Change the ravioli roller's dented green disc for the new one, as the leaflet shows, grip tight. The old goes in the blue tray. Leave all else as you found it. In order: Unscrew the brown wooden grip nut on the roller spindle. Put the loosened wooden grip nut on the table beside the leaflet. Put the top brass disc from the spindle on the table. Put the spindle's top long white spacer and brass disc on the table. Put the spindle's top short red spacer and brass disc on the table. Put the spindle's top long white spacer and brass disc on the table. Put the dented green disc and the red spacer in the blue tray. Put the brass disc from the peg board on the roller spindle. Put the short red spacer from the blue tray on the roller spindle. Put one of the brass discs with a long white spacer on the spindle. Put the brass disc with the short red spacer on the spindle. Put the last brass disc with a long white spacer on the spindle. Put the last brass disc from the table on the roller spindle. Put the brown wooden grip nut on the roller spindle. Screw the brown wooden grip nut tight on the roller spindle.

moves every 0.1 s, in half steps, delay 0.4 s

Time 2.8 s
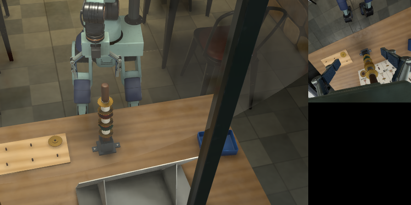C547 R462776537500600500599500511138e466683621

hold
R501490498500502500500
R502476493500506500500
R505454486500514500500
R509432479500520500489
R512420472500524500500
R515414468500526500460
R518426456500526500460
R525442440500526500460
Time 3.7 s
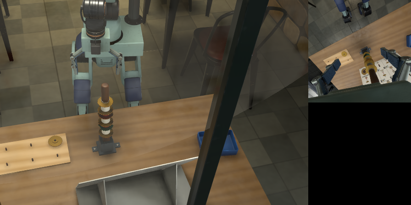C547 R463768535500600500600500504138e466683621

R532464428502526500460
R535486424502524500463
R529500433500520500500
R521504450498514499500
R512502472498508499500
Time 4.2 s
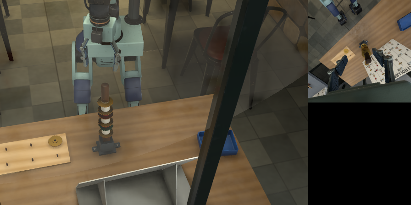C547 R470748520500600500597500477078e468688607

R505500488
hold
hold
hold
hold
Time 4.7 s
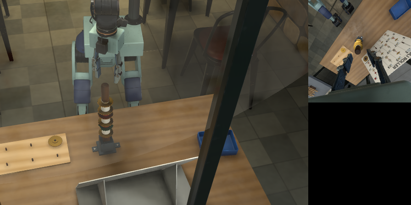C547 R474748509500600500594500466056e470694595

hold
R494512501500506500500
R490526502500514500500
R486540503500520500500
R489550505500524500500
R493554504500524500500
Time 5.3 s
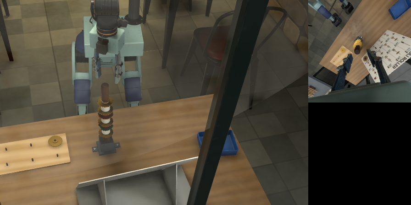C547 R474748509500600500594500466056e470694595

R496548501500522500500
R498544500500520500500
R500536500500516500462
R500520500498510500500
R500508500
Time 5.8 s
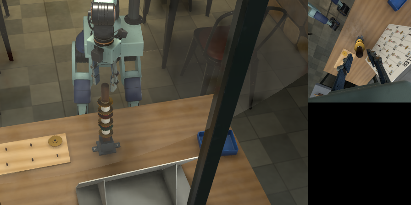C547 R472760510500600500585500448056e470692597

hold
hold
hold
R500500500500458500500
R500500500500416500500
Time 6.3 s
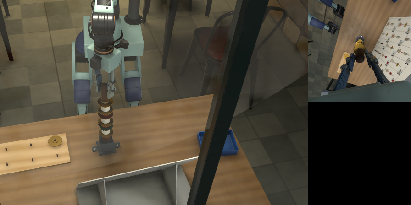C547 R472766510500600500580500439032e471692598

R500500500500398500500
R500500500500398500500
R500500500500398500500
R498500500500400500500
R500500500500398500500
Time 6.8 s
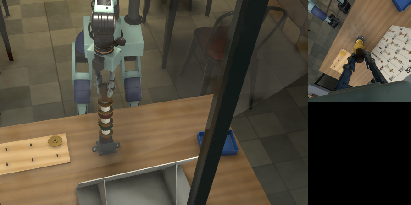C547 R472766510500600500597500475028e469692598

R500500500500400500500
R500498500500396502500
R500498500500398500500
R498498500500402500500
R498498500498400500500
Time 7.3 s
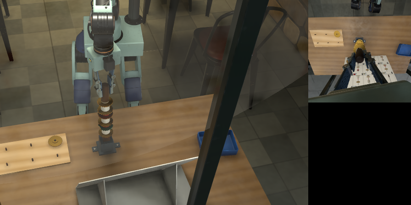C547 R472766510500600500577500564028e465692597

R500498500498398500500
R500498500498398500500
R500498500498402500500
R500498500498398500500
R500498500498398500500
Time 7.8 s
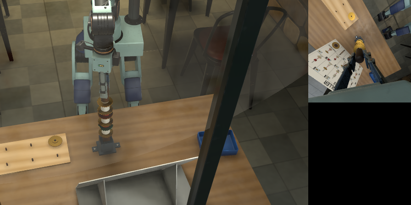C547 R472766510500600500502500600028e463693597

R500498500498400500500
R500498500498400500500
R500498500498406500515
R500498498498440499514
hold
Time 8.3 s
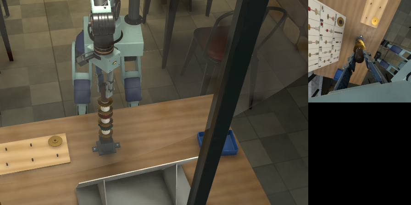C547 R472766510500600501419500559028e459693596

R500502500500498500500
R500500502
hold
hold
hold
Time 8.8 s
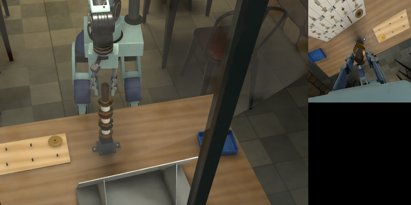C547 R472766510500600500400500499042e456694596

R500500500500546500500
R500500500500592500500
R500500500500608500500
R500502500502608500500
R500502500502610500500
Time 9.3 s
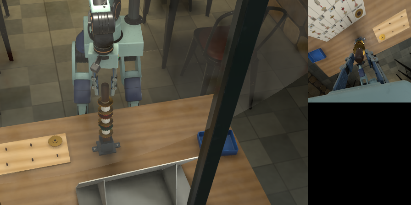C547 R472766510500600500400500503042e456693596

R502500500500610500500
R500498500500610500500
R500500500500608500500
R500500498500608500500
R500500500500608500500
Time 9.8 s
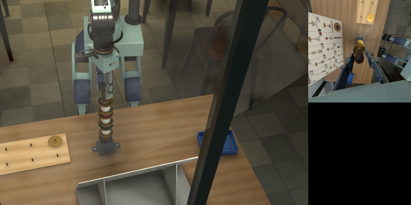C547 R472766510500600500460500592042e461693597

R500500500500610500500
R500500500500608500500
R500500500500610500500
R500500500500610498500
R500500500501608498500
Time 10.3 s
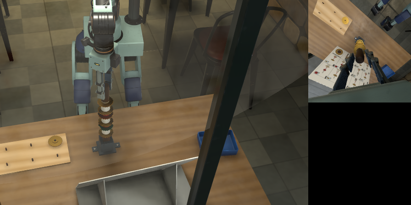C547 R472766510500600500558500582042e465692597

R500500500502606500500
R500502500500610500500
R500500500500610500500
R500498500500610500500
R500500500500608500500
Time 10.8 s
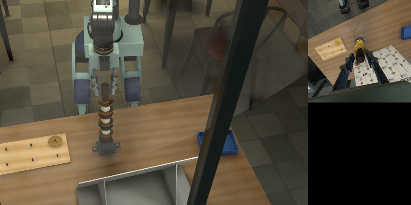C547 R472766510500600500600500503042e468692597

R500500500500612500500
R500500500500612500500
R500502500500612500500
R500500500500608500500
R500500500500608500500
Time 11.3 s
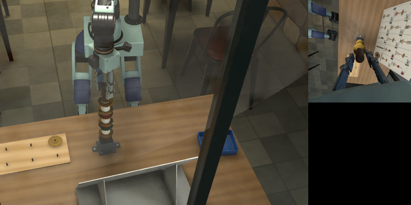C547 R472766510500600500545500411042e472692598

R502500500500608500500
R500500500500610500500
R500500500500610500500
R500500500500608500500
R500500500500604500500
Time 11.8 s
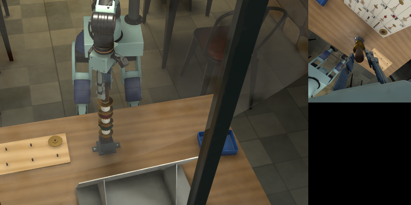C547 R472766510500600500455500411042e476693597

R500500500500564500500
hold
hold
R500500500500500500476
hold
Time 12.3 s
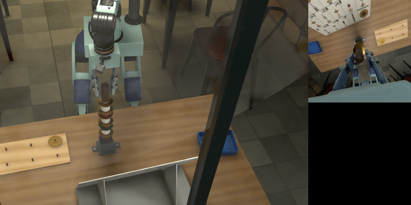C547 R472766510500600500401500490042e480694597

hold
hold
hold
hold
hold
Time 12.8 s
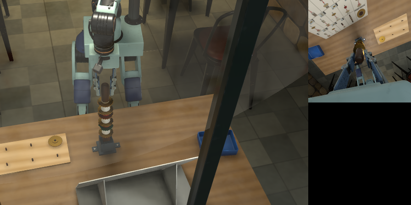C547 R472766510500600500400500491029e480694597

hold
R500500500500454500500
R500500500500408500500
R498500500500390500500
R498500500500392500500
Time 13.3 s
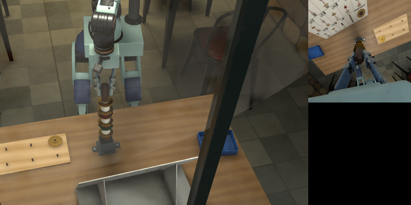C547 R472766510500600500400500491028e480694597

R498500500500388500500
R500500500500392500500
R500500500500390500500
R500500500500388500500
R498500500500388500500
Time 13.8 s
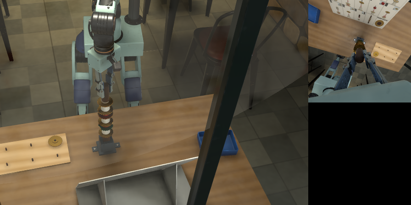C547 R472766510500600500441500419028e477693597

R500500500500392500500
R500500500500390500500
R500500500500388500500
R500500500500390500500
R500500500500392500500
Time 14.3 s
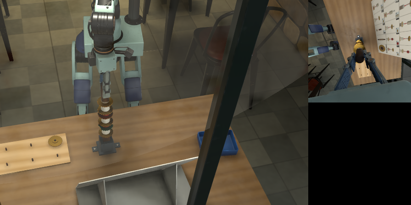C547 R472766510500600500548500412028e472693597

R500500500498392500500
R498500500498392500500
R500500498500390500500
R500500498500388500500
R500500500498390500500
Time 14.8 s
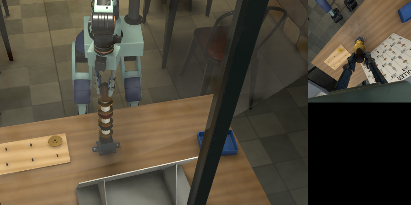C547 R472766510500600500599500487028e469692597

R500500502498388500500
R500500500498392500500
R500500498500392500500
R500500498500390500500
R500500500498388500500
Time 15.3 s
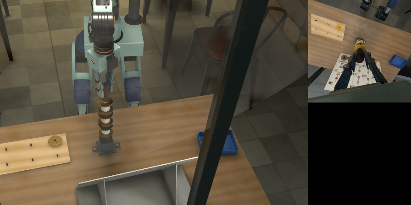C547 R472766510500600500553500585028e465692597

R499500502498392499500
R498500500498388499500
R500500498500390500500
R502500500500388500500
R500500500500392500500
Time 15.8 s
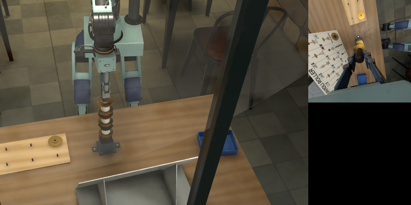C547 R472766510500600500455500589028e461693597

R498500500498398499515
R498500500500438498514
R500498500500476500500
hold
hold
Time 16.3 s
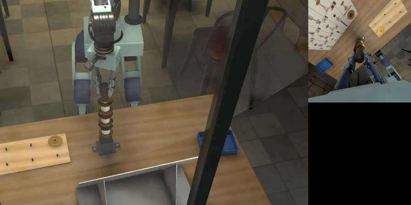C547 R472766510500600500400500510029e457693596

hold
R500502500500546500500
R500502500500592500500
R500500502500608500500
R500498500502610500500
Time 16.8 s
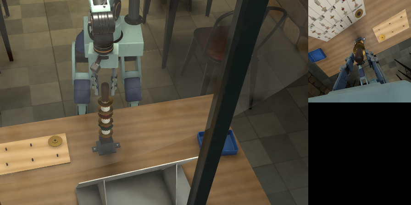C547 R472766510500600500400500499042e456694596

R500500500502608500500
R500502500500610500500
R500500500500610500500
R502500500500608500500
R500500500500608500500
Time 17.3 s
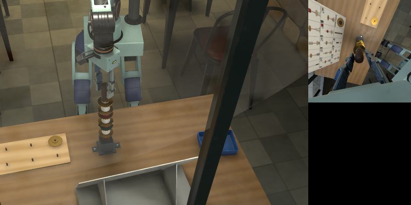C547 R472766510500600500433500575042e460693597

R500500500500610500500
R500500500500608500500
R500500500500612500500
R500500500500608500500
R500500500500610498500
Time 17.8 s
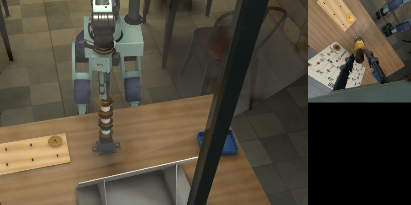C547 R472766510500600500539500592042e464692597

R500500500500608498500
R500500500502608500500
R500500500502610500500
R500500498500608500500
R500500500500608500500
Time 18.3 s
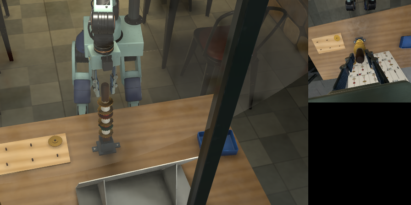C547 R472766510500600499597500523042e467692598

R500500500500612500500
R500500500500610500500
R500500500500608500500
R500500500500608500500
R500500500500610500500
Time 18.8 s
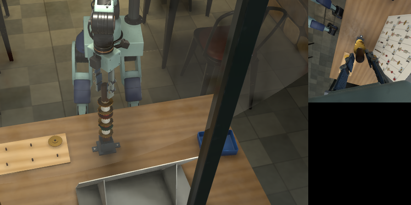C547 R472766510500600500569500428042e471692597

R500500500500608500500
R500502500500608500500
R500502500500610500500
R500500502500610500500
R500500500500610500500
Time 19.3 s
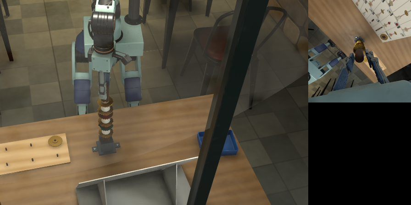C547 R471766510500600500474500403042e475693597

R500500500500600500500
R500500500500564500500
hold
hold
R500500500500500500476
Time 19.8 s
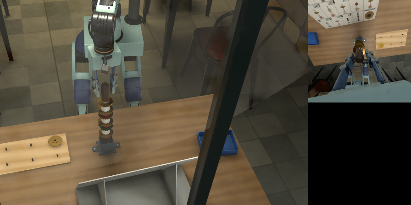C547 R472766510500600500404500473042e479694597

hold
hold
hold
hold
hold
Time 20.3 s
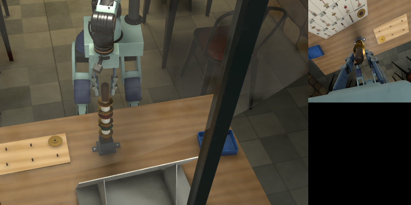C547 R472766510500600500400500491039e480694597

hold
hold
R500500500500454500500
R500500500500408500500
R500500500500390500500
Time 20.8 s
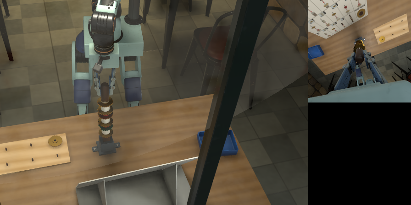C547 R472766510500600500400500491028e480694597

R500500500500390500500
R500500500500390500500
R498500500500390500500
R498500500500388500500
R500500500500388500500
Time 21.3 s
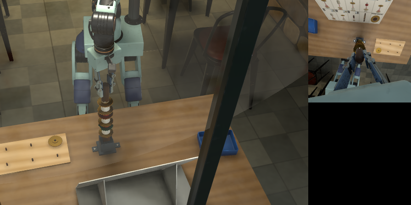C547 R472766510500600500426500433028e478693597

R500500500500392500500
R500500500500390500500
R500500500500388500500
R500500500500388500500
R500500500500392500500
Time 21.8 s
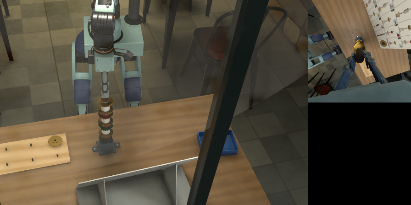C547 R472766510500600500519500402028e474693598

R500500500500390500500
R500500500500390500500
R500500500500388500500
R498500500500392500500
R498500500498390500500
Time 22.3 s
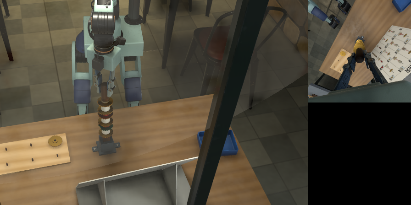C547 R472766510500600500594500466028e470692597

R500500500498390500500
R500498500498388500500
R500498498498390500500
R500498500498390500500
R500498500498390500500
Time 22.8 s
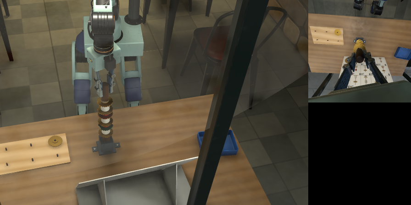C547 R472766510500600500577500564028e466692597

R500498500498392500500
R500498498498392500500
R500498498498390500500
R498498500498390500500
R498498500498390499500
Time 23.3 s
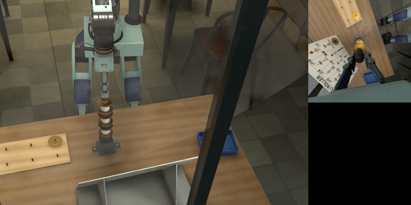C547 R472766510500600500474500597028e462693597

R500498500498388499500
R500498500500398500515
R500498500500438500514
R500498500500478498500
hold
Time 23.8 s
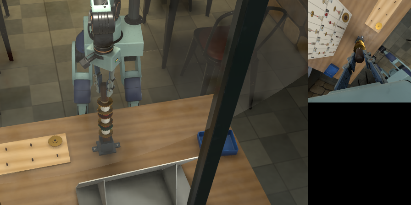C547 R471766510500600500407500537028e459693596

hold
hold
hold
R500500500500546500500
R500500500500592500500
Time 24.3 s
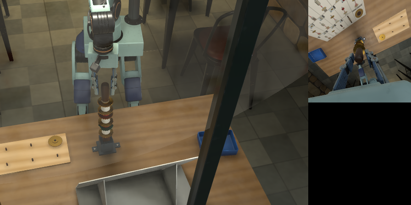C547 R472765510500600500400500499042e456694596

R500500502500608500500
R500500500500610500500
R500500500502610500500
R500500500502610500500
R500502500500610500500
R500500500500608500500
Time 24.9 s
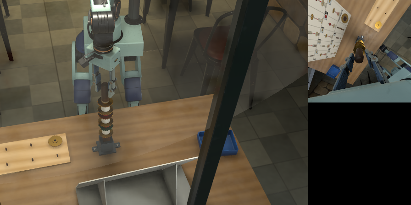C547 R471765510500600500420500560042e459693597

R500500500502608500500
R500500500502608500500
R500500500500610500500
R502500500500610500500
R500500500500610500500
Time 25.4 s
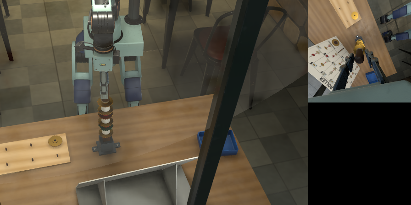C547 R472766510500600500510500600042e463692597

R500500500502608500500
R500500500502610500500
R500500500500612500500
R500500500500610500500
R500500500500610500500
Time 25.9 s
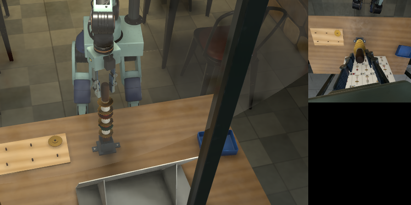C547 R472766510500600500590500543042e467692598

R500500500500610500500
R500500500500608500500
R500500500500608500500
R500500500500610500500
R500500500500608500500
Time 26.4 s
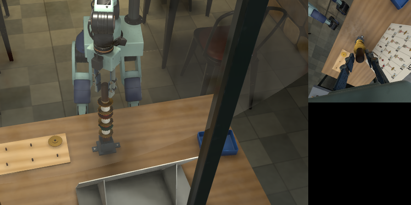C547 R472766510500600500576500436042e471692598

R500500500500610500500
R500502500500610500500
R500500500500608500500
R500500500500610500500
R502500500500608500500
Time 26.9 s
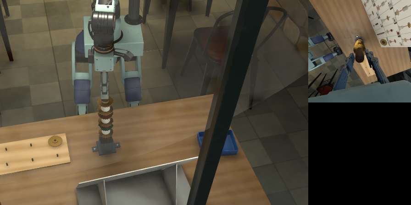C547 R471765510500600500484500401042e475693597

R500500500500610500500
R500500500500604500500
R500500500500564500500
R500500500500524500500
hold
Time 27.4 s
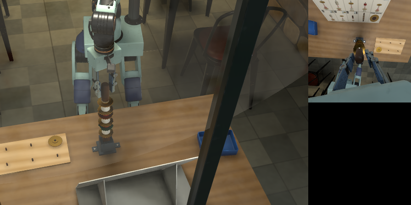C547 R472766510500600500412500453042e478693597

R500502500500500500476
hold
R500500500
hold
hold
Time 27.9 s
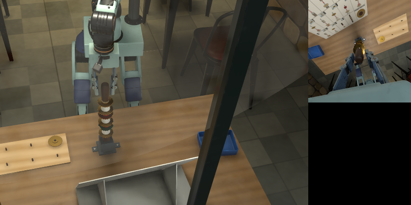C547 R472765510500600500400500491042e480694597

hold
hold
hold
R500498500500454500500
R500498500500408500500
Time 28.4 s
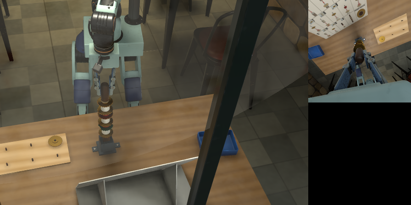C547 R472766510500600500400500491028e480694597

R500498500500392500500
R500498500500390500500
R500498500500390500500
R498498500500390500500
R498498500500390500500
R498498500500392500500
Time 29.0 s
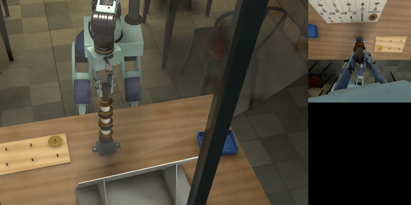C547 R472766510500600500419500441028e478693597

R500498500500390500500
R500498500500390500500
R500498500500390500500
R500498500500390500500
R500498500500388500500
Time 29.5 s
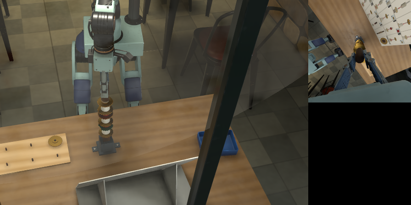C547 R472766510500600500519500402028e473693597

R500498500500390500500
R498498500500390500500
R499498502498392500500
R499498502498388500500
R500498500500388500500
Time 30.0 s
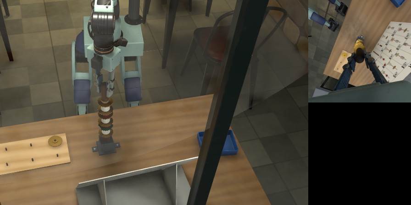C547 R472766510500600500590500457028e470693597

R500498498500390500500
R500498500498392500500
R500498502498392500500
R500498500498390500500
R500498500498390500500
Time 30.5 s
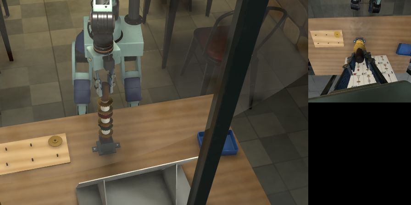C547 R472766510500600500576500565028e465693597

R500498500498390500500
R500498500498390500500
R500498500498390500500
R500498500498390500500
R500498500498390500500
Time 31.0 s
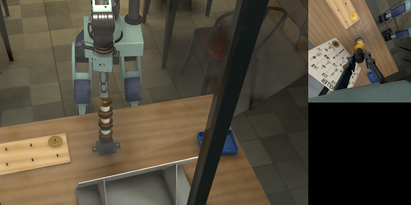C547 R472766510500600500495500600028e463693597

R500498500500392500500
R500498500500398500515
R500498500500436498500
hold
hold
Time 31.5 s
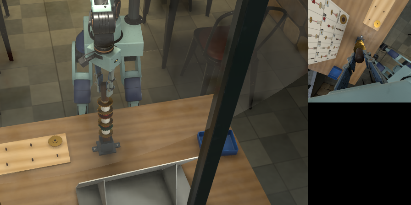C547 R472766510500600500407500537028e458693596

R500500500500500500500
hold
hold
R500500500500546500500
R500500500500592500500
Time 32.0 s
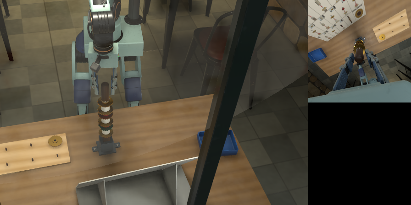C547 R472765510500600500400500499043e457694596

R500500500500610500500
R500500500500610500500
R500502500502610500500
R500500500502608500500
R500500500500608500500
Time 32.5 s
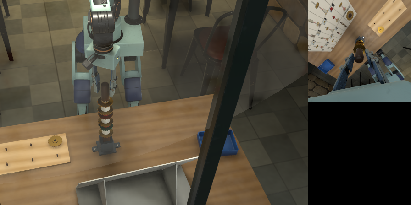C547 R472765510500600500409500542043e458693596

R500500500500610500500
R500500500500608500500
R500500500502610500500
R500500500502608500500
R500500500500610500500
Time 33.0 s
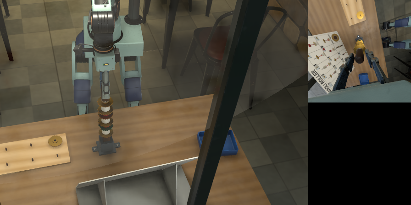C547 R472765510500600500499500600043e463692597

R500500500500610500500
R502500500500608500500
R500500500500608500500
R500500500500610500500
R500500500500610500500
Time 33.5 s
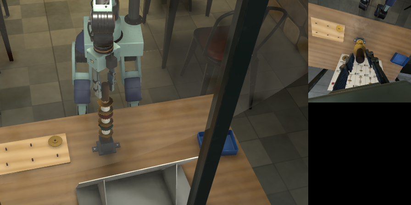C547 R471765510500600500580500560043e466692597

R500500500500612500500
R500500500500608500500
R500500500500610498500
R500500500500610498500
R500500500500608500500
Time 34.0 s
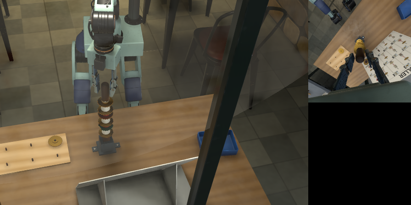C547 R472765510500600500593500463043e470692598

R500500500500610500500
R500500500500610500500
R500500500500612500500
R502500500500610500500
R500502500500610500500
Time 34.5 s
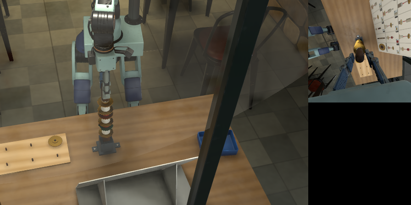C547 R472765510500600500506500400043e474693598

R500502500500608500500
R500500500500610500500
R500498500500602498500
R498500500500562500500
R500500500500522500500
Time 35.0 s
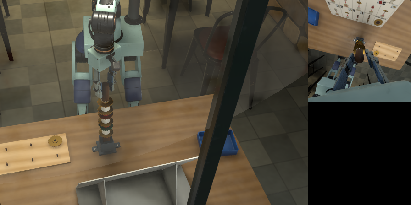C547 R472765510500600500423500437043e477693597

hold
R500500500500500500475
hold
hold
hold
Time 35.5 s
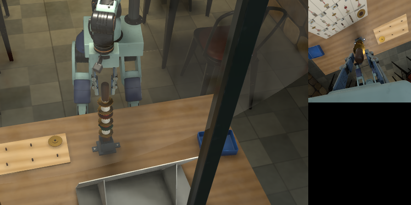C547 R472765510500600500400500491043e480694597

hold
hold
hold
hold
R500500500500454500500
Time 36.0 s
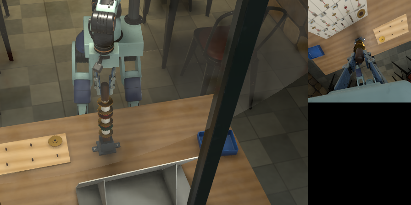C547 R472765510500600500400500491028e480694597

R500500500500410500500
R498500500500394500500
R500500500500396500500
R500500500500394500500
R500500500500392500500
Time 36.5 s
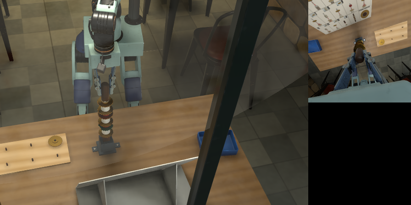C547 R472765510500600500405500468028e480694597

R498500500500392500500
R498500500500394500500
R500500500500392500500
R500500500500396502500
R500500500500394502500
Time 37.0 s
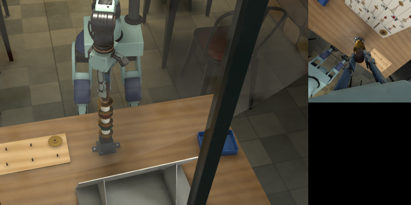C547 R472765510500600500475500403028e475693597

R498500500500394500500
R498500500500394500500
R500500500500392500500
R500500500498394500500
R500500500498392500500
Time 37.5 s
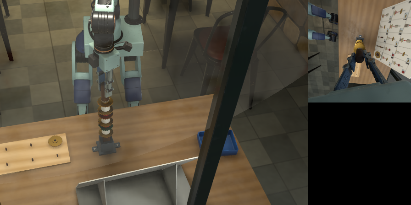C547 R472765510500600500567500426028e472693597

R500500500498394500500
R500500498500392500500
R500500498498394500500
R500500500498394500500
R500498500498394500500
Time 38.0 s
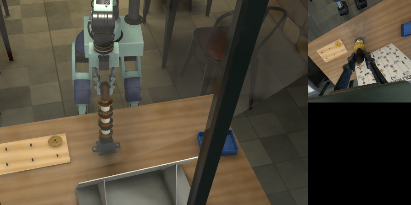C547 R472765510500600500598500518028e468692597

R500498500498394500500
R500498500498396500500
R500496500498394500500
R500496500500394500500
R500498500500400500500
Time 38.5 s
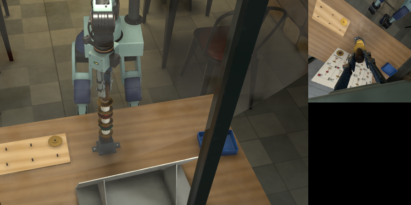C547 R472765510500600500539500592028e465693597

R500500500500438500500
hold
hold
hold
hold
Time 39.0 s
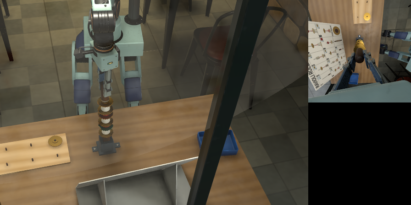C547 R472765510500600500446500584028e461693597

hold
R500482500
R498464499
R492456492500504500500
R483462481500512500500
R471476464500520500500
R461494452500528500500
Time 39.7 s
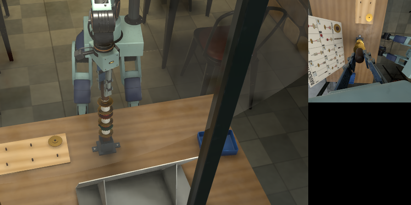C547 R472762510500600500445500584028e461693597

R454506445500534500500
R454514445500536500500
R457524451500536500500
R462534456498538500500
R468544462498538500500
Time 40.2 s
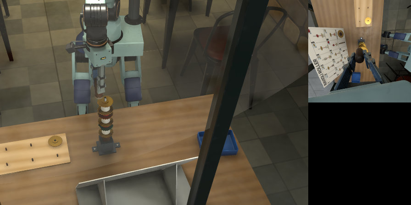C547 R466755503500600500458500591028e460698589

R474554469498536500500
R477566473500536502500
R480572478500538500500
R483578480500538500500
R483578480498538500500
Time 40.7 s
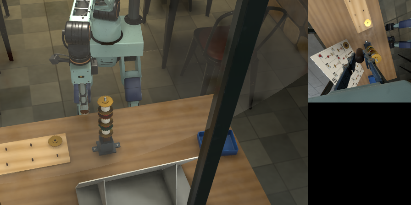C547 R455763490501600500492500600028e457709576

R485576479498536500500
R483576481500536500500
R483578481500538500500
R486578483500538500500
R488576486498536500500
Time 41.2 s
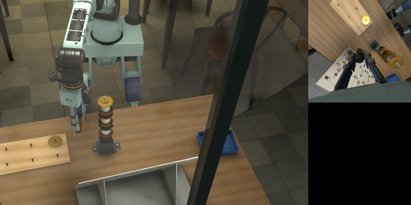C547 R450783484500600500527500596028e456715571

R491578488498538500500
R494578491500538500500
R495580495500536500500
R497574497500534500500
R500568500500530500500
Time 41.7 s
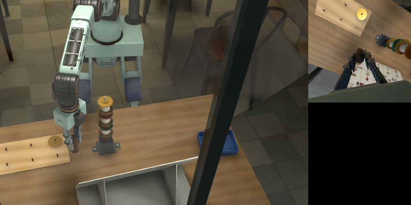C547 R445806479500600500561500579028e455724564

R500564500498522500500
R502560500498514500500
R502544500
R500532500500502500522
R498518500500500500500
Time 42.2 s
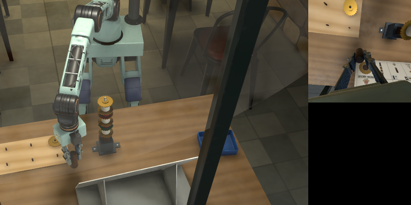C547 R444825478500600501582500558028e455731561

hold
hold
hold
hold
hold
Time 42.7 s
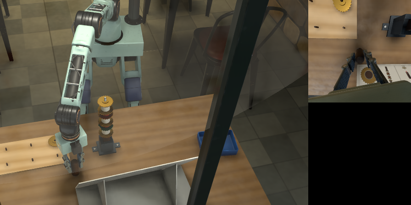C547 R444836477500600500585500552044e455735559

hold
R500482500
R500462500
R502434501
R505416503498504500500
R512416507496512501500
R522424515492518502500
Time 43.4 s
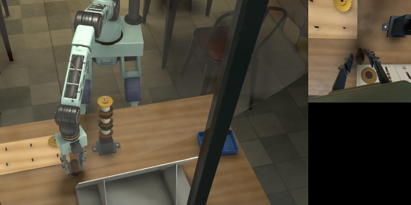C547 R444833477500600500585500552050e455733560

R532432521490526502500
R539436524488530503500
R541436525486534503500
R541436525486534503500
R541436525486534503500
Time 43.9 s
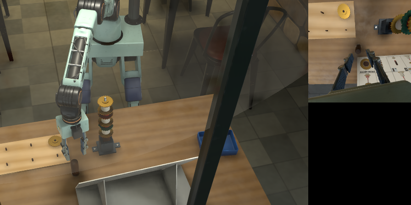C547 R448813480499600495590503543050e460718568

R541436525486534503500
R541438525486532503500
R542436527486534503500
R542436527486534503500
R541436525488534503500
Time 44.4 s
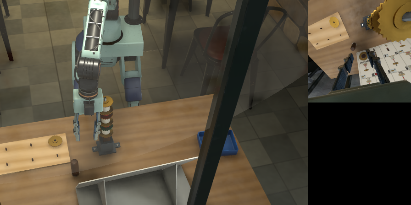C547 R458797486493598484598509515050e468704581

R541438525488534503500
R541438525486534503500
R540440529486534503500
R538446528486534503503
R539456532486534503500
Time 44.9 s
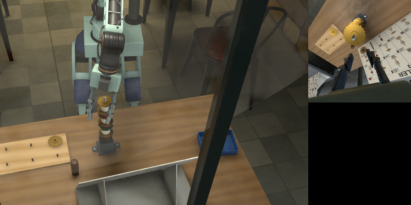C547 R469780493484595474598512482050e477694596

R536470537487534505507
R533486543487534505500
R532500548486534503506
R529514553486534503500
R526524555486534503506
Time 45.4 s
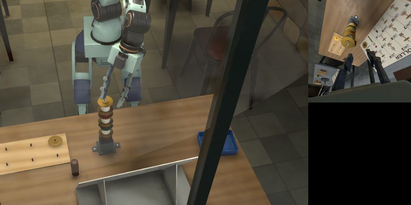C547 R481764502470590468585509448055e483689610

R513530546488530503500
R495532532490526502500
R473528509494518501500
R460520489496510501500
R458510479498506499500
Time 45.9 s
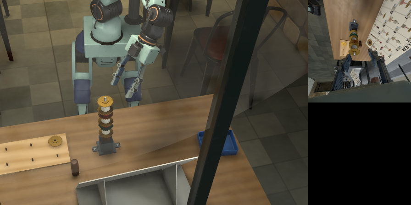C547 R488766516457584468564503423069e486687617

R462506480500502500504
R478502487
hold
hold
hold
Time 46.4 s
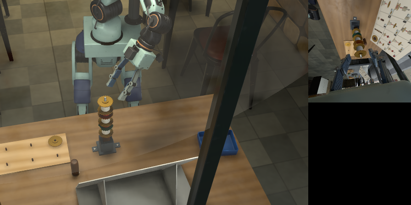C547 R481772516452582469554500416069e486687616

hold
hold
R500500500500500500503
hold
R500500500500500500496
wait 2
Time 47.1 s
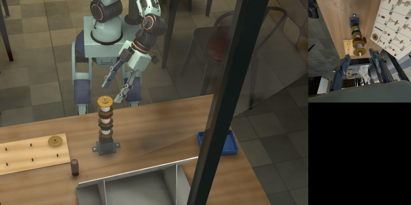C547 R478772514452582469554500416073e486687615

hold
hold
R488510493
R476520485
R471524480500500498500
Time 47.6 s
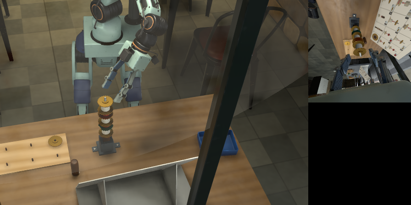C547 R478772514452582469554500416070e486687615

R473522484
R483514490
hold
hold
R500498500500500500478
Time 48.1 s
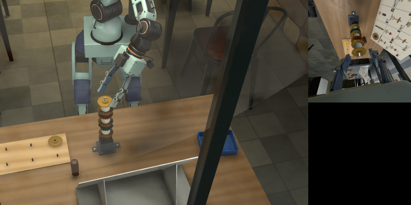C547 R474776511453583469554500416070e486688613

hold
R498500500
R498502500
hold
hold
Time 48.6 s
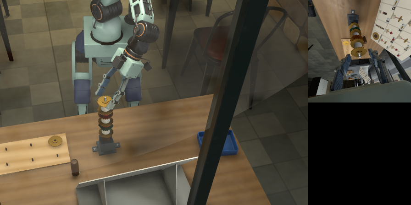C547 R472777510453583469554500416057e486689612

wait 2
R500486500
R500470500
R504448499
R510438500
R531450501
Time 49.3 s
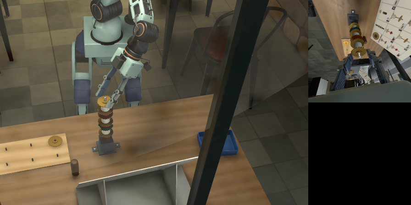C547 R472777510453583469554500416054e486689612

R552472502
R579496503
R594518504
R589546503
R573570503
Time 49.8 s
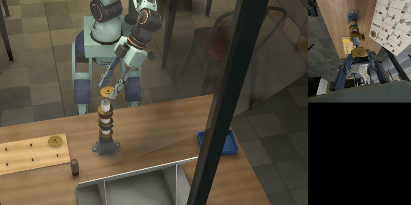C547 R477764511453583469554499416054e485687614

R548588501
R525600502
R513606501
R506606501
R502606501
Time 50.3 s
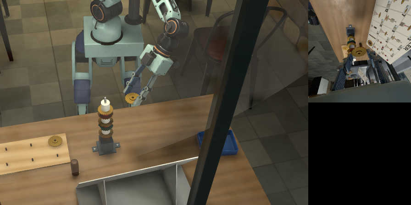C547 R499778511452582469554500416054e497693608

R502606501
R502606501
R502604501
R500606502
R500604500
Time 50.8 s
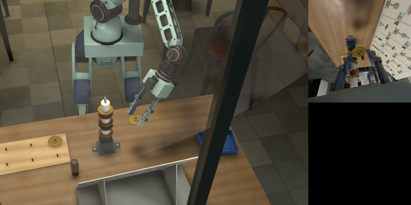C547 R501807511452582469554500416054e507702601

R500592500
R500578502
R500554502
R500534500500500498516
R502516500
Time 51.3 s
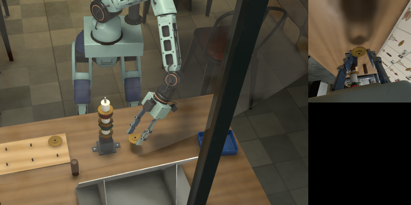C547 R501833511452582469554500416054e515713594

hold
R500502502
hold
hold
R503484503
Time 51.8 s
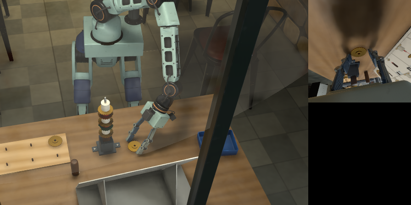C547 R501844511453583469554499416070e520721590

R508462506
R507432511
R500414516
R488400517
R480396517
R475396516
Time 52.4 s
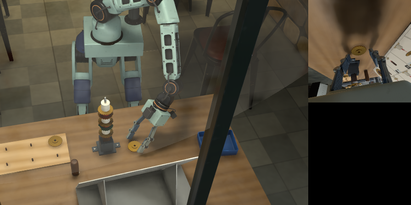C547 R502840512453583469554499416071e519718591

R474392519
R473394517
R473394517
R467404510
R459418502
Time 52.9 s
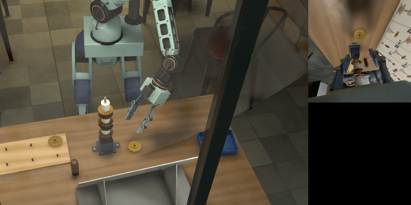C547 R498811517454583469554499416070e505698606

R447450484
R437480470
R433502463
R440514463500500502500
R454514470
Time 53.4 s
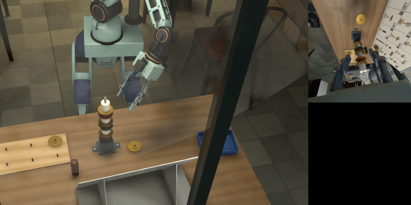C547 R489786520454583469554499416070e491689615

R468512477
R483506490
hold
hold
R502500500500500500478
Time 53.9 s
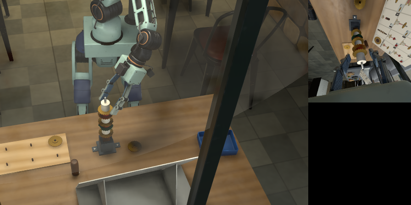C547 R474787512453583470554500416071e490690610

hold
R500500498
hold
hold
hold
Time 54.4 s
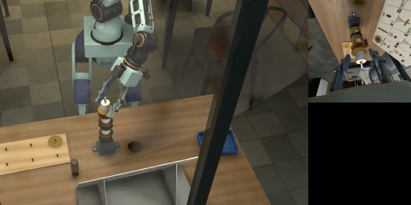C547 R472788510453583470554500416069e490691609

hold
hold
R498486500
R500468500
R500442500
R500426500
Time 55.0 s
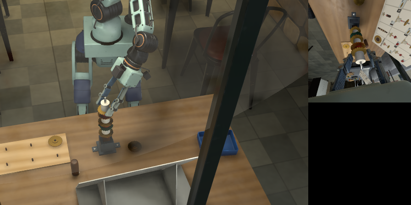C547 R472788510453583470554500416054e490691608

R503418503
R506422509
R518444524
R531470542
R544496563
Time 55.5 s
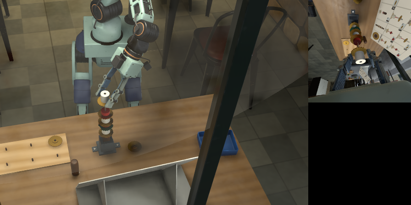C547 R472772511453583470554500416054e486688613

R553516576
R550544572
R543568559
R528590538
R516600523
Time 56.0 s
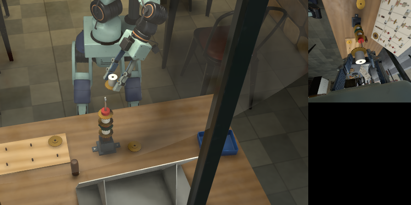C547 R480765521453583469554499416054e482685621

R507606511
R503608505
R503606503
R503606505
R503606503
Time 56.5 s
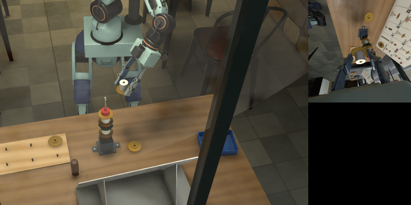C547 R488790533452582470554500416054e487686621

R502604501
R500606502
R500604502
R500594502
R500576502
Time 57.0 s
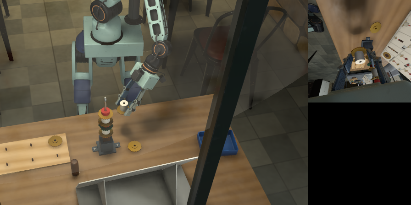C547 R489816534452582470554500416054e499693612

R500556502
R502534500500500498516
R502516500
hold
hold
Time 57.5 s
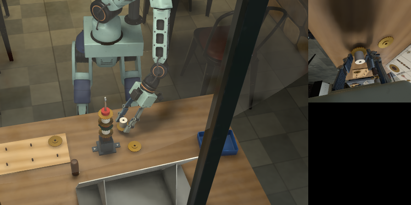C547 R489841534452582470554500416054e515707601

hold
hold
R502484501
R505464503
R507440504
R511420503
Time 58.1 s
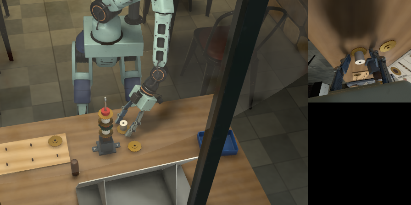C547 R489844534453583470554500416071e518711600

R509406496
R504400485500500502500
R500400473
R498400467
R498402466
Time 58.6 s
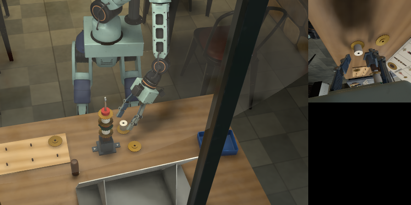C547 R491832535453583469554499416071e511702605

R495404464
R487414462
R473432457
R456464455
R443488452
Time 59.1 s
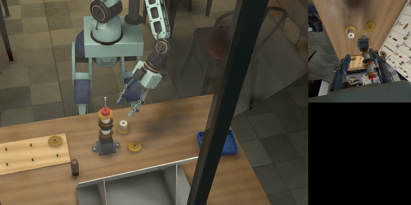C547 R491805529453583470554500416070e497692612

R440506455
R443514460
R456514472
R471510482
R486506491
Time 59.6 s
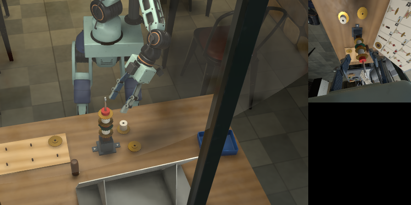C547 R483791517453583470554500416070e491690611

hold
hold
R500500500498500500478
hold
hold
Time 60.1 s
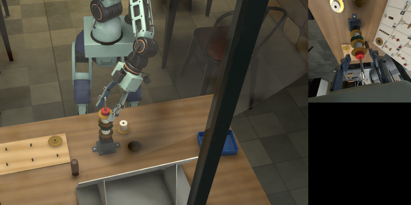C547 R472794510453583470554500416071e491692606

hold
hold
hold
hold
hold
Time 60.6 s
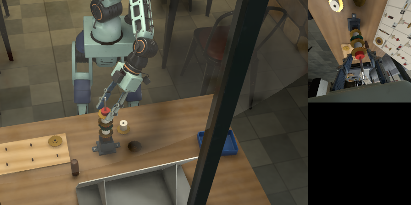C547 R472794510452582469554500416055e491692606

R500484500
R500466500
R500442500
R498424500
R500408500
R502408500
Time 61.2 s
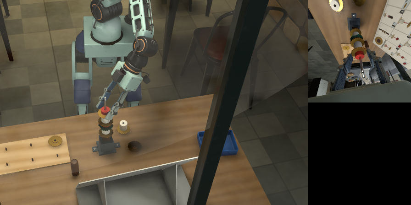C547 R472791510452582469554500416054e490692607

R513422501
R527442502
R555468505
R579492510
R594516512
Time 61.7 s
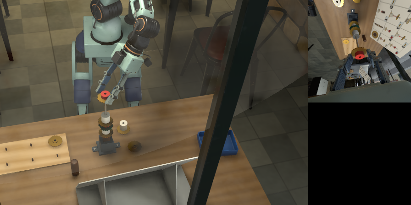C547 R472770510453583469554499416054e485688613

R598536513
R589556511
R577570510
R564586509501498498500
R551594508
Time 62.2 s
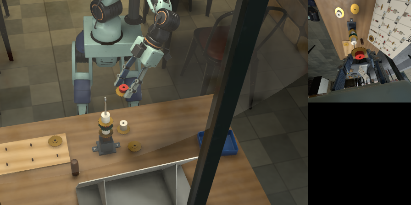C547 R491766513452582469554500416054e489689613

R545600508
R545600506
R543600506
R538602505
R532600505
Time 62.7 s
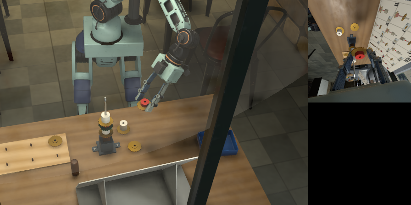C547 R509788515452583470554500416054e502696608

R528602506
R522604505e538552470
R515602503e534552471
R506594501e531550474
R504578501
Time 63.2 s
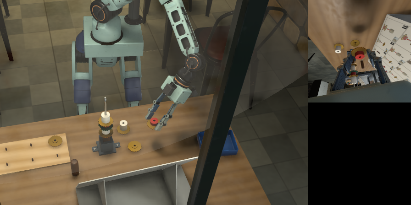C547 R520816516452582470554500416054e515707601

R500556502
R500536500500500498516
R500516500
R500506500
hold
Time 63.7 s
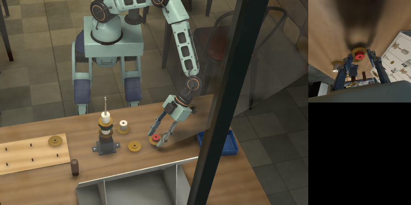C547 R522841517452582469554500416054e524721594

hold
hold
R503486503
R505466505
R502438508
R490420509
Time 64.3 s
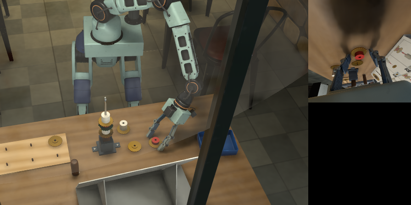C547 R522844517453583469554500416070e526724593

R465416509
R443418510
R430422509
R426424508
R426426508
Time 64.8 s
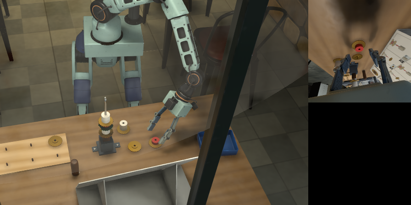C547 R521830519453583469554499416071e520713598

R425426506
R421436499
R417452489
R419476479
R425496469
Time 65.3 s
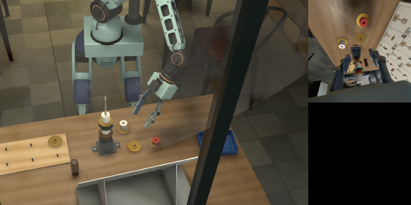C547 R504811521454583469555499416071e507699605

R431510463
R444516464
R458514471499500502500
R468510479
R485506489
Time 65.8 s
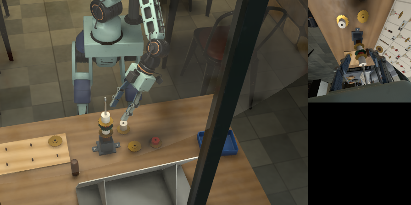C547 R483801517454583470554499416071e495693607

hold
hold
R500498500500500500478
R498500500
hold
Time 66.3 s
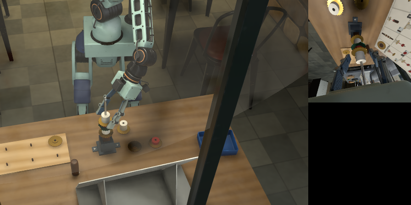C547 R472804510453583470554500416071e494695602

R500500500
hold
hold
hold
hold
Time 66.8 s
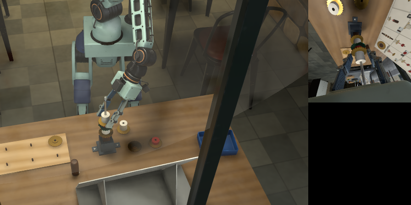C547 R472804510453583469554500416055e494695602

R500484500
R500466500
R500442500
R500424500
R500412500
R500404500
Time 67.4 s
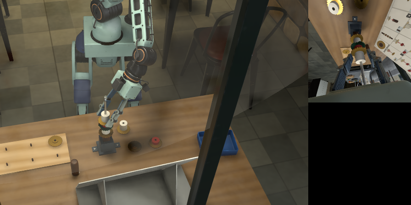C547 R472801510453583469554500416054e493694603

R500406500
R500406500
R508422506
R520440516
R542470531
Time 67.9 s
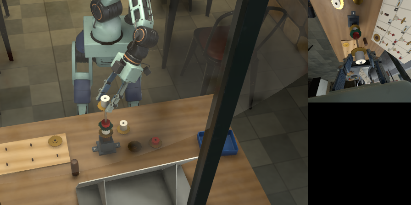C547 R472780510453583469554500416054e487689610

R560492545
R573514556
R578532559
R569554553
R561572547
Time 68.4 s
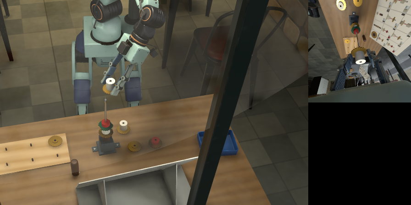C547 R480764517453583469554500416054e483686618

R551588539
R541596531
R533600525
R530600523
R528600524
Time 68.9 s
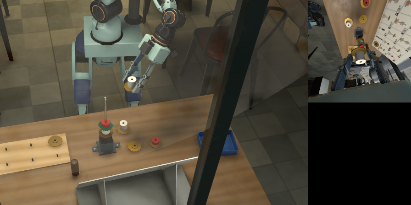C547 R497777529452582469554500416054e487686620

R528602524
R525600519
R520602516
R515602511
R510600508
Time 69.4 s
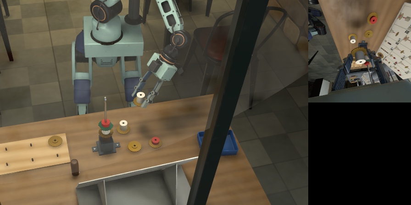C547 R506805536452582469554500416054e499692615

R505592505
R503580503
R500556502
R500534500501500498516
R500516500
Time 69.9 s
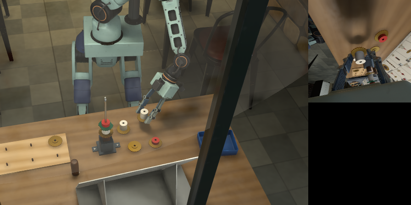C547 R510833539452582469554500416054e515704607

R500506500e497502495
R500502502e495500497
Re498500499
hold
hold
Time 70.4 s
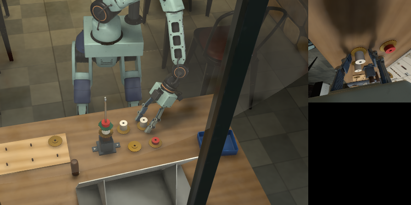C547 R510844539453583470554500416070e523712603

R502482501
R505460503
R505432503
R501414498
R481408480
R458416463
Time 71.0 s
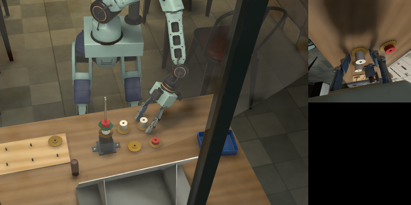C547 R511841540453583470554500416071e520709604

R443422450
R437430445499500502500
R430438439
R428450439
R424470442
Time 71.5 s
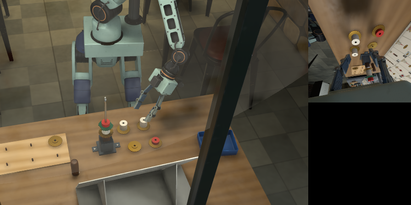C547 R505819535453583470554500416071e506697608

R426492448
R431510455
R436516458
R453514466
R466512477
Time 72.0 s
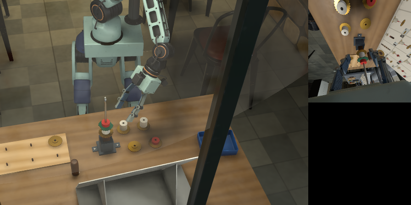C547 R486806519453583470554500416071e496695605

R483506490
hold
hold
R500500502500500500478
R500500500
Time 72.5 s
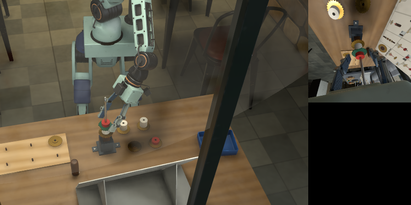C547 R473810511452583470554500416071e495697599

hold
R498502499
R498502500
hold
hold
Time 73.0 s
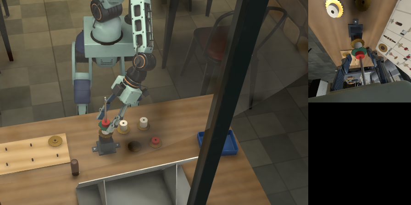C547 R472810510453583470554500416055e494697599

hold
R500486500
R500466500
R500436498
R500418500
R500404500
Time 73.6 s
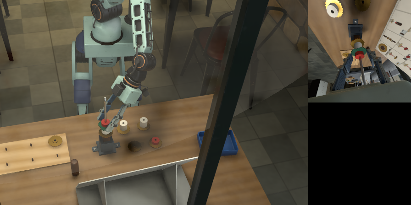C547 R472810511453583470554500416054e494697599

R500398500
R500398500
R502398500
R506408499
R514420499500498500500
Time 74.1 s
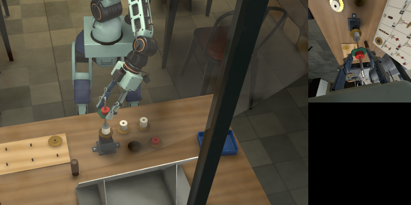C547 R472790511453583469554500416054e488691606

R537446501500492500500
R563474503499488502500
R587498503499482502500
R608510505500478500500
R613520506500476500500
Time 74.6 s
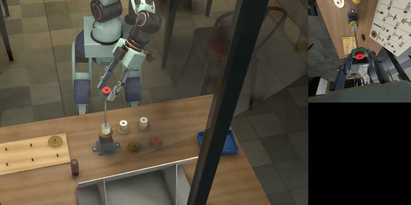C547 R475765510454583469555500417054e483687613

R610528504500476500500
R608538505500478498500
R607544507500478498500
R602550506500476500500
R600552506500476500500
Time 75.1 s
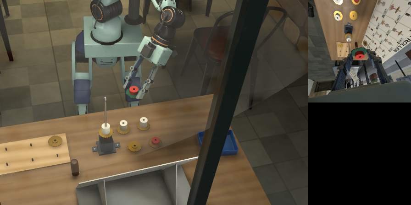C547 R500767512459582461570500428054e488688614

R602554506500476498500
R602554506500476498500
R600552506500476498500
R602554506500476498500
R600554506500478500500
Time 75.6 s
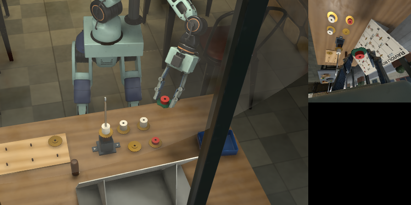C547 R531781513469582452584500446054e500694610

R600554506500478500500
R598552505500476498500
R598554507500476498500
R594560506500478498500
R588568505500480498500
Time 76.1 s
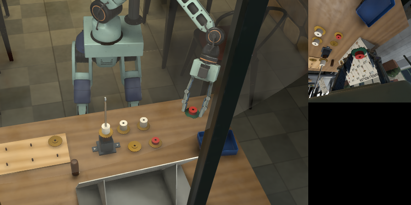C547 R559796515480582447594501465054e514704606

R569578504500484498500
R546584503500488498500e533548482
R523572501
R506548499
R500524500
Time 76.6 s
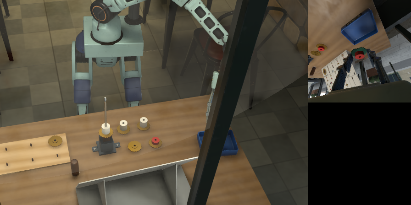C547 R582811516490583445598500482054e524714603

hold
hold
hold
hold
R500512498
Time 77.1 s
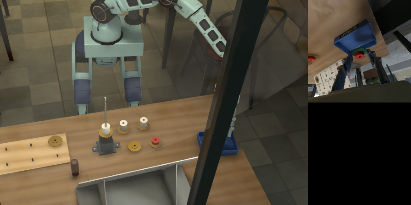C547 R586825516493583444599500486054e530723600

R497526497
R497544495
R497554497500498500500
R500556498
R500548502
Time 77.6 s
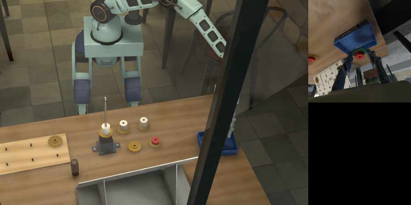C547 R586828516492583444599500486054e531725600

R500534502
R500522500500500500514
R500512500500500500512
R500506500
hold
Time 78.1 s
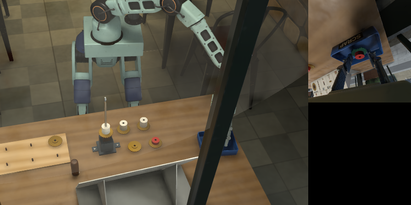C547 R586840515493583444599500487054e534731598

hold
hold
R500482500
R500460500
R496434501
R490420502500502500500
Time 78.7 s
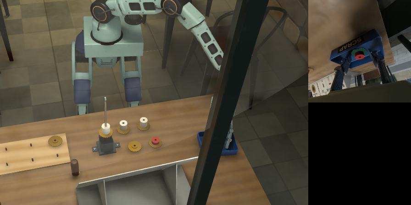C547 R586843515493583444599500487067e535733598

R473426507500504500500
R451448512500508502500
R424470517500512502500
R405486523500514500500
R395496526500516500500e463450519
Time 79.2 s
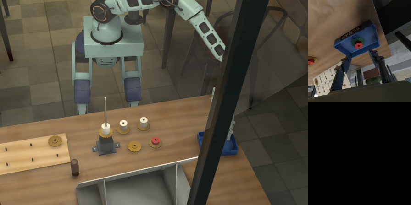C547 R584828516493582444599499486066e531725600

R391500526500518502500
R391500526500518502500
R391500526500516502500
R395498526500516502500
R393498526502518501500
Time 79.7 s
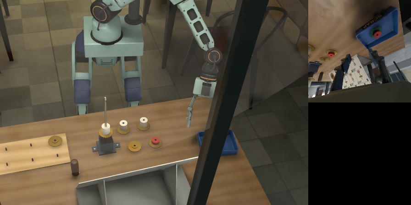C547 R561822521486582445597499475067e522710606

R393498526502516501500
R391500525500516502500
R391500526500518502500
R393498526500518502500
R392498522500516502500
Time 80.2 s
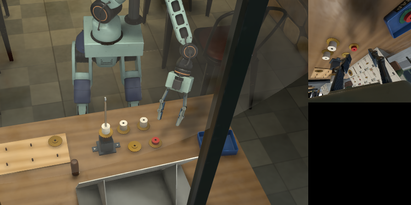C547 R529822529478583448591499459067e511698613

R391498518500516502500
R392498512500518502500
R390498506500518500500e466488494
R389498500500518500500
R388500496500518502500
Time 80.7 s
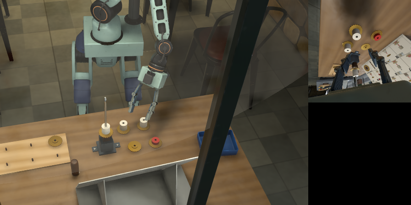C547 R502822535471583452585499447067e504693616

R394500489500516502500
R390498481500518502505
R393498475500518500500
R396498470500516500500
R394498464500516502500
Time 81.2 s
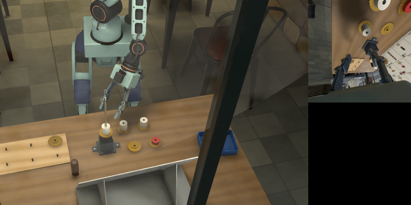C547 R472822536463583458575500434067e496691615

R397498457499516502500
R402504454498516500500
R408510452500516500500
R422530457500512500503
R443550469498508500500
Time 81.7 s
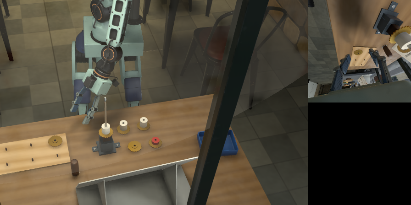C547 R443821528457583464564500423071e490692604

R467554481498504500500
R485542489498500500495
R495524497
hold
R502500500500500500500
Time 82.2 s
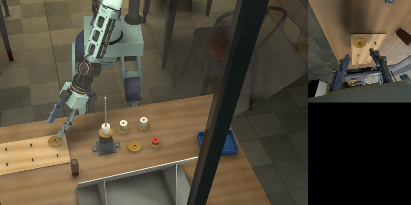C547 R422829518453583470554500416075e482701587

hold
R500500500
hold
hold
hold
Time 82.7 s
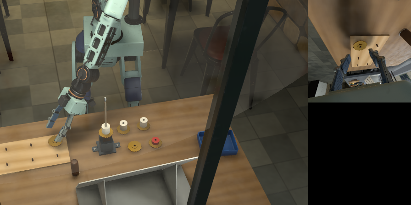C547 R421833517453583469554500416070e485706582

R501516496
R500532490
R499538488
R498534492
R501520496
R501508498
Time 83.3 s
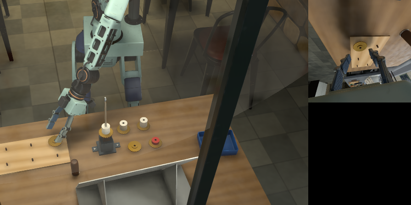C547 R421837516453583469554500416070e487709579

hold
R500500500500500500479
hold
R500502500
hold
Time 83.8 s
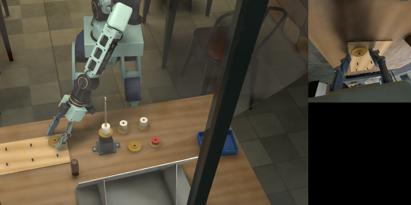C547 R421842514453583469554500416070e490714575

hold
hold
R498502500500500500493
R498502500500500500504
hold
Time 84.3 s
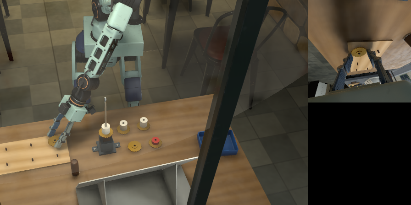C547 R421842514453583469554500416055e490714575

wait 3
R500484500
R500464500
R502436500e449440543
R504414499
R512396497
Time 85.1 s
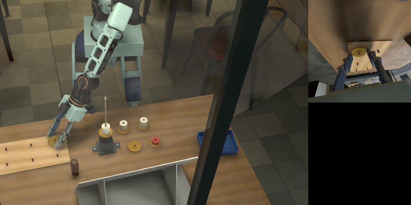C547 R421842514453583469554500416054e490714575

R522392497
R532388496
R536392497
R542394496
R544394495
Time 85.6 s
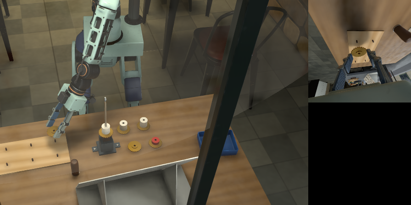C547 R423820514453582469554500416054e476696593

R544396495
R546396495
R554402493
R566408492
R584422492
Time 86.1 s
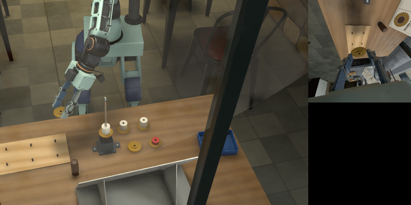C547 R433791513453583469554500416054e472687611

R595440491
R600460490
R599476490
R576492492
R552498495
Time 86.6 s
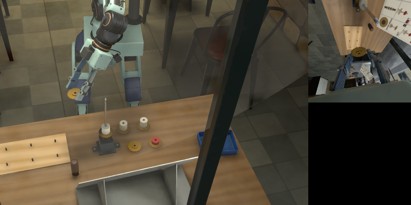C547 R448769512453583469554500416054e473685617

R528500497
hold
hold
hold
hold
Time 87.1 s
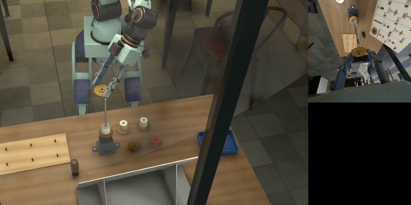C547 R472763510453583469554500416054e479687613

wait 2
R502512501
R503526503
R502532501
R502530500
R500524502
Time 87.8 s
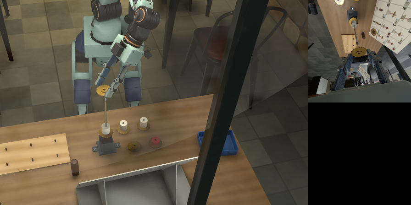C547 R472763510453583469554500416054e479687613

R500516502
R500508500
R500504500
R500502500
hold
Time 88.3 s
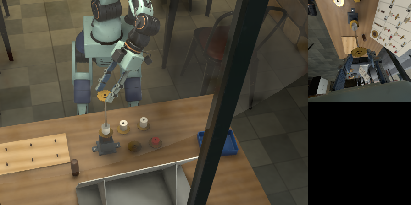C547 R472770510453583469554500416054e480687612

hold
R500514500
R500532500
R500552500
R500566500
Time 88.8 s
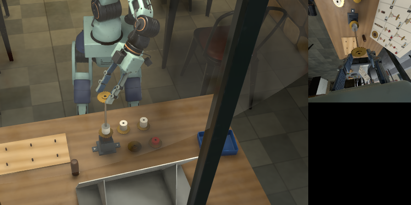C547 R472771510453583469554500416054e480687611

R500574500
R500576502
R500578502
R500578500
R500570500
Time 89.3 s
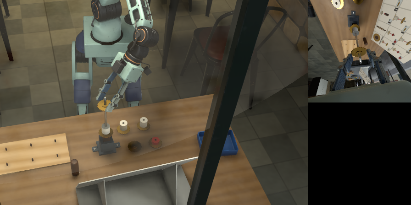C547 R472786510453582469554500416054e483690607

R500560502
R500544502
R500528500500500500516
R500516500
hold
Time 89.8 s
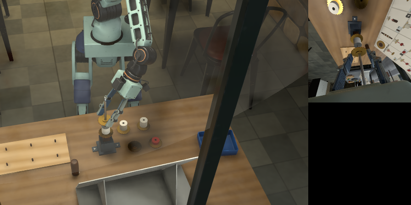C547 R472804510452582469554500416054e487694600

hold
hold
hold
R515498511
R534494523
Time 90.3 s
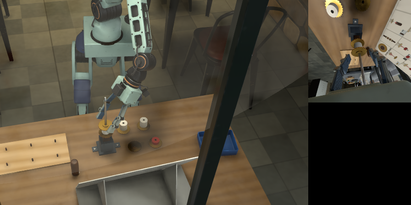C547 R472810510452582469554500416071e489696597

R558490533
R576488541500498500503
R596494538500490500503
R605500526500484500495
R606508511502478500500
R610512504502474500491
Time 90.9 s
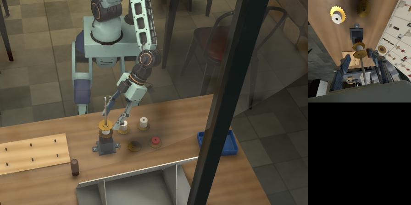C547 R479809515453582469554500416071e491695600

R612514502500472500500e529518493
R607514499500472500500
R607514499500472500500
R609514500500472498495
R609514500500472498500
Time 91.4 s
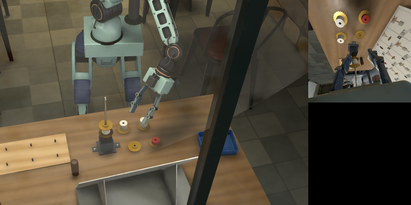C547 R510809521459582461569500428064e500697603

R609512500500472498500
R612514502500472500500
R607514501500472500495
R609514498500472498500
R611514498500470498500
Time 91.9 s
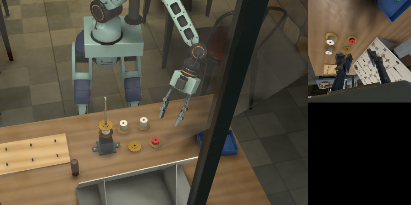C547 R536813520469582452584500446059e508702602

R609518500500472498500
R603524500500474498497
R581542495500478498500
R558558492500482498500
R529556491
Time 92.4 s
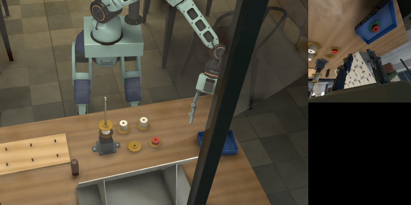C547 R570817520484583446596501472054e521714599

R510544491e511526487
R501526496500498498500
hold
hold
hold
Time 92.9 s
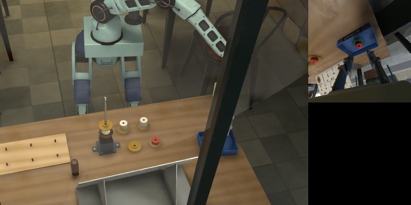C547 R586828519491583444599501486051e528724597

hold
R498516492
R497532486
R496542484
R499536486
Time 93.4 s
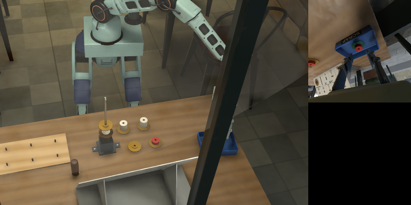C547 R586831519493583444599500487051e529725596

R498522492
hold
hold
R500498500500500500475
hold
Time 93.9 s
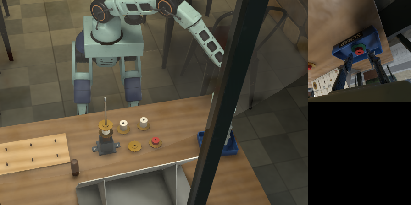C547 R585838515492583444599500487051e531730593

R501502498
hold
R500502500
hold
hold
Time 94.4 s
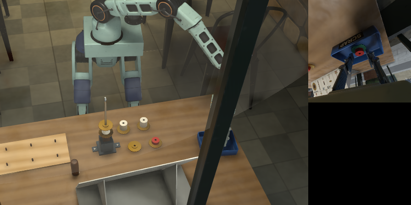C547 R585839515492583444599500487042e531731593

hold
R500486500
R500468500
R496440499
R490424500500502500500
R471410499500508500500
R452412497500512500500
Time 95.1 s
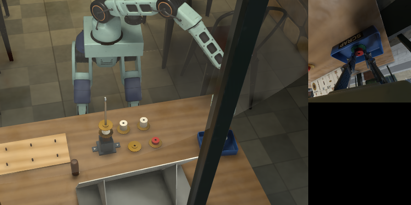C547 R585838515492583444599500487030e530729593

R431422494500516500500
R417432496500520502500e450448508
R410440495500522502500
R408440496500522502500
R410442495500522502500
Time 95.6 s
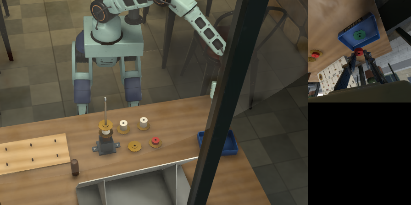C547 R579819515491582444598499482030e523718596

R410440495500522502500
R410442495502522501500
R408440496500522502500
R410442495500520502500
R412440495500520500500
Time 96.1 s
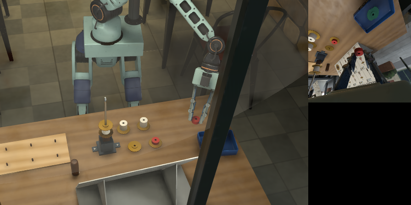C547 R553800514479582447593499462030e507702601

R412440495500522500500
R410442495500522502500
R408444496500522502500
R406444494500522502500
R404450495500522502500
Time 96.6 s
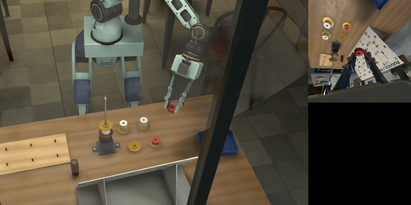C547 R531785513471583452585499447030e497694606

R400456495500522500500
R396466496500522500500
R396474496500520502500
R400482495500520502500
R404488496500520500500
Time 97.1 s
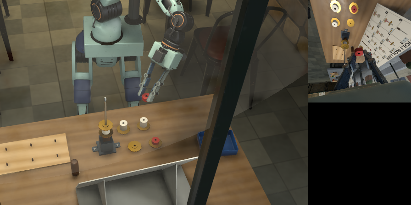C547 R506770511461583459572500431030e487689611

R425494498500514500500
R452498497499508502500
R475498498499506502500
hold
hold
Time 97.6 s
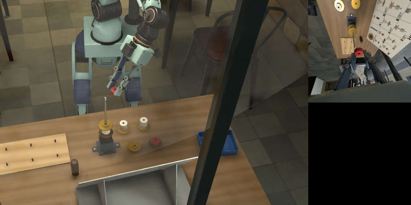C547 R478763511454583468558500418030e480687613

hold
hold
hold
hold
R500512500
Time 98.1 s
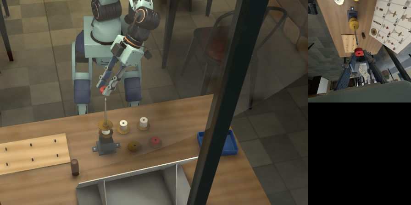C547 R472763510452582469554500416030e479687613

R500524500
R500528500
R502526500
R500522500
R500516500
R500508500
hold
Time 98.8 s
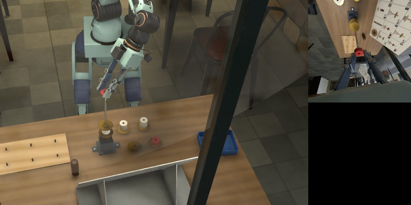C547 R472767510452582469554500416030e479687612

hold
R500500500
hold
hold
R500518500
R500540500
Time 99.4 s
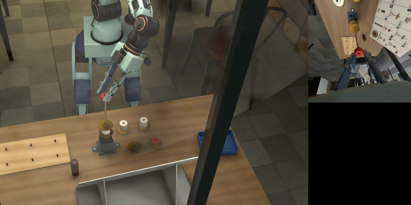C547 R472771510452582469554500416030e480687611

R500564500
R500580500
R500590500
R500588500
R500584502
R500576502
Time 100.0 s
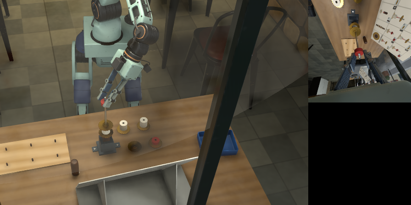C547 R472781510452582469554500416029e481688609

R500558502
R500536500502500500521
R500518500
hold
hold
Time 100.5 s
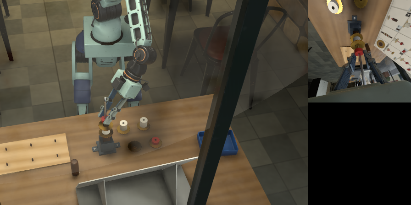C547 R472804510452582469554500416029e487694599

hold
R500500500
hold
hold
R514498509
R534494521
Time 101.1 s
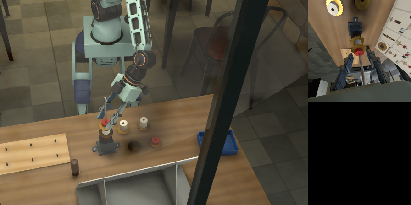C547 R472807510452583470554501416050e488695598

R558490537
R571492548500500500504
R582504558e516494523
R583516562500500500508
R579532563
R577540564500500500507
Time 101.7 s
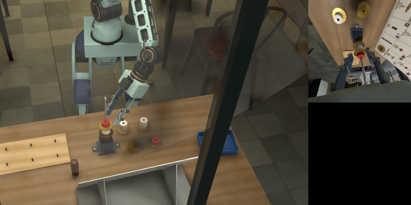C547 R483805517452583470554500416053e490694603

R575548562
R569554557502500500503
R554568544
R532574529
R514566515
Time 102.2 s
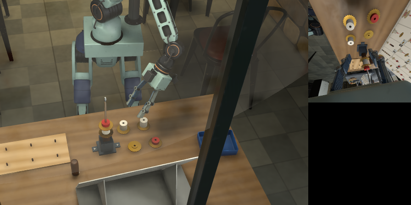C547 R503812533452582469554499416067e497694606

R503546503
R500524500
hold
hold
hold
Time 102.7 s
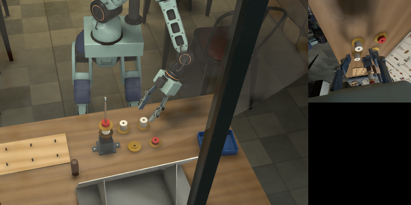C547 R513829541452582469554500416070e509702603

hold
R496512499
R493526496
R490542494
R490548494
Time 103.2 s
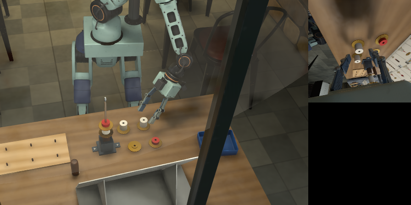C547 R513831541452582469554500416069e511704602

R492544494
R495532495
R498516499
hold
hold
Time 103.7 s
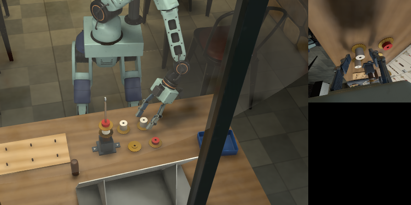C547 R511840540452582469554500416070e514708599

R500500500500500500479
hold
R500502500
hold
hold
hold
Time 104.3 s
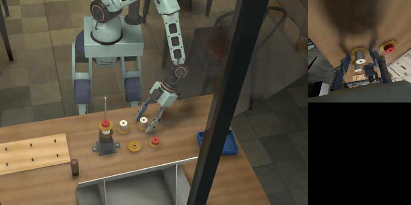C547 R510843540452582469554500416069e516711597

hold
hold
R498484500
R498464500
R498434499
R497414497e450450522
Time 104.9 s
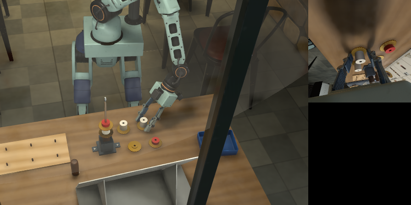C547 R510843540452582469554500416054e516711597

R492398492
R483392488
R477390483
R474388478
R472390476
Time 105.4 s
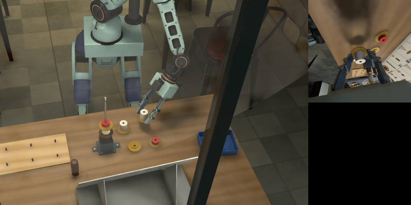C547 R509825539453583469555500416054e506700603

R472392476
R470394477
R467392475
R462398470
R454406462
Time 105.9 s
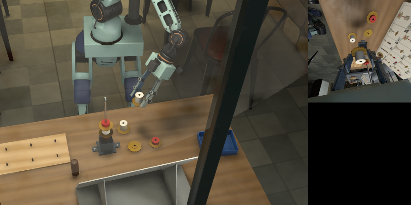C547 R503798534453583470554500416054e493691611

R439420451
R427438444
R424458440
R424476440
R439490451
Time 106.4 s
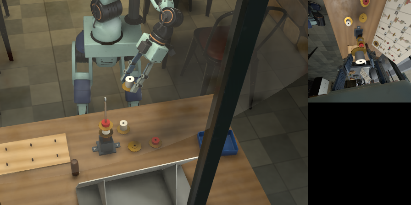C547 R490769524453583470554500416054e481686618

R457496467
R478498485
hold
hold
R502498500
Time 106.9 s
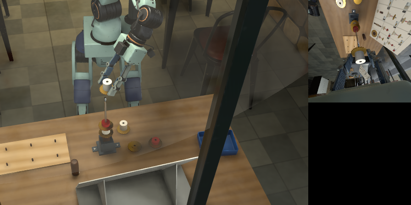C547 R473763511453583470554501416054e479686614

hold
hold
hold
R502514501
R504528501
R504532501
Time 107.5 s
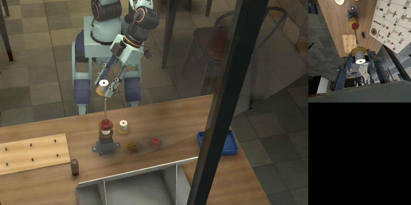C547 R472762510452583470554500416054e479687613

R502530501
R500524502
R500518500
R500508500
R500504500
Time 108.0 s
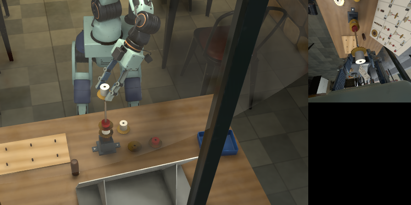C547 R472768510452582470554500416054e480687612

hold
hold
hold
R500506500
R500516500
R500528500
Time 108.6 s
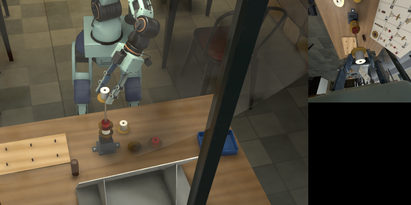C547 R472771510452583470554500416054e480687611

R500538502
R500554502
R500568500
R500574500
R500576500
R500570500
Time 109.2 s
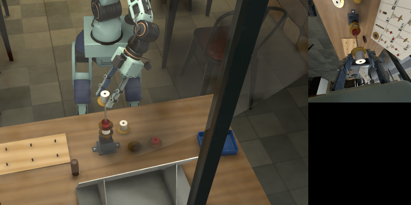C547 R472777510452583470554500416054e481688609

R500560500
R500544502
R500528502500500498516
R500516502
R500506500500500500500
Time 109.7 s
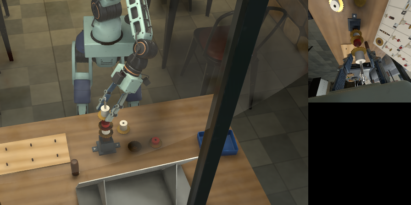C547 R472798510452582470554501416054e487693601

hold
hold
hold
R512498507
R529494518
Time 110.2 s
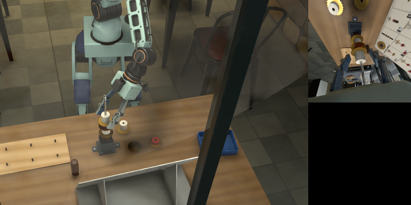C547 R472804510453583470554500416071e488694600

R553492532
R570492541
R583504537
R591518529
R592534515
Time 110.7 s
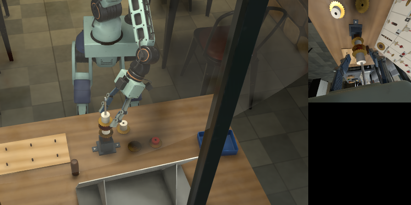C547 R478803514453583469554500416071e489693602

R591544503
R590552499
R586552498
R584556498e548548470
R578562498
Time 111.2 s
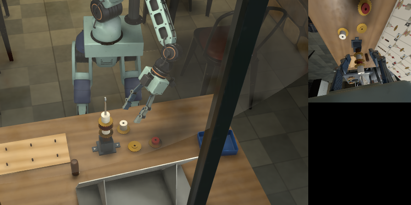C547 R500807520452582469554500416071e497696603

R557572496
R534574496
R515562494
R503544495
R498520499
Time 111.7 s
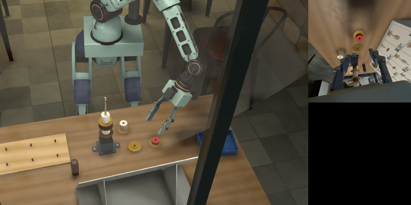C547 R522823519452582470554501416071e512709595

R498506500
hold
hold
hold
R495516497
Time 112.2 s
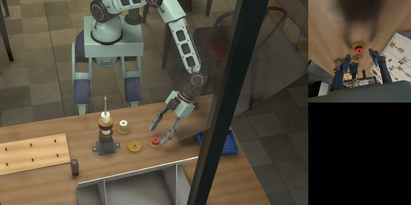C547 R525835519452582469554500416070e519718590

R490532492
R487540491
R488538493
R493522498
hold
hold
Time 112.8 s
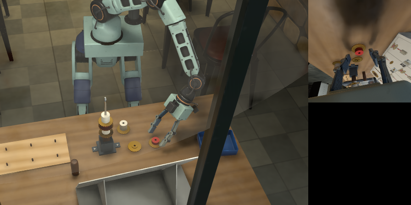C547 R524839517452582469554500416071e519720589

R500500500500500500478
hold
R500502500
hold
hold
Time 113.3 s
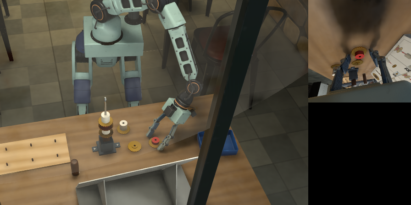C547 R522843517452582469554500416070e520723588

hold
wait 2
R500486500
R500468500
R500444498
R498424499
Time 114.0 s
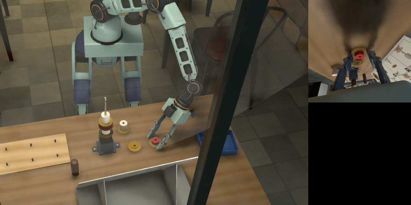C547 R522844517452582469554500416054e520723588

R491408498
R483402498
R474398496e452446524
R468400495
R464402494
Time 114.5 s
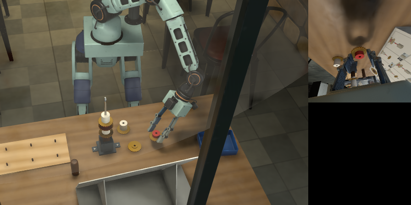C547 R521827517453583469554500416054e515713592

R464404494
R461400493
R461402493
R459404493
R455408494
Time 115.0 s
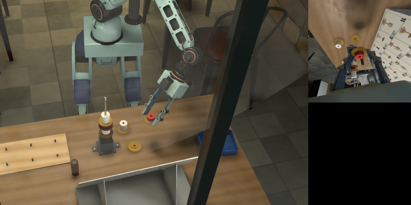C547 R514803516453583469554500416054e504702598

R447414492
R434420489
R419434489
R412450486
R410468487
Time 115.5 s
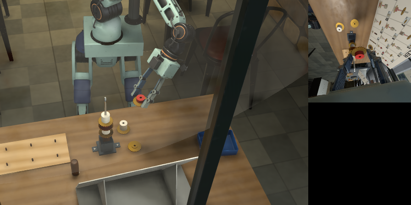C547 R501775514453583470554500416054e491692607

R413482488
R430492490
R455496492
R479498497
hold
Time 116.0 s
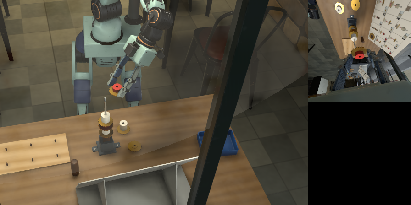C547 R480763511453583470554500416054e483688612

hold
hold
R500500500
hold
hold
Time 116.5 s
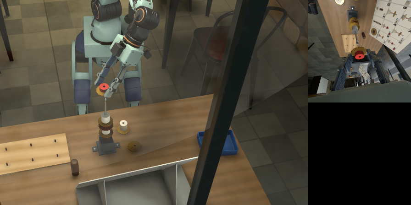C547 R471762510453583470554500416054e479687613

R502514501
R504528501
R504532501
R502530501
R500524502
R500518502
R500508500
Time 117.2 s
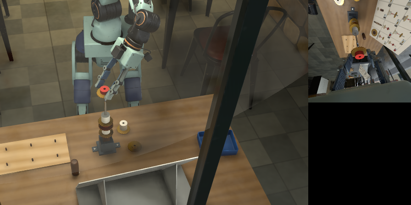C547 R472766510452583470554500416054e480687612

R500502500
hold
hold
R500508500
R500516500
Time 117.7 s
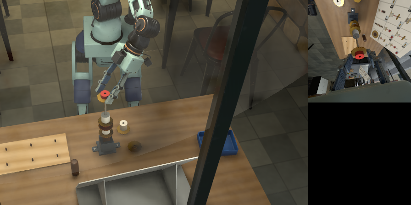C547 R472771510452583470554500416054e481687611

R500526500
R500532500
R500548500
R500562500
R500564500
R500556502
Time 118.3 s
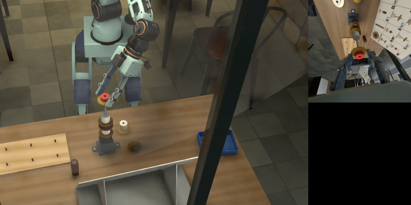C547 R472776510452583470554500416054e481688610

R500540502
R500526502500500500516
R500514500
R500506500
hold
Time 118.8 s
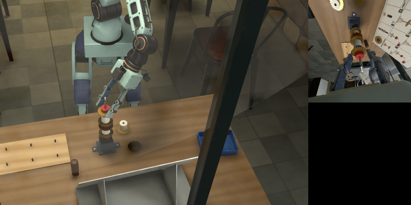C547 R472792510452582470554500416054e485691605

hold
R514498509
R532494521
R552492535
R565496546
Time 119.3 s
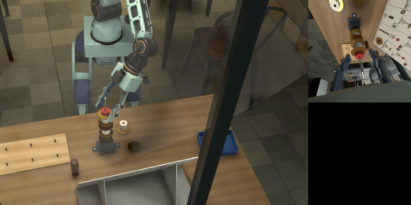C547 R472793510452582470554500416070e485691604

R562516551500500500500
R552538553
R536564553
R523582554
R516592550
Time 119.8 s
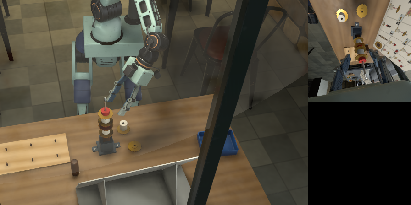C547 R485794520452582469554500416070e488690609

R513594544
R506596534
R500588518e535532465
R496572509
R496546501
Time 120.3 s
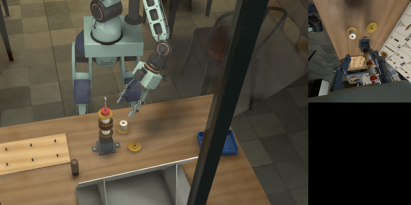C547 R492813532452582469554500416070e494692608

R498522500
hold
hold
hold
hold
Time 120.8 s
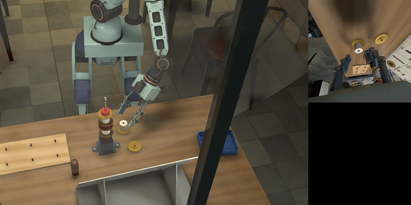C547 R491831536452582469554500416070e503700600

R497512497
R495526495
R492540494
R490546494
R490544494
R495532495
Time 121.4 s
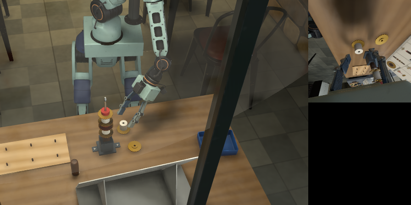C547 R491832536452582469554500416070e504701600

R498516499
hold
hold
R500500500500500500478
hold
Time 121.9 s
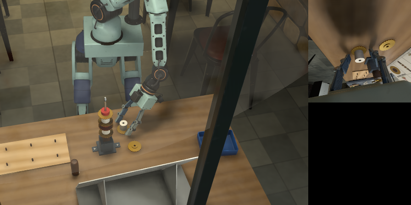C547 R489843534452582469554500416071e510708594

R500502498
hold
hold
R500502500
hold
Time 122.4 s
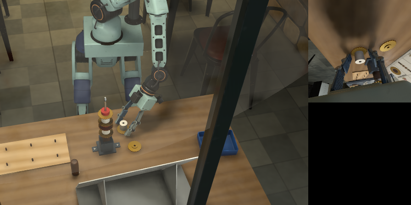C547 R489844534452582469554500416055e510708594

hold
R500486500
R500466500
R498440500
R498420499
R500404498500500500500
R500396498
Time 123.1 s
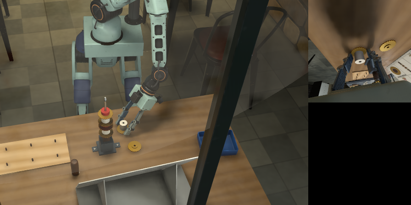C547 R489843534452582469554500416054e510708595

R498390499
R497392497
R499390496
R499390496
R497390497
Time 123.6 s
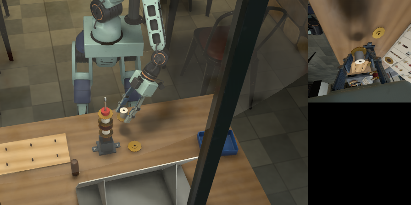C547 R489818534453583469555499416054e494692608

R494390493
R488394484
R481402474
R468414454
R456432437
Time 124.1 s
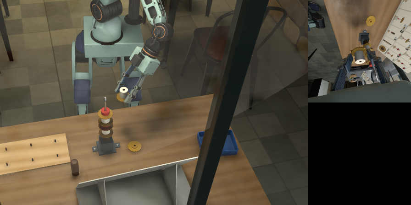C547 R488788533453583469555500416054e481685621

R449458426
R447476426
R459488440
R472496460
R485498479
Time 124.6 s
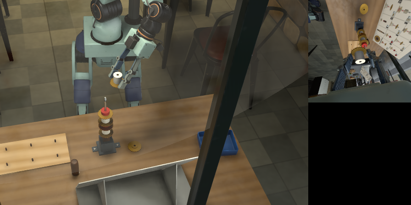C547 R481766524453583470554500416054e478684621

hold
hold
hold
hold
hold
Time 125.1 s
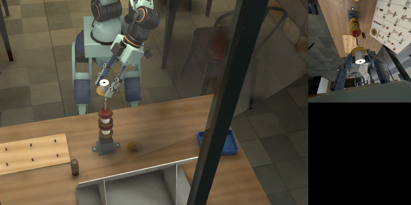C547 R471762510453583470554500416054e480687613

hold
R502514501
R504528501
R504532501
R502530501
R500524502
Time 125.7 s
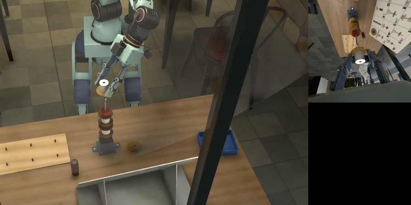C547 R472763510453583469554500416054e480687613

R500516500
R500510500
hold
hold
hold
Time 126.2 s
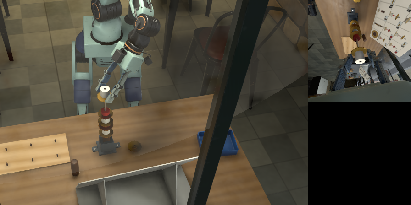C547 R472770510453582469554500416054e481687612

R500506500
R500516500
R500528500
R502538500
R502548500
R500562500
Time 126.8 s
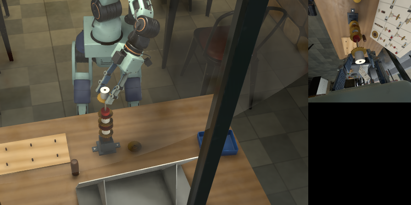C547 R472772510453583469554500416054e481688611

R500546502
R499530502500500500516
R500514500
R500506500
hold
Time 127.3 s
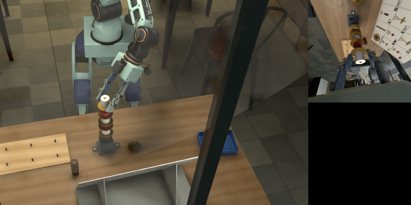C547 R472783510452582470554500416054e484689608

hold
hold
R513496509
R529494520
R551492531
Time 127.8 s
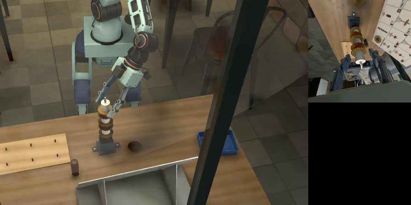C547 R472788510452582470554500416071e485690607

R567496537
R568512533
R561536522
R555564505
R550584492
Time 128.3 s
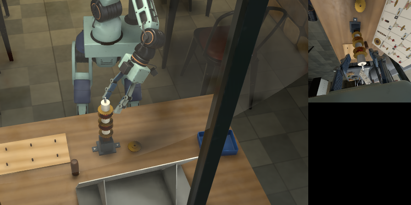C547 R482786516453582469554500416071e486689610

R544592485
R543594483
R537594485
R532598486
R522592488e533548459
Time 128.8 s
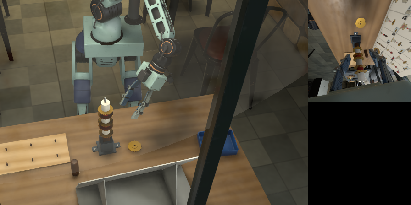C547 R497804517452582470554501416071e498696602

R510584489
R501570494
R499546496
R500522498
hold
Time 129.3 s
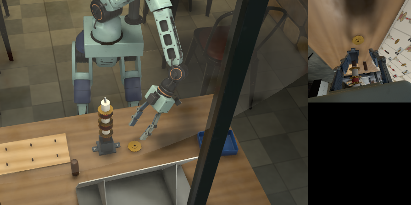C547 R504826514451582470554501416071e508708593

hold
hold
hold
R495516497
R490532494
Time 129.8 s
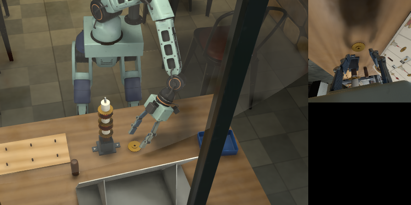C547 R504835513452582469554500416071e511714588

R486540493
R488534495
R493522496
hold
hold
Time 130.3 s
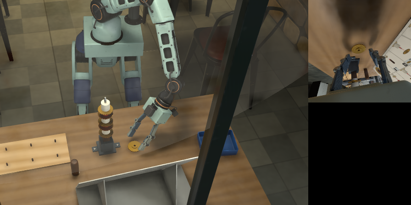C547 R502841512452582469554500416071e513717586

R500498502500500498478
R500500500
hold
R500502500
hold
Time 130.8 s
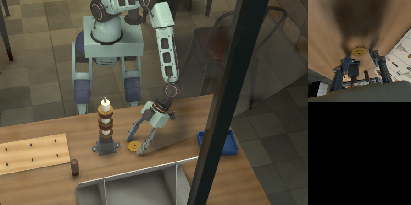C547 R501843512452582469554500416071e513719585

hold
R500502500500500500494
hold
hold
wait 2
R500486500
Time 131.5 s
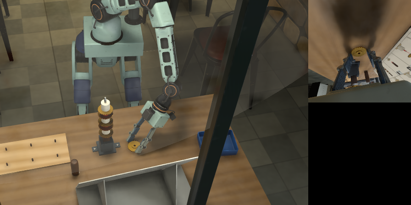C547 R501843511453583469554499416054e513718585

R500466500
R500440500
R500422500
R498402500
R498394499
R498392499500500502500
R496390499
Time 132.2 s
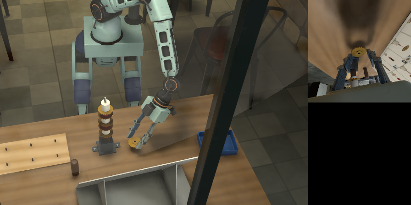C547 R501832512453583469554499416054e509711589

R496392499
R498390499
R498390499
R494392499
R483394498
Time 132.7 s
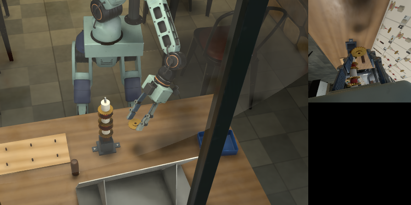C547 R500806512453583469555500416054e501701597

R467398498
R444416497
R423430496
R410454495
R408474496
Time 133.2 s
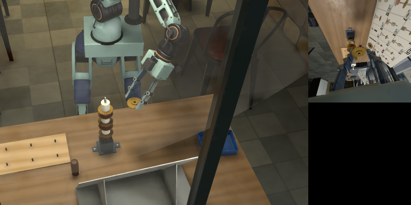C547 R498776511453583469555500416054e492692606

R425490496
R452496497
R479498497
R494498499
hold
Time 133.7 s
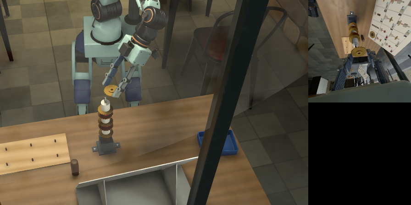C547 R476762510453583469554500416054e482687613

hold
R500500500
hold
hold
R502514501
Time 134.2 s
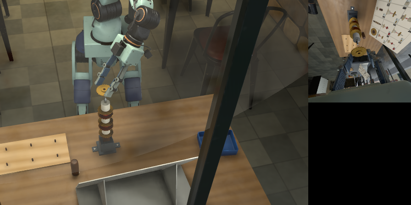C547 R472762510453583469554500416054e480687614

R504528501
R504532501
R502530500
R500524500
R500516500
R500508502
R500504500
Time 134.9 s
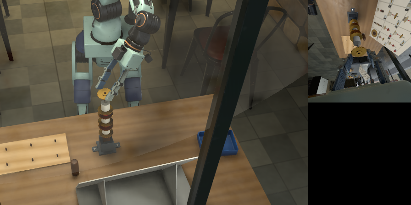C547 R472768510453582469554500416054e481687613

hold
hold
hold
R500510502
R500520502
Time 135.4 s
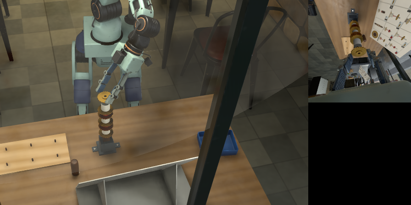C547 R472771510453583469554500416054e481687612

R500524500
R500522500500500500516
R500516500
hold
hold
hold
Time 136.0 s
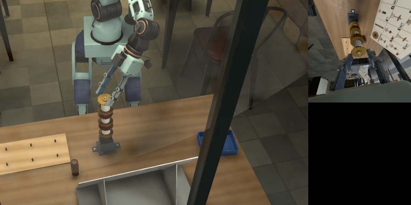C547 R472775510453582469554500416054e482688611

hold
R515498511
R532494521
R549488531
R555484532502498500500
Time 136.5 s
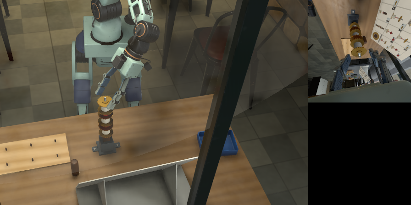C547 R472777510453582469554500416071e482688610

R538482520503494497500
R512480499507492496500
R478474470511486493500
R449474444514480490503
R430484431518474487500
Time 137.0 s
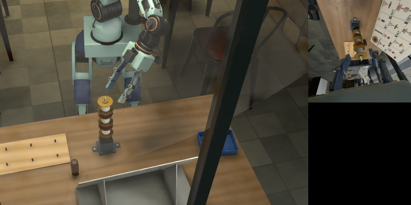C547 R483773517454583469556500417070e483687615

R424498426518472487495
R424520424518470487500
R430544431518470487491
R438566439518470487500
R444580446518472487497
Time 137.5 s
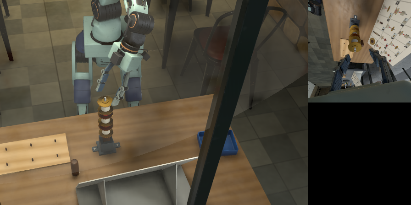C547 R473769505466590473569505428074e479688609

R451588452516474488500
R454592456514474488497
R457596459514474488500
R460600462516474488500
R470600470514474488500
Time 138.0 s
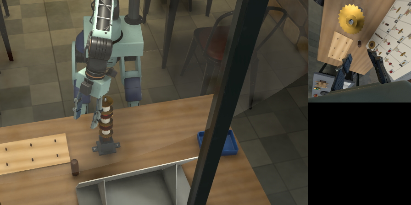C547 R454786487485598484588506452060e469702583

R481594482512478491500
R490574492511482493500
R497552497507488494503
R500524500
hold
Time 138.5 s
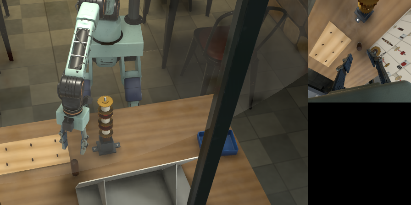C547 R445812478497600497597502475057e457723565

R502500500498500500496
hold
hold
hold
hold
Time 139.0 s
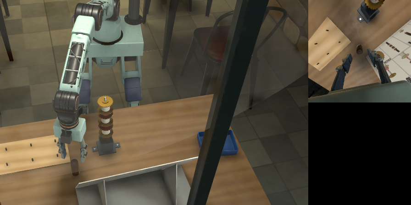C547 R445820477500600500598500480058e455728562

hold
R498516500
R498532500
R498550500
R500558500
R500556500
R500546500
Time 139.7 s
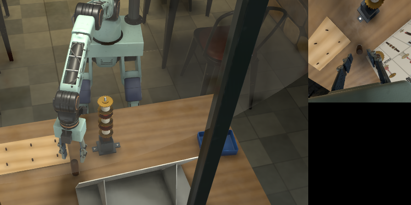C547 R444821477500600499598500480056e455729562

R500524500
hold
hold
R500500500500500500462
hold
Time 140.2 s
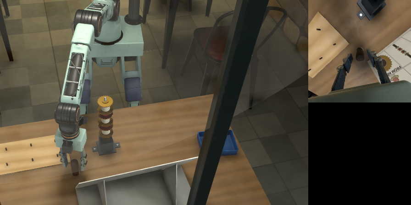C547 R444835478500600500598500480056e455734559

R500502500
hold
hold
hold
hold
hold
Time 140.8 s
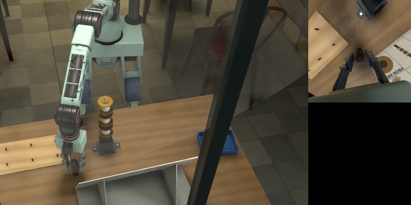C547 R444836477500600500598500480038e455734559

hold
hold
R500486500500498500500
R500470500500496500500
R500454500500488500500
R500446500500480500500
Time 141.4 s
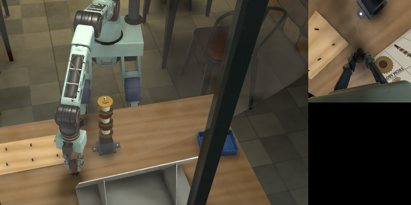C547 R444836477500600500598500480028e455734559

R500430502500470500500
R503418503500464500500
R508410506500462500500
R511414510502462500500
R512414514502462500500
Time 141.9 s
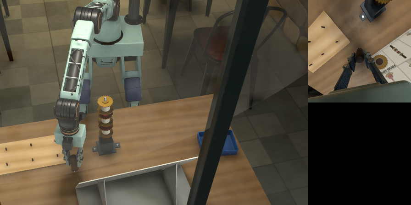C547 R444825478500600499600500491028e455729562

R514416517500462500500
R519414520500462500500
R521414520500462502500
R519416518500462502500
R519416520502462500500
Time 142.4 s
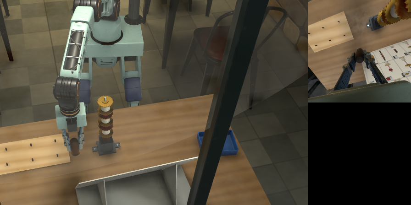C547 R447802480500600500596500527028e455719568

R520416522502462500500
R519418520502462500500
R522420521500462500500
R525428525500462500500
R530436532500462500500
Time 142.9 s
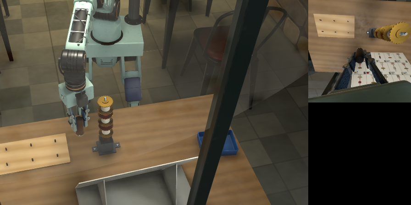C547 R452780485500600499582501557028e456712573

R536448539502462500500
R544460545502462500500e504466540
R549474550500462500500
R552484553500464500500
R554494553500466500500
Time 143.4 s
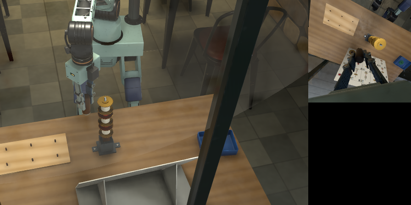C547 R459759493500600499553501585028e459705580

R543498543502474500500
R528498530502482500500
R514500515
hold
hold
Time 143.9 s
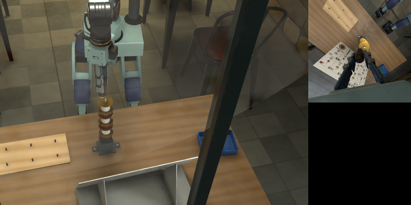C547 R471754505500600499525501597028e460696592

hold
hold
hold
hold
R492514502
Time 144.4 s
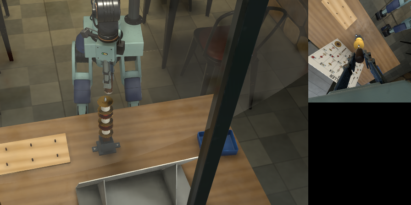C547 R475754509500600500517500599028e461694595

R482528502
R482534502
R488532503
R496528501
R500520500
R500512500
hold
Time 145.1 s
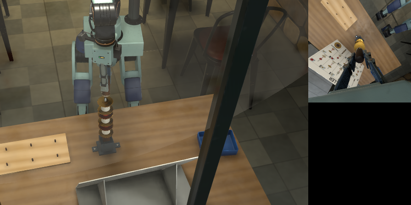C547 R472759510500600500517500599028e460693596

hold
hold
hold
R500508500
R500514500500506500500
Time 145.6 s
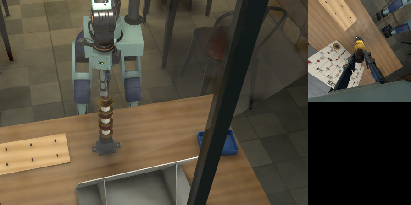C547 R472763510500600500517500599028e460693597

R500510500500544500500
R500504500500584500500
R500502500500602500500
R500502500500604500500
R500502500502606500500
R500502500502606500500
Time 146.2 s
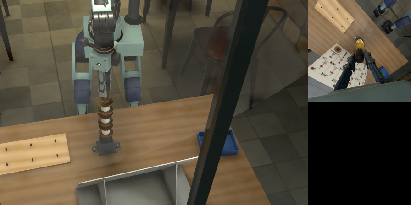C547 R472765510500600500548500588028e461693597

R500502500502606500500
R500502500500604500500
R500502500500608498500
R500502500500608498500
R500502498501608498500
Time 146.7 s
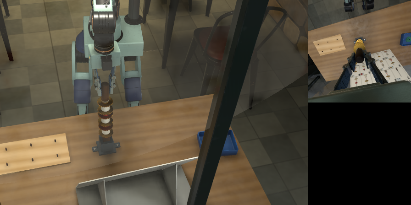C547 R472765510500600500598500518028e464692597

R501502498500606498500
R502502500500604498500
R500502500500606498500
R500502500500608498500
R500502500500606498500
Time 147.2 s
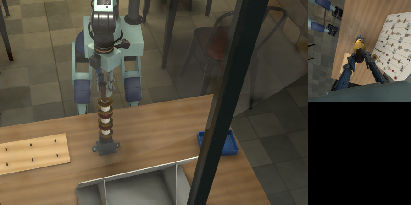C547 R472765510500600500568500427028e468692597

R502502500500606498500
R500502500500606498500
R500502500500606500500
R500502500500608500500
R502502500500604500500e507500502
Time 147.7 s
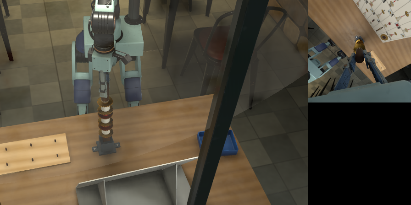C547 R472765510500600500475500403028e472693597

R500502500498598500515
R500502500498564500514
hold
hold
hold
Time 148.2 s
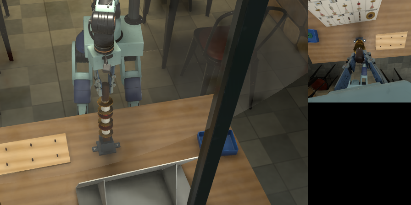C547 R472766510500600500403500476031e475693597

R500500500500500500500
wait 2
R500500498500454500500
R500500498500408500500
R500500500500390500500
R500500500500390500500
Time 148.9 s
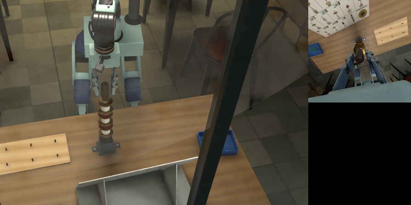C547 R472766510500600500401500486042e476693598

R500500500500390500500
R500500500500390500500
R500498500500390500500
R500498500500388500500
R500500500500392500500
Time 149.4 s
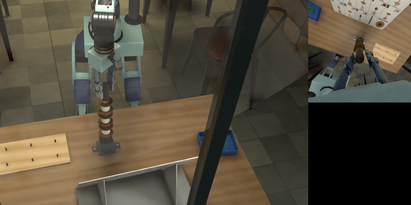C547 R472766510500600500445500416042e473692597

R500502500500392500500
R500500500500390500500
R500500500500388500500
R500500500500390500500
R500500500500392500500
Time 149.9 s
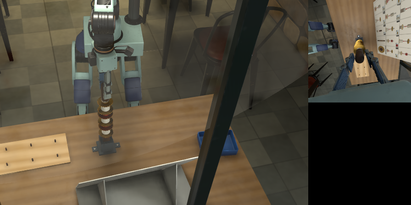C547 R472766510500600500544500410042e469692597

R500500500500390500500
R500500500500390500500
R500500500500392500500
R500500500500392500500
R500500500498390500500
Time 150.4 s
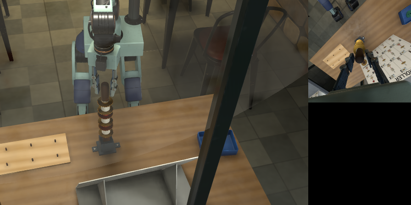C547 R472766510500600500600500493042e466692597

R500500500498388500500
R500500500500388500500
R500500500500388500500
R500500500500392500500
R498500500500390500500
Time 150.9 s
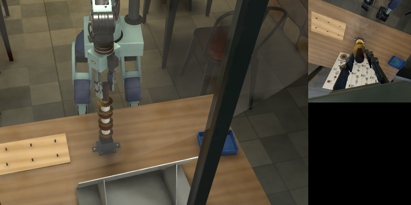C547 R472766510500600500559500581042e462693597

R500500500500392500500
R500500500498390500500e477504499
R500500500498390500500
R498500500498390500500
R502500500500392500500
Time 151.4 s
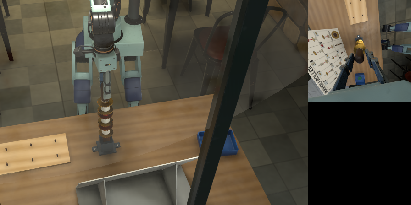C547 R472766510500600500450500587042e457694596

R502500500500400500500
R500500498500436500500
R498500500500476500500
hold
R500500502500500500476
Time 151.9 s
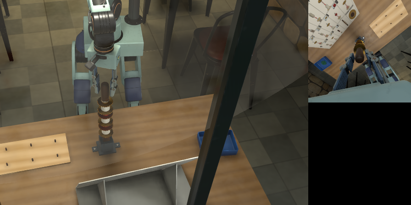C547 R472766510500600500401500513042e453695595

hold
R500500500
hold
hold
hold
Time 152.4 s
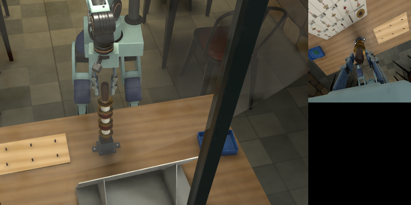C547 R472766510500600500400500493040e451695595

hold
hold
R500500500500546500500
R500500500500592500500
R502502500500608500500
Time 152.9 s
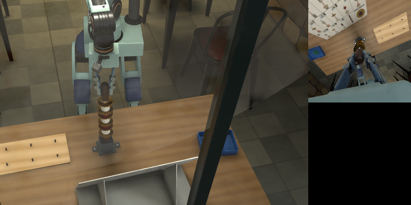C547 R472766510500600500400500493028e451695595

R500502500500612500500
R500502500500610500500
R500502500502608500500
R500502498502608500500
R500502500500612500500
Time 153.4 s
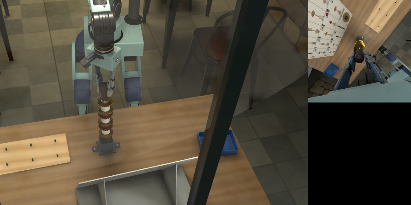C547 R472766510500600500417500555028e454694596

R500502500500610498500
R500502500500608498500
R502502500501608498500
R502502500500612500500
R502502500500608500500
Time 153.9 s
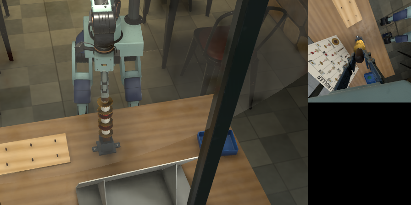C547 R472766510499600500505500600028e459693596

R500502500500608498500
R500502500500610498500
R500502500500612498500
R500502500500610498500
R500502498500610498500
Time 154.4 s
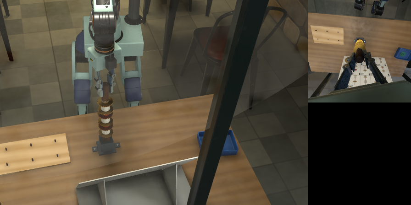C547 R472766510499600500588501548028e463693597

R502502500500610500500
R502502500500608500500
R500502500500608498500
R500502500500610498500
R502502500500610500500
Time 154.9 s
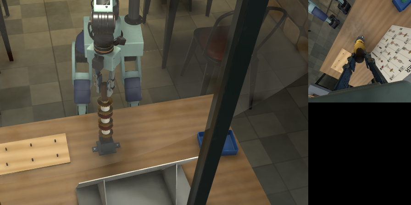C547 R472766510500600500585500448028e467692597

R502502500500608500500
R500502500500610500500e505498503
R500502500500612500500
R500502500500610500500
R500502500500610500500
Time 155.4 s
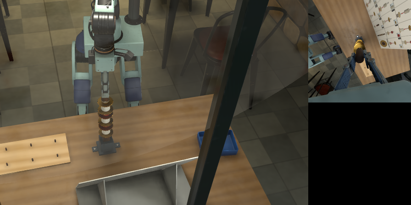C547 R472766510500600500490500401028e472693597

R500502500500610500500
R500502500500602500515
R501502498500566500514
hold
hold
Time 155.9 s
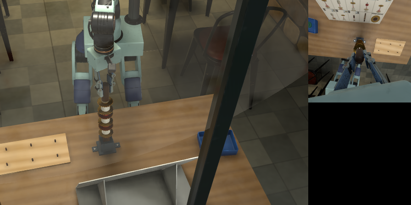C547 R472766510500600500414500449028e474693597

R498500500
hold
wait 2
R500500500500456500500
R500500500500410500500
R500500500500392500500
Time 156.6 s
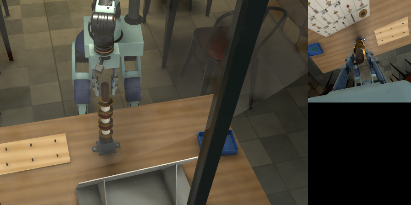C547 R472766510500600500401500485042e476693597

R500500500500388500500
R500500500498390500500
R500498500498392500500
R500498500500390500500
R502500500500388500500
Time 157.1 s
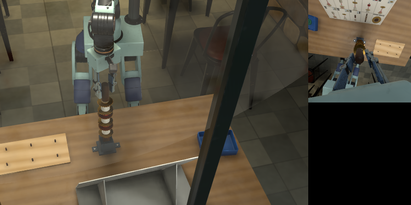C547 R472766510500600500437500422042e473693597

R500502500500390500500
R500500500500390500500
R500498500500392500500
R500500500500392500500
R500500500500390500500
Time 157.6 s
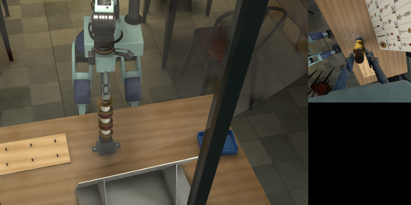C547 R472766510500600500535500406042e469692597

R500500500500390500500
R500500500500390500500
R500500500500392500500
R498500500500390500500
R500500500500390500500
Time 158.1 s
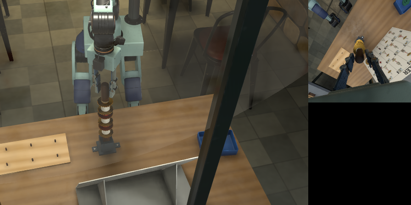C547 R472766510500600500598500482042e466692597

R500500500498390500500
R500500500498390500500
R500500500500390500500
R500500500500390500500
R500500500500388500500
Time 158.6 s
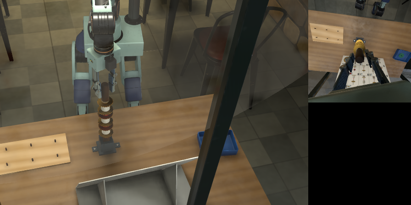C547 R472766510500600500573500568042e463693597

R498500500498390500500
R500500500498390500500
R500500500500388500500e476506495
R502500500500388500500
R500500500500392500500
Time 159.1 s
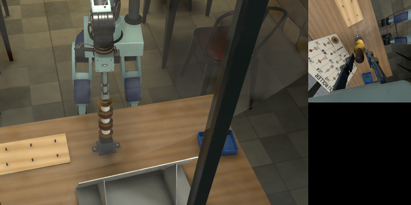C547 R472766510500600500470500595042e458693596

R500500502498392500500
R500500500498400500500
R498500500500438500500
R500500498500478500500
hold
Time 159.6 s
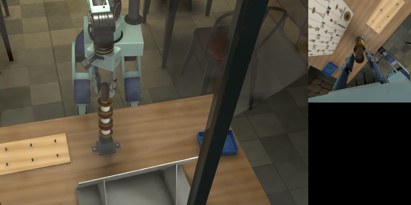C547 R472766510500600500405500532042e454694595

R500500500500500500476
hold
R500500500
hold
hold
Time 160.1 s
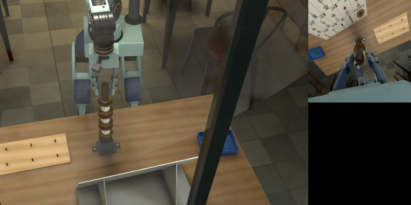C547 R472766510500600500400500494042e451695595

hold
hold
hold
R500500500500546500500
R500500500500592500500
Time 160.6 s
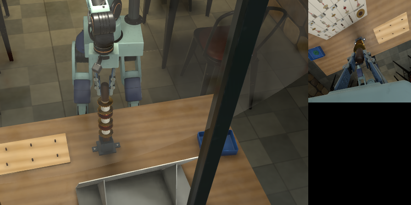C547 R472766510500600500400500494028e451695595

R500500500500610500500
R500500500500608500500
R500500500502608500500
R502500500502610500500
R502500501500610500500
R500502502500608498500
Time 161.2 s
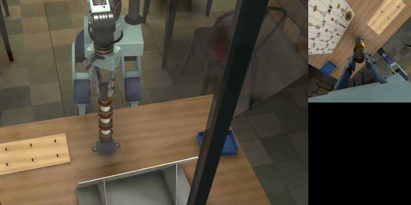C547 R472766510500600500417500555028e455694596

R500502500500608498500
R500502498501610498500
R501502498501610498500
R500502500500610500500
R500502500500610500500
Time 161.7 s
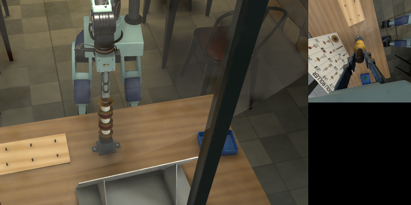C547 R472766510499600500494500600028e459693597

R500502500500608500500
R500502500500608500500
R500502500500612500500
R500502500500608500500
R500502500500610498500
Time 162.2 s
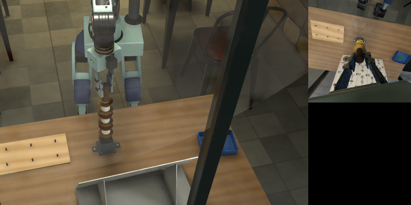C547 R472766510500600500583500555028e463692597

R500502500500610498500
R501502498500610500500
R501502498500610500500
R500502500500608498500
R500502500500612498500
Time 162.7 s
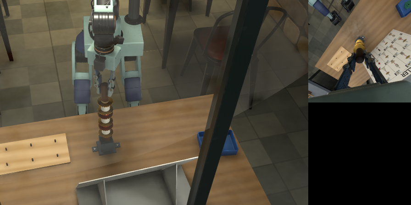C547 R472766510500600500586500448028e468692598

R500502500500610500500e506502501
R500502500500610500500
R500502500500610498500
R500502500500610500500
R502502500500608500500
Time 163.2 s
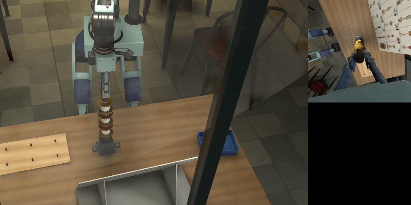C547 R472766510500600500510500401028e471692597

R500502500500610500500
R500502500500602500515
R500502500500564500514
hold
hold
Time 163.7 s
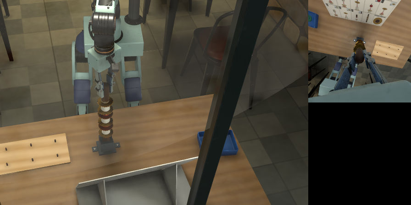C547 R472766510500600500420500440028e474693597

R500500500500500500500
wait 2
R500500500500454500500
R500500500498408500500
R498498499498392500500
R500498500500390500500
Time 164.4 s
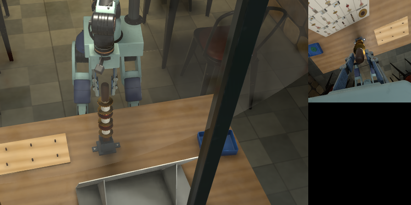C547 R472766510500600500401500486042e476693597

R500500500500388500500
R500500500500390500500
R500500500500390500500
R500500500500390500500
R500500500500392500500
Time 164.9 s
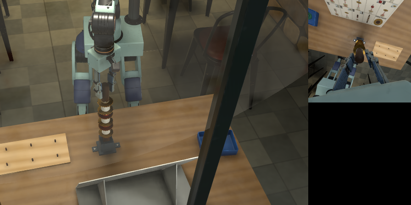C547 R472766510500600500446500416042e472693598

R500500500500390500500
R502500500500390500500
R500500500500388500500
R500500500500390500500
R500500500500390500500
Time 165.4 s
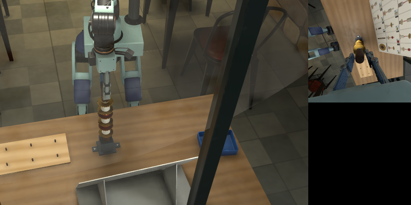C547 R472766510500600500544500410042e469692597

R500500500500390500500
R500500500500392500500
R500500498500392500500
R500500500500390500500
R500500500500390500500
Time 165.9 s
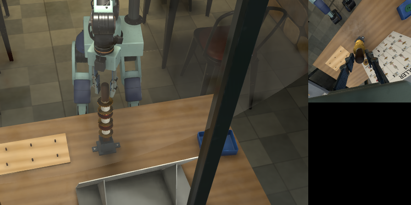C547 R472766510500600500598500482042e466692597

R498500500498390500500
R500500500498392500500
R500500500500390500500
R500500500500390500500e478504495
R498500500500392500500
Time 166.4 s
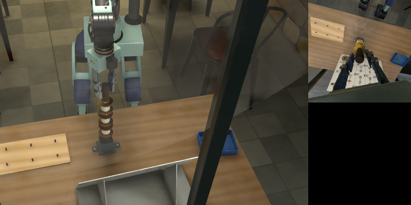C547 R472766510500600500566500575042e462693597

R500500502500390500500
R502500500498390500500
R500500500498390500500
R498500500500390500500
R500500500500388500500
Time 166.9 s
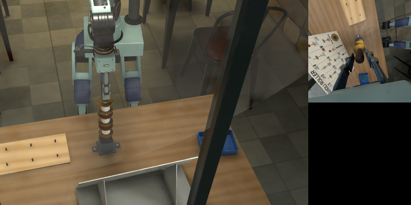C547 R472766510500600500460500591042e457694596

R500500500500396500500
R500498500498438500500
hold
R500500500500498500500
R500500500500500500476
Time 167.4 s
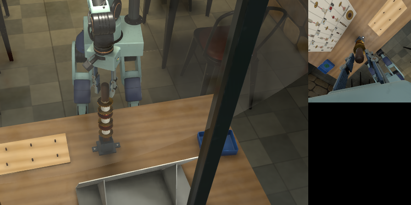C547 R472766510500600500402500522042e453695595

hold
R500500500
hold
hold
hold
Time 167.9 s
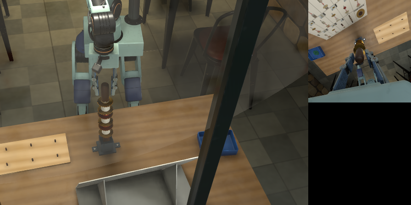C547 R472766510500600500400500494042e452695595

hold
hold
R500502500500546500500
R500502500502592500500
R500502500502608500500
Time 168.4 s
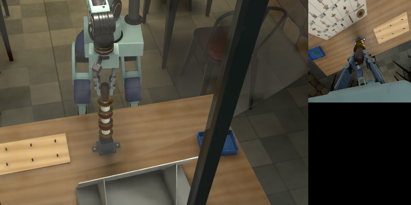C547 R472766510500600500400500494028e452695595

R500502500502610500500
R500502500502608500500
R500502500501612498500
R500502500501612498500
R502502500500608500500
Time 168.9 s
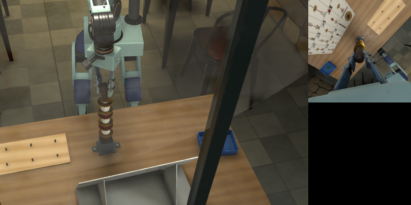C547 R472766510500600500412500547028e455694596

R502502500500608500500
R500502500500610498500
R500502500500612498500
R500502500502610500500
R500502498502610500500
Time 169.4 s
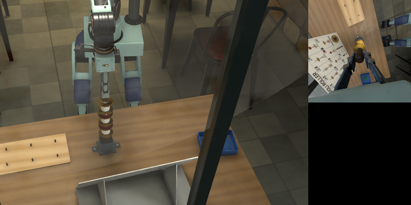C547 R472766510500600500494500600028e459693596

R500502500500612498500
R500502500500610500500
R502502500500608500500
R500502500500608498500
R500502500500608498500
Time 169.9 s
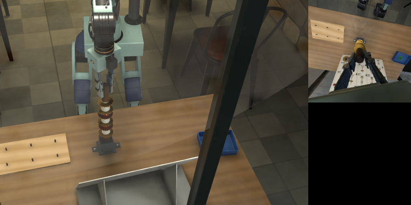C547 R472766510500600500588500547028e464693597

R500502500500610498500
R501502498500612500500
R500502500500610500500e506500499
R500502500500610498500
R500502500500610498500
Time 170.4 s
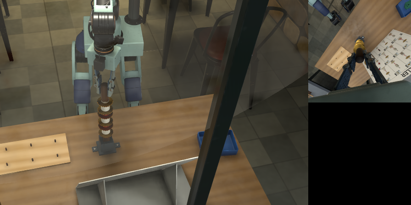C547 R472766510500600500586500449028e468692597

R502502500500610500500
R502502500500610500500
R500502500500610498500
R500502500500608500500
R500502500500610500500
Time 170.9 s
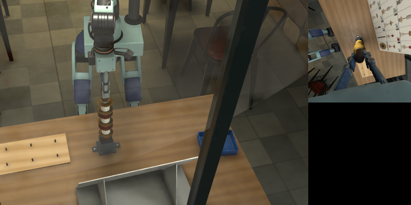C547 R472766510500600500510500400028e470692597

R500502500500610500500
R500502500500604500514
R500502500500562500500
R500502500500522500500
hold
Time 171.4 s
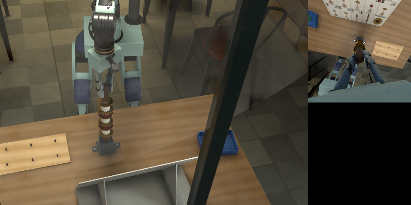C547 R472766510500600500414500449028e475693597

hold
hold
R500500500500454500500
R500500500500408500500
R498500499498392500500
R500500498500392500500
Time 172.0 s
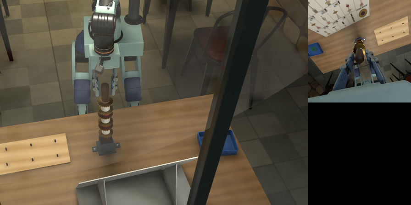C547 R472767510500600500401500485042e476693597

R500500500500390500500
R500500500500392500500
R498498500500390500500
R500498500500390500500
R500500500500390500500
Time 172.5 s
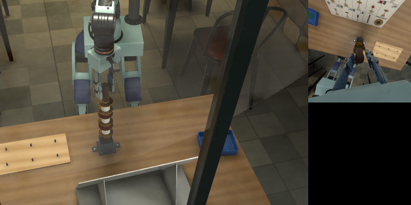C547 R472767510500600500437500422042e473693597

R500500500500390500500
R500500500500390500500
R500500500500392500500
R500500500500390500500
R500500500500390500500
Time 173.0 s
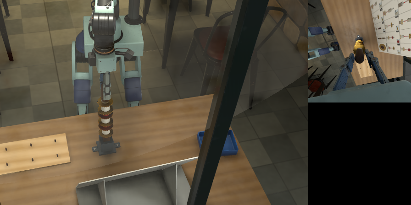C547 R472766510500600500535500406042e470692597

R500500500500390500500
R500500500500388500500
R500500500500390500500
R500500500500392500500
R500500500500390500500
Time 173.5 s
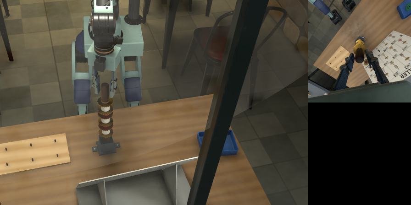C547 R472766510500600500600500492042e465692597

R500500500500390500500
R500500500500392500500
R500500500500388500500
R500500500500392500500e477502499
R500500500498392500500
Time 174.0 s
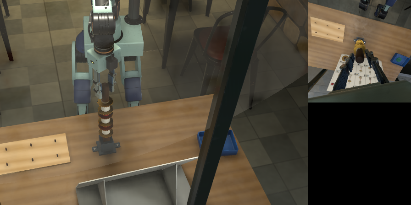C547 R472766510500600500566500575042e462693597

R498500500498392500500
R500500500500392500500
R500500500500390500500
R500500500500390500500
R500500502500390500500
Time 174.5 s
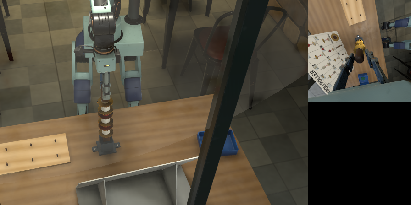C547 R472766510500600500468500595042e457693596

R500500500500398500500
R500500500498436500500
R500500500
R500500500500498500500
R500500500502500500476
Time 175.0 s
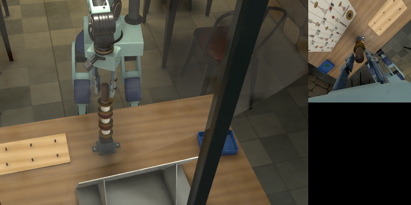C547 R472766510500600500403500522042e453694595

hold
hold
hold
hold
hold
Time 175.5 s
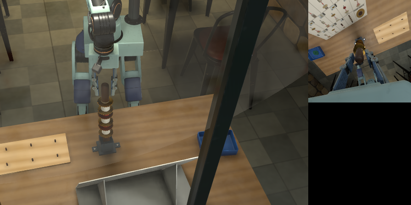C547 R472766510500600500400500494040e452695595

hold
hold
R500500500500546500500
R500500500500592500500
R500502500500610500500
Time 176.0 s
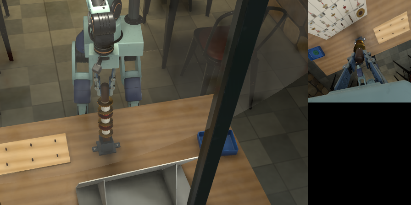C547 R472766510500600500400500494028e452695595

R500502500500610500500
R500502500500612500500
R500502500500608500500
R500502500500610500500
R500502498502610500500
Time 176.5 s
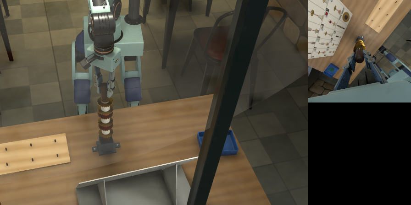C547 R472766510500600500423500564028e455694596

R500502498502608500500
R500502500500610500500
R500502500500612500500
R500502500502610500500
R500502500502610500500
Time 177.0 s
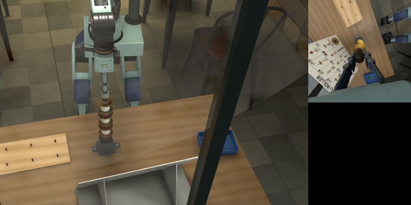C547 R472766510500600500504500600028e459693596

R500502500500610498500
R500502500500610498500
R502502500500610500500
R502502500500610500500
R500502500500610498500
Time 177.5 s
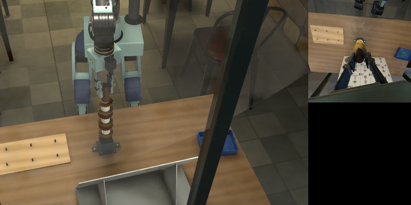C547 R472766510500600500593500538028e464692597

R500502500500610498500
R500502500500604498500
R500502500500580498500
R500502500500552498500
R502502500500540500500
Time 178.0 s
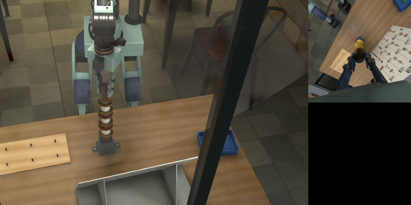C547 R472766510500600500580500440028e468692597

R502502500500538500500
R500502500500538498500
R500502500500536498500
R500502500500536500500
R500502500500538500500
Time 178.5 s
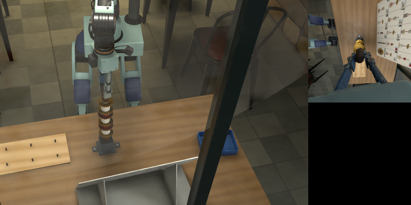C547 R472766510500600500538500408028e470692597

R500502500500538500500e496500501
R500502500500538500500
R500502500500538500500
R500502500500536500500
R500502500500536500500
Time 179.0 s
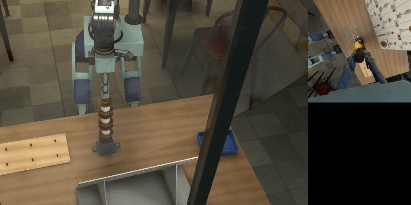C547 R472766510500600500505500400028e471692597

R500502500500538500500
R500502500500538500500
R500502500500538500500
R500502500500538500500
R500502500500536500500
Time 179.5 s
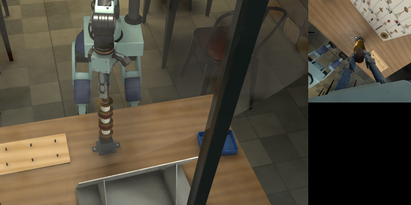C547 R472766510500600500471500404028e471693597

R500500500500496500500
R500500500500482500500
hold
hold
hold
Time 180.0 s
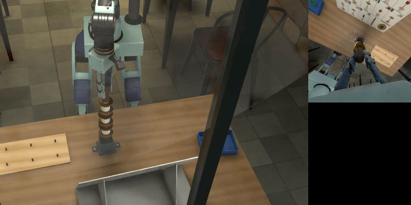C547 R472766510500600500450500414028e472693597

R500500500500498500532
hold
hold
R500500500500500500500
hold
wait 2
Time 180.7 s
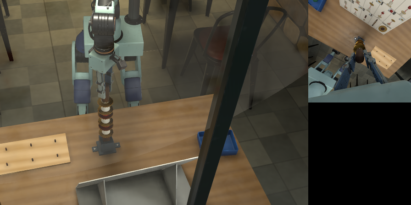C547 R472767510500600500453500412035e472693597

R500488500
R500474500
R500452500
R499436502
R499436513
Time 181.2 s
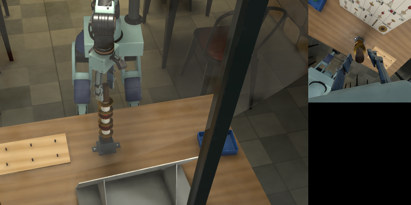C547 R472766510500600500453500412060e472693597

R498446525
R497466548
R497482571
R497490581
R496492577
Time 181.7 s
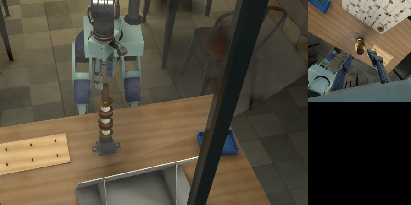C547 R472752512500600500453500412060e472692598

R497496563
R499496546
R500500525
hold
R500500500
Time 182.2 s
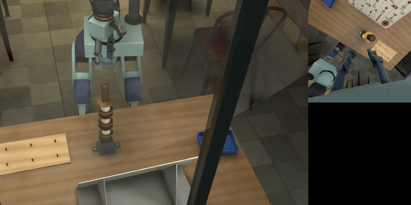C547 R471748530500600500453500412060e469685616

hold
hold
hold
hold
hold
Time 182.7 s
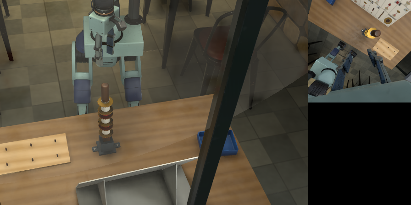C547 R470748535500600500453500412060e468683622

hold
hold
hold
hold
hold
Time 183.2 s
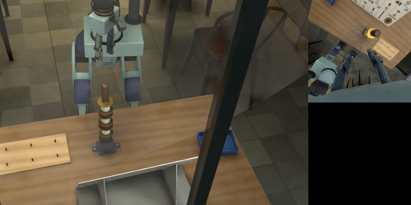C547 R470748535500600500453500412060e468683622

hold
hold
hold
hold
hold
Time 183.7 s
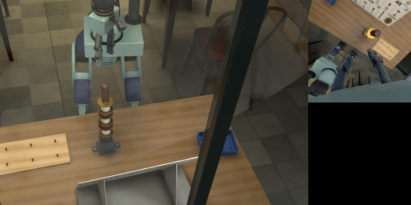C547 R470748535500600500453500412060e468683622

done
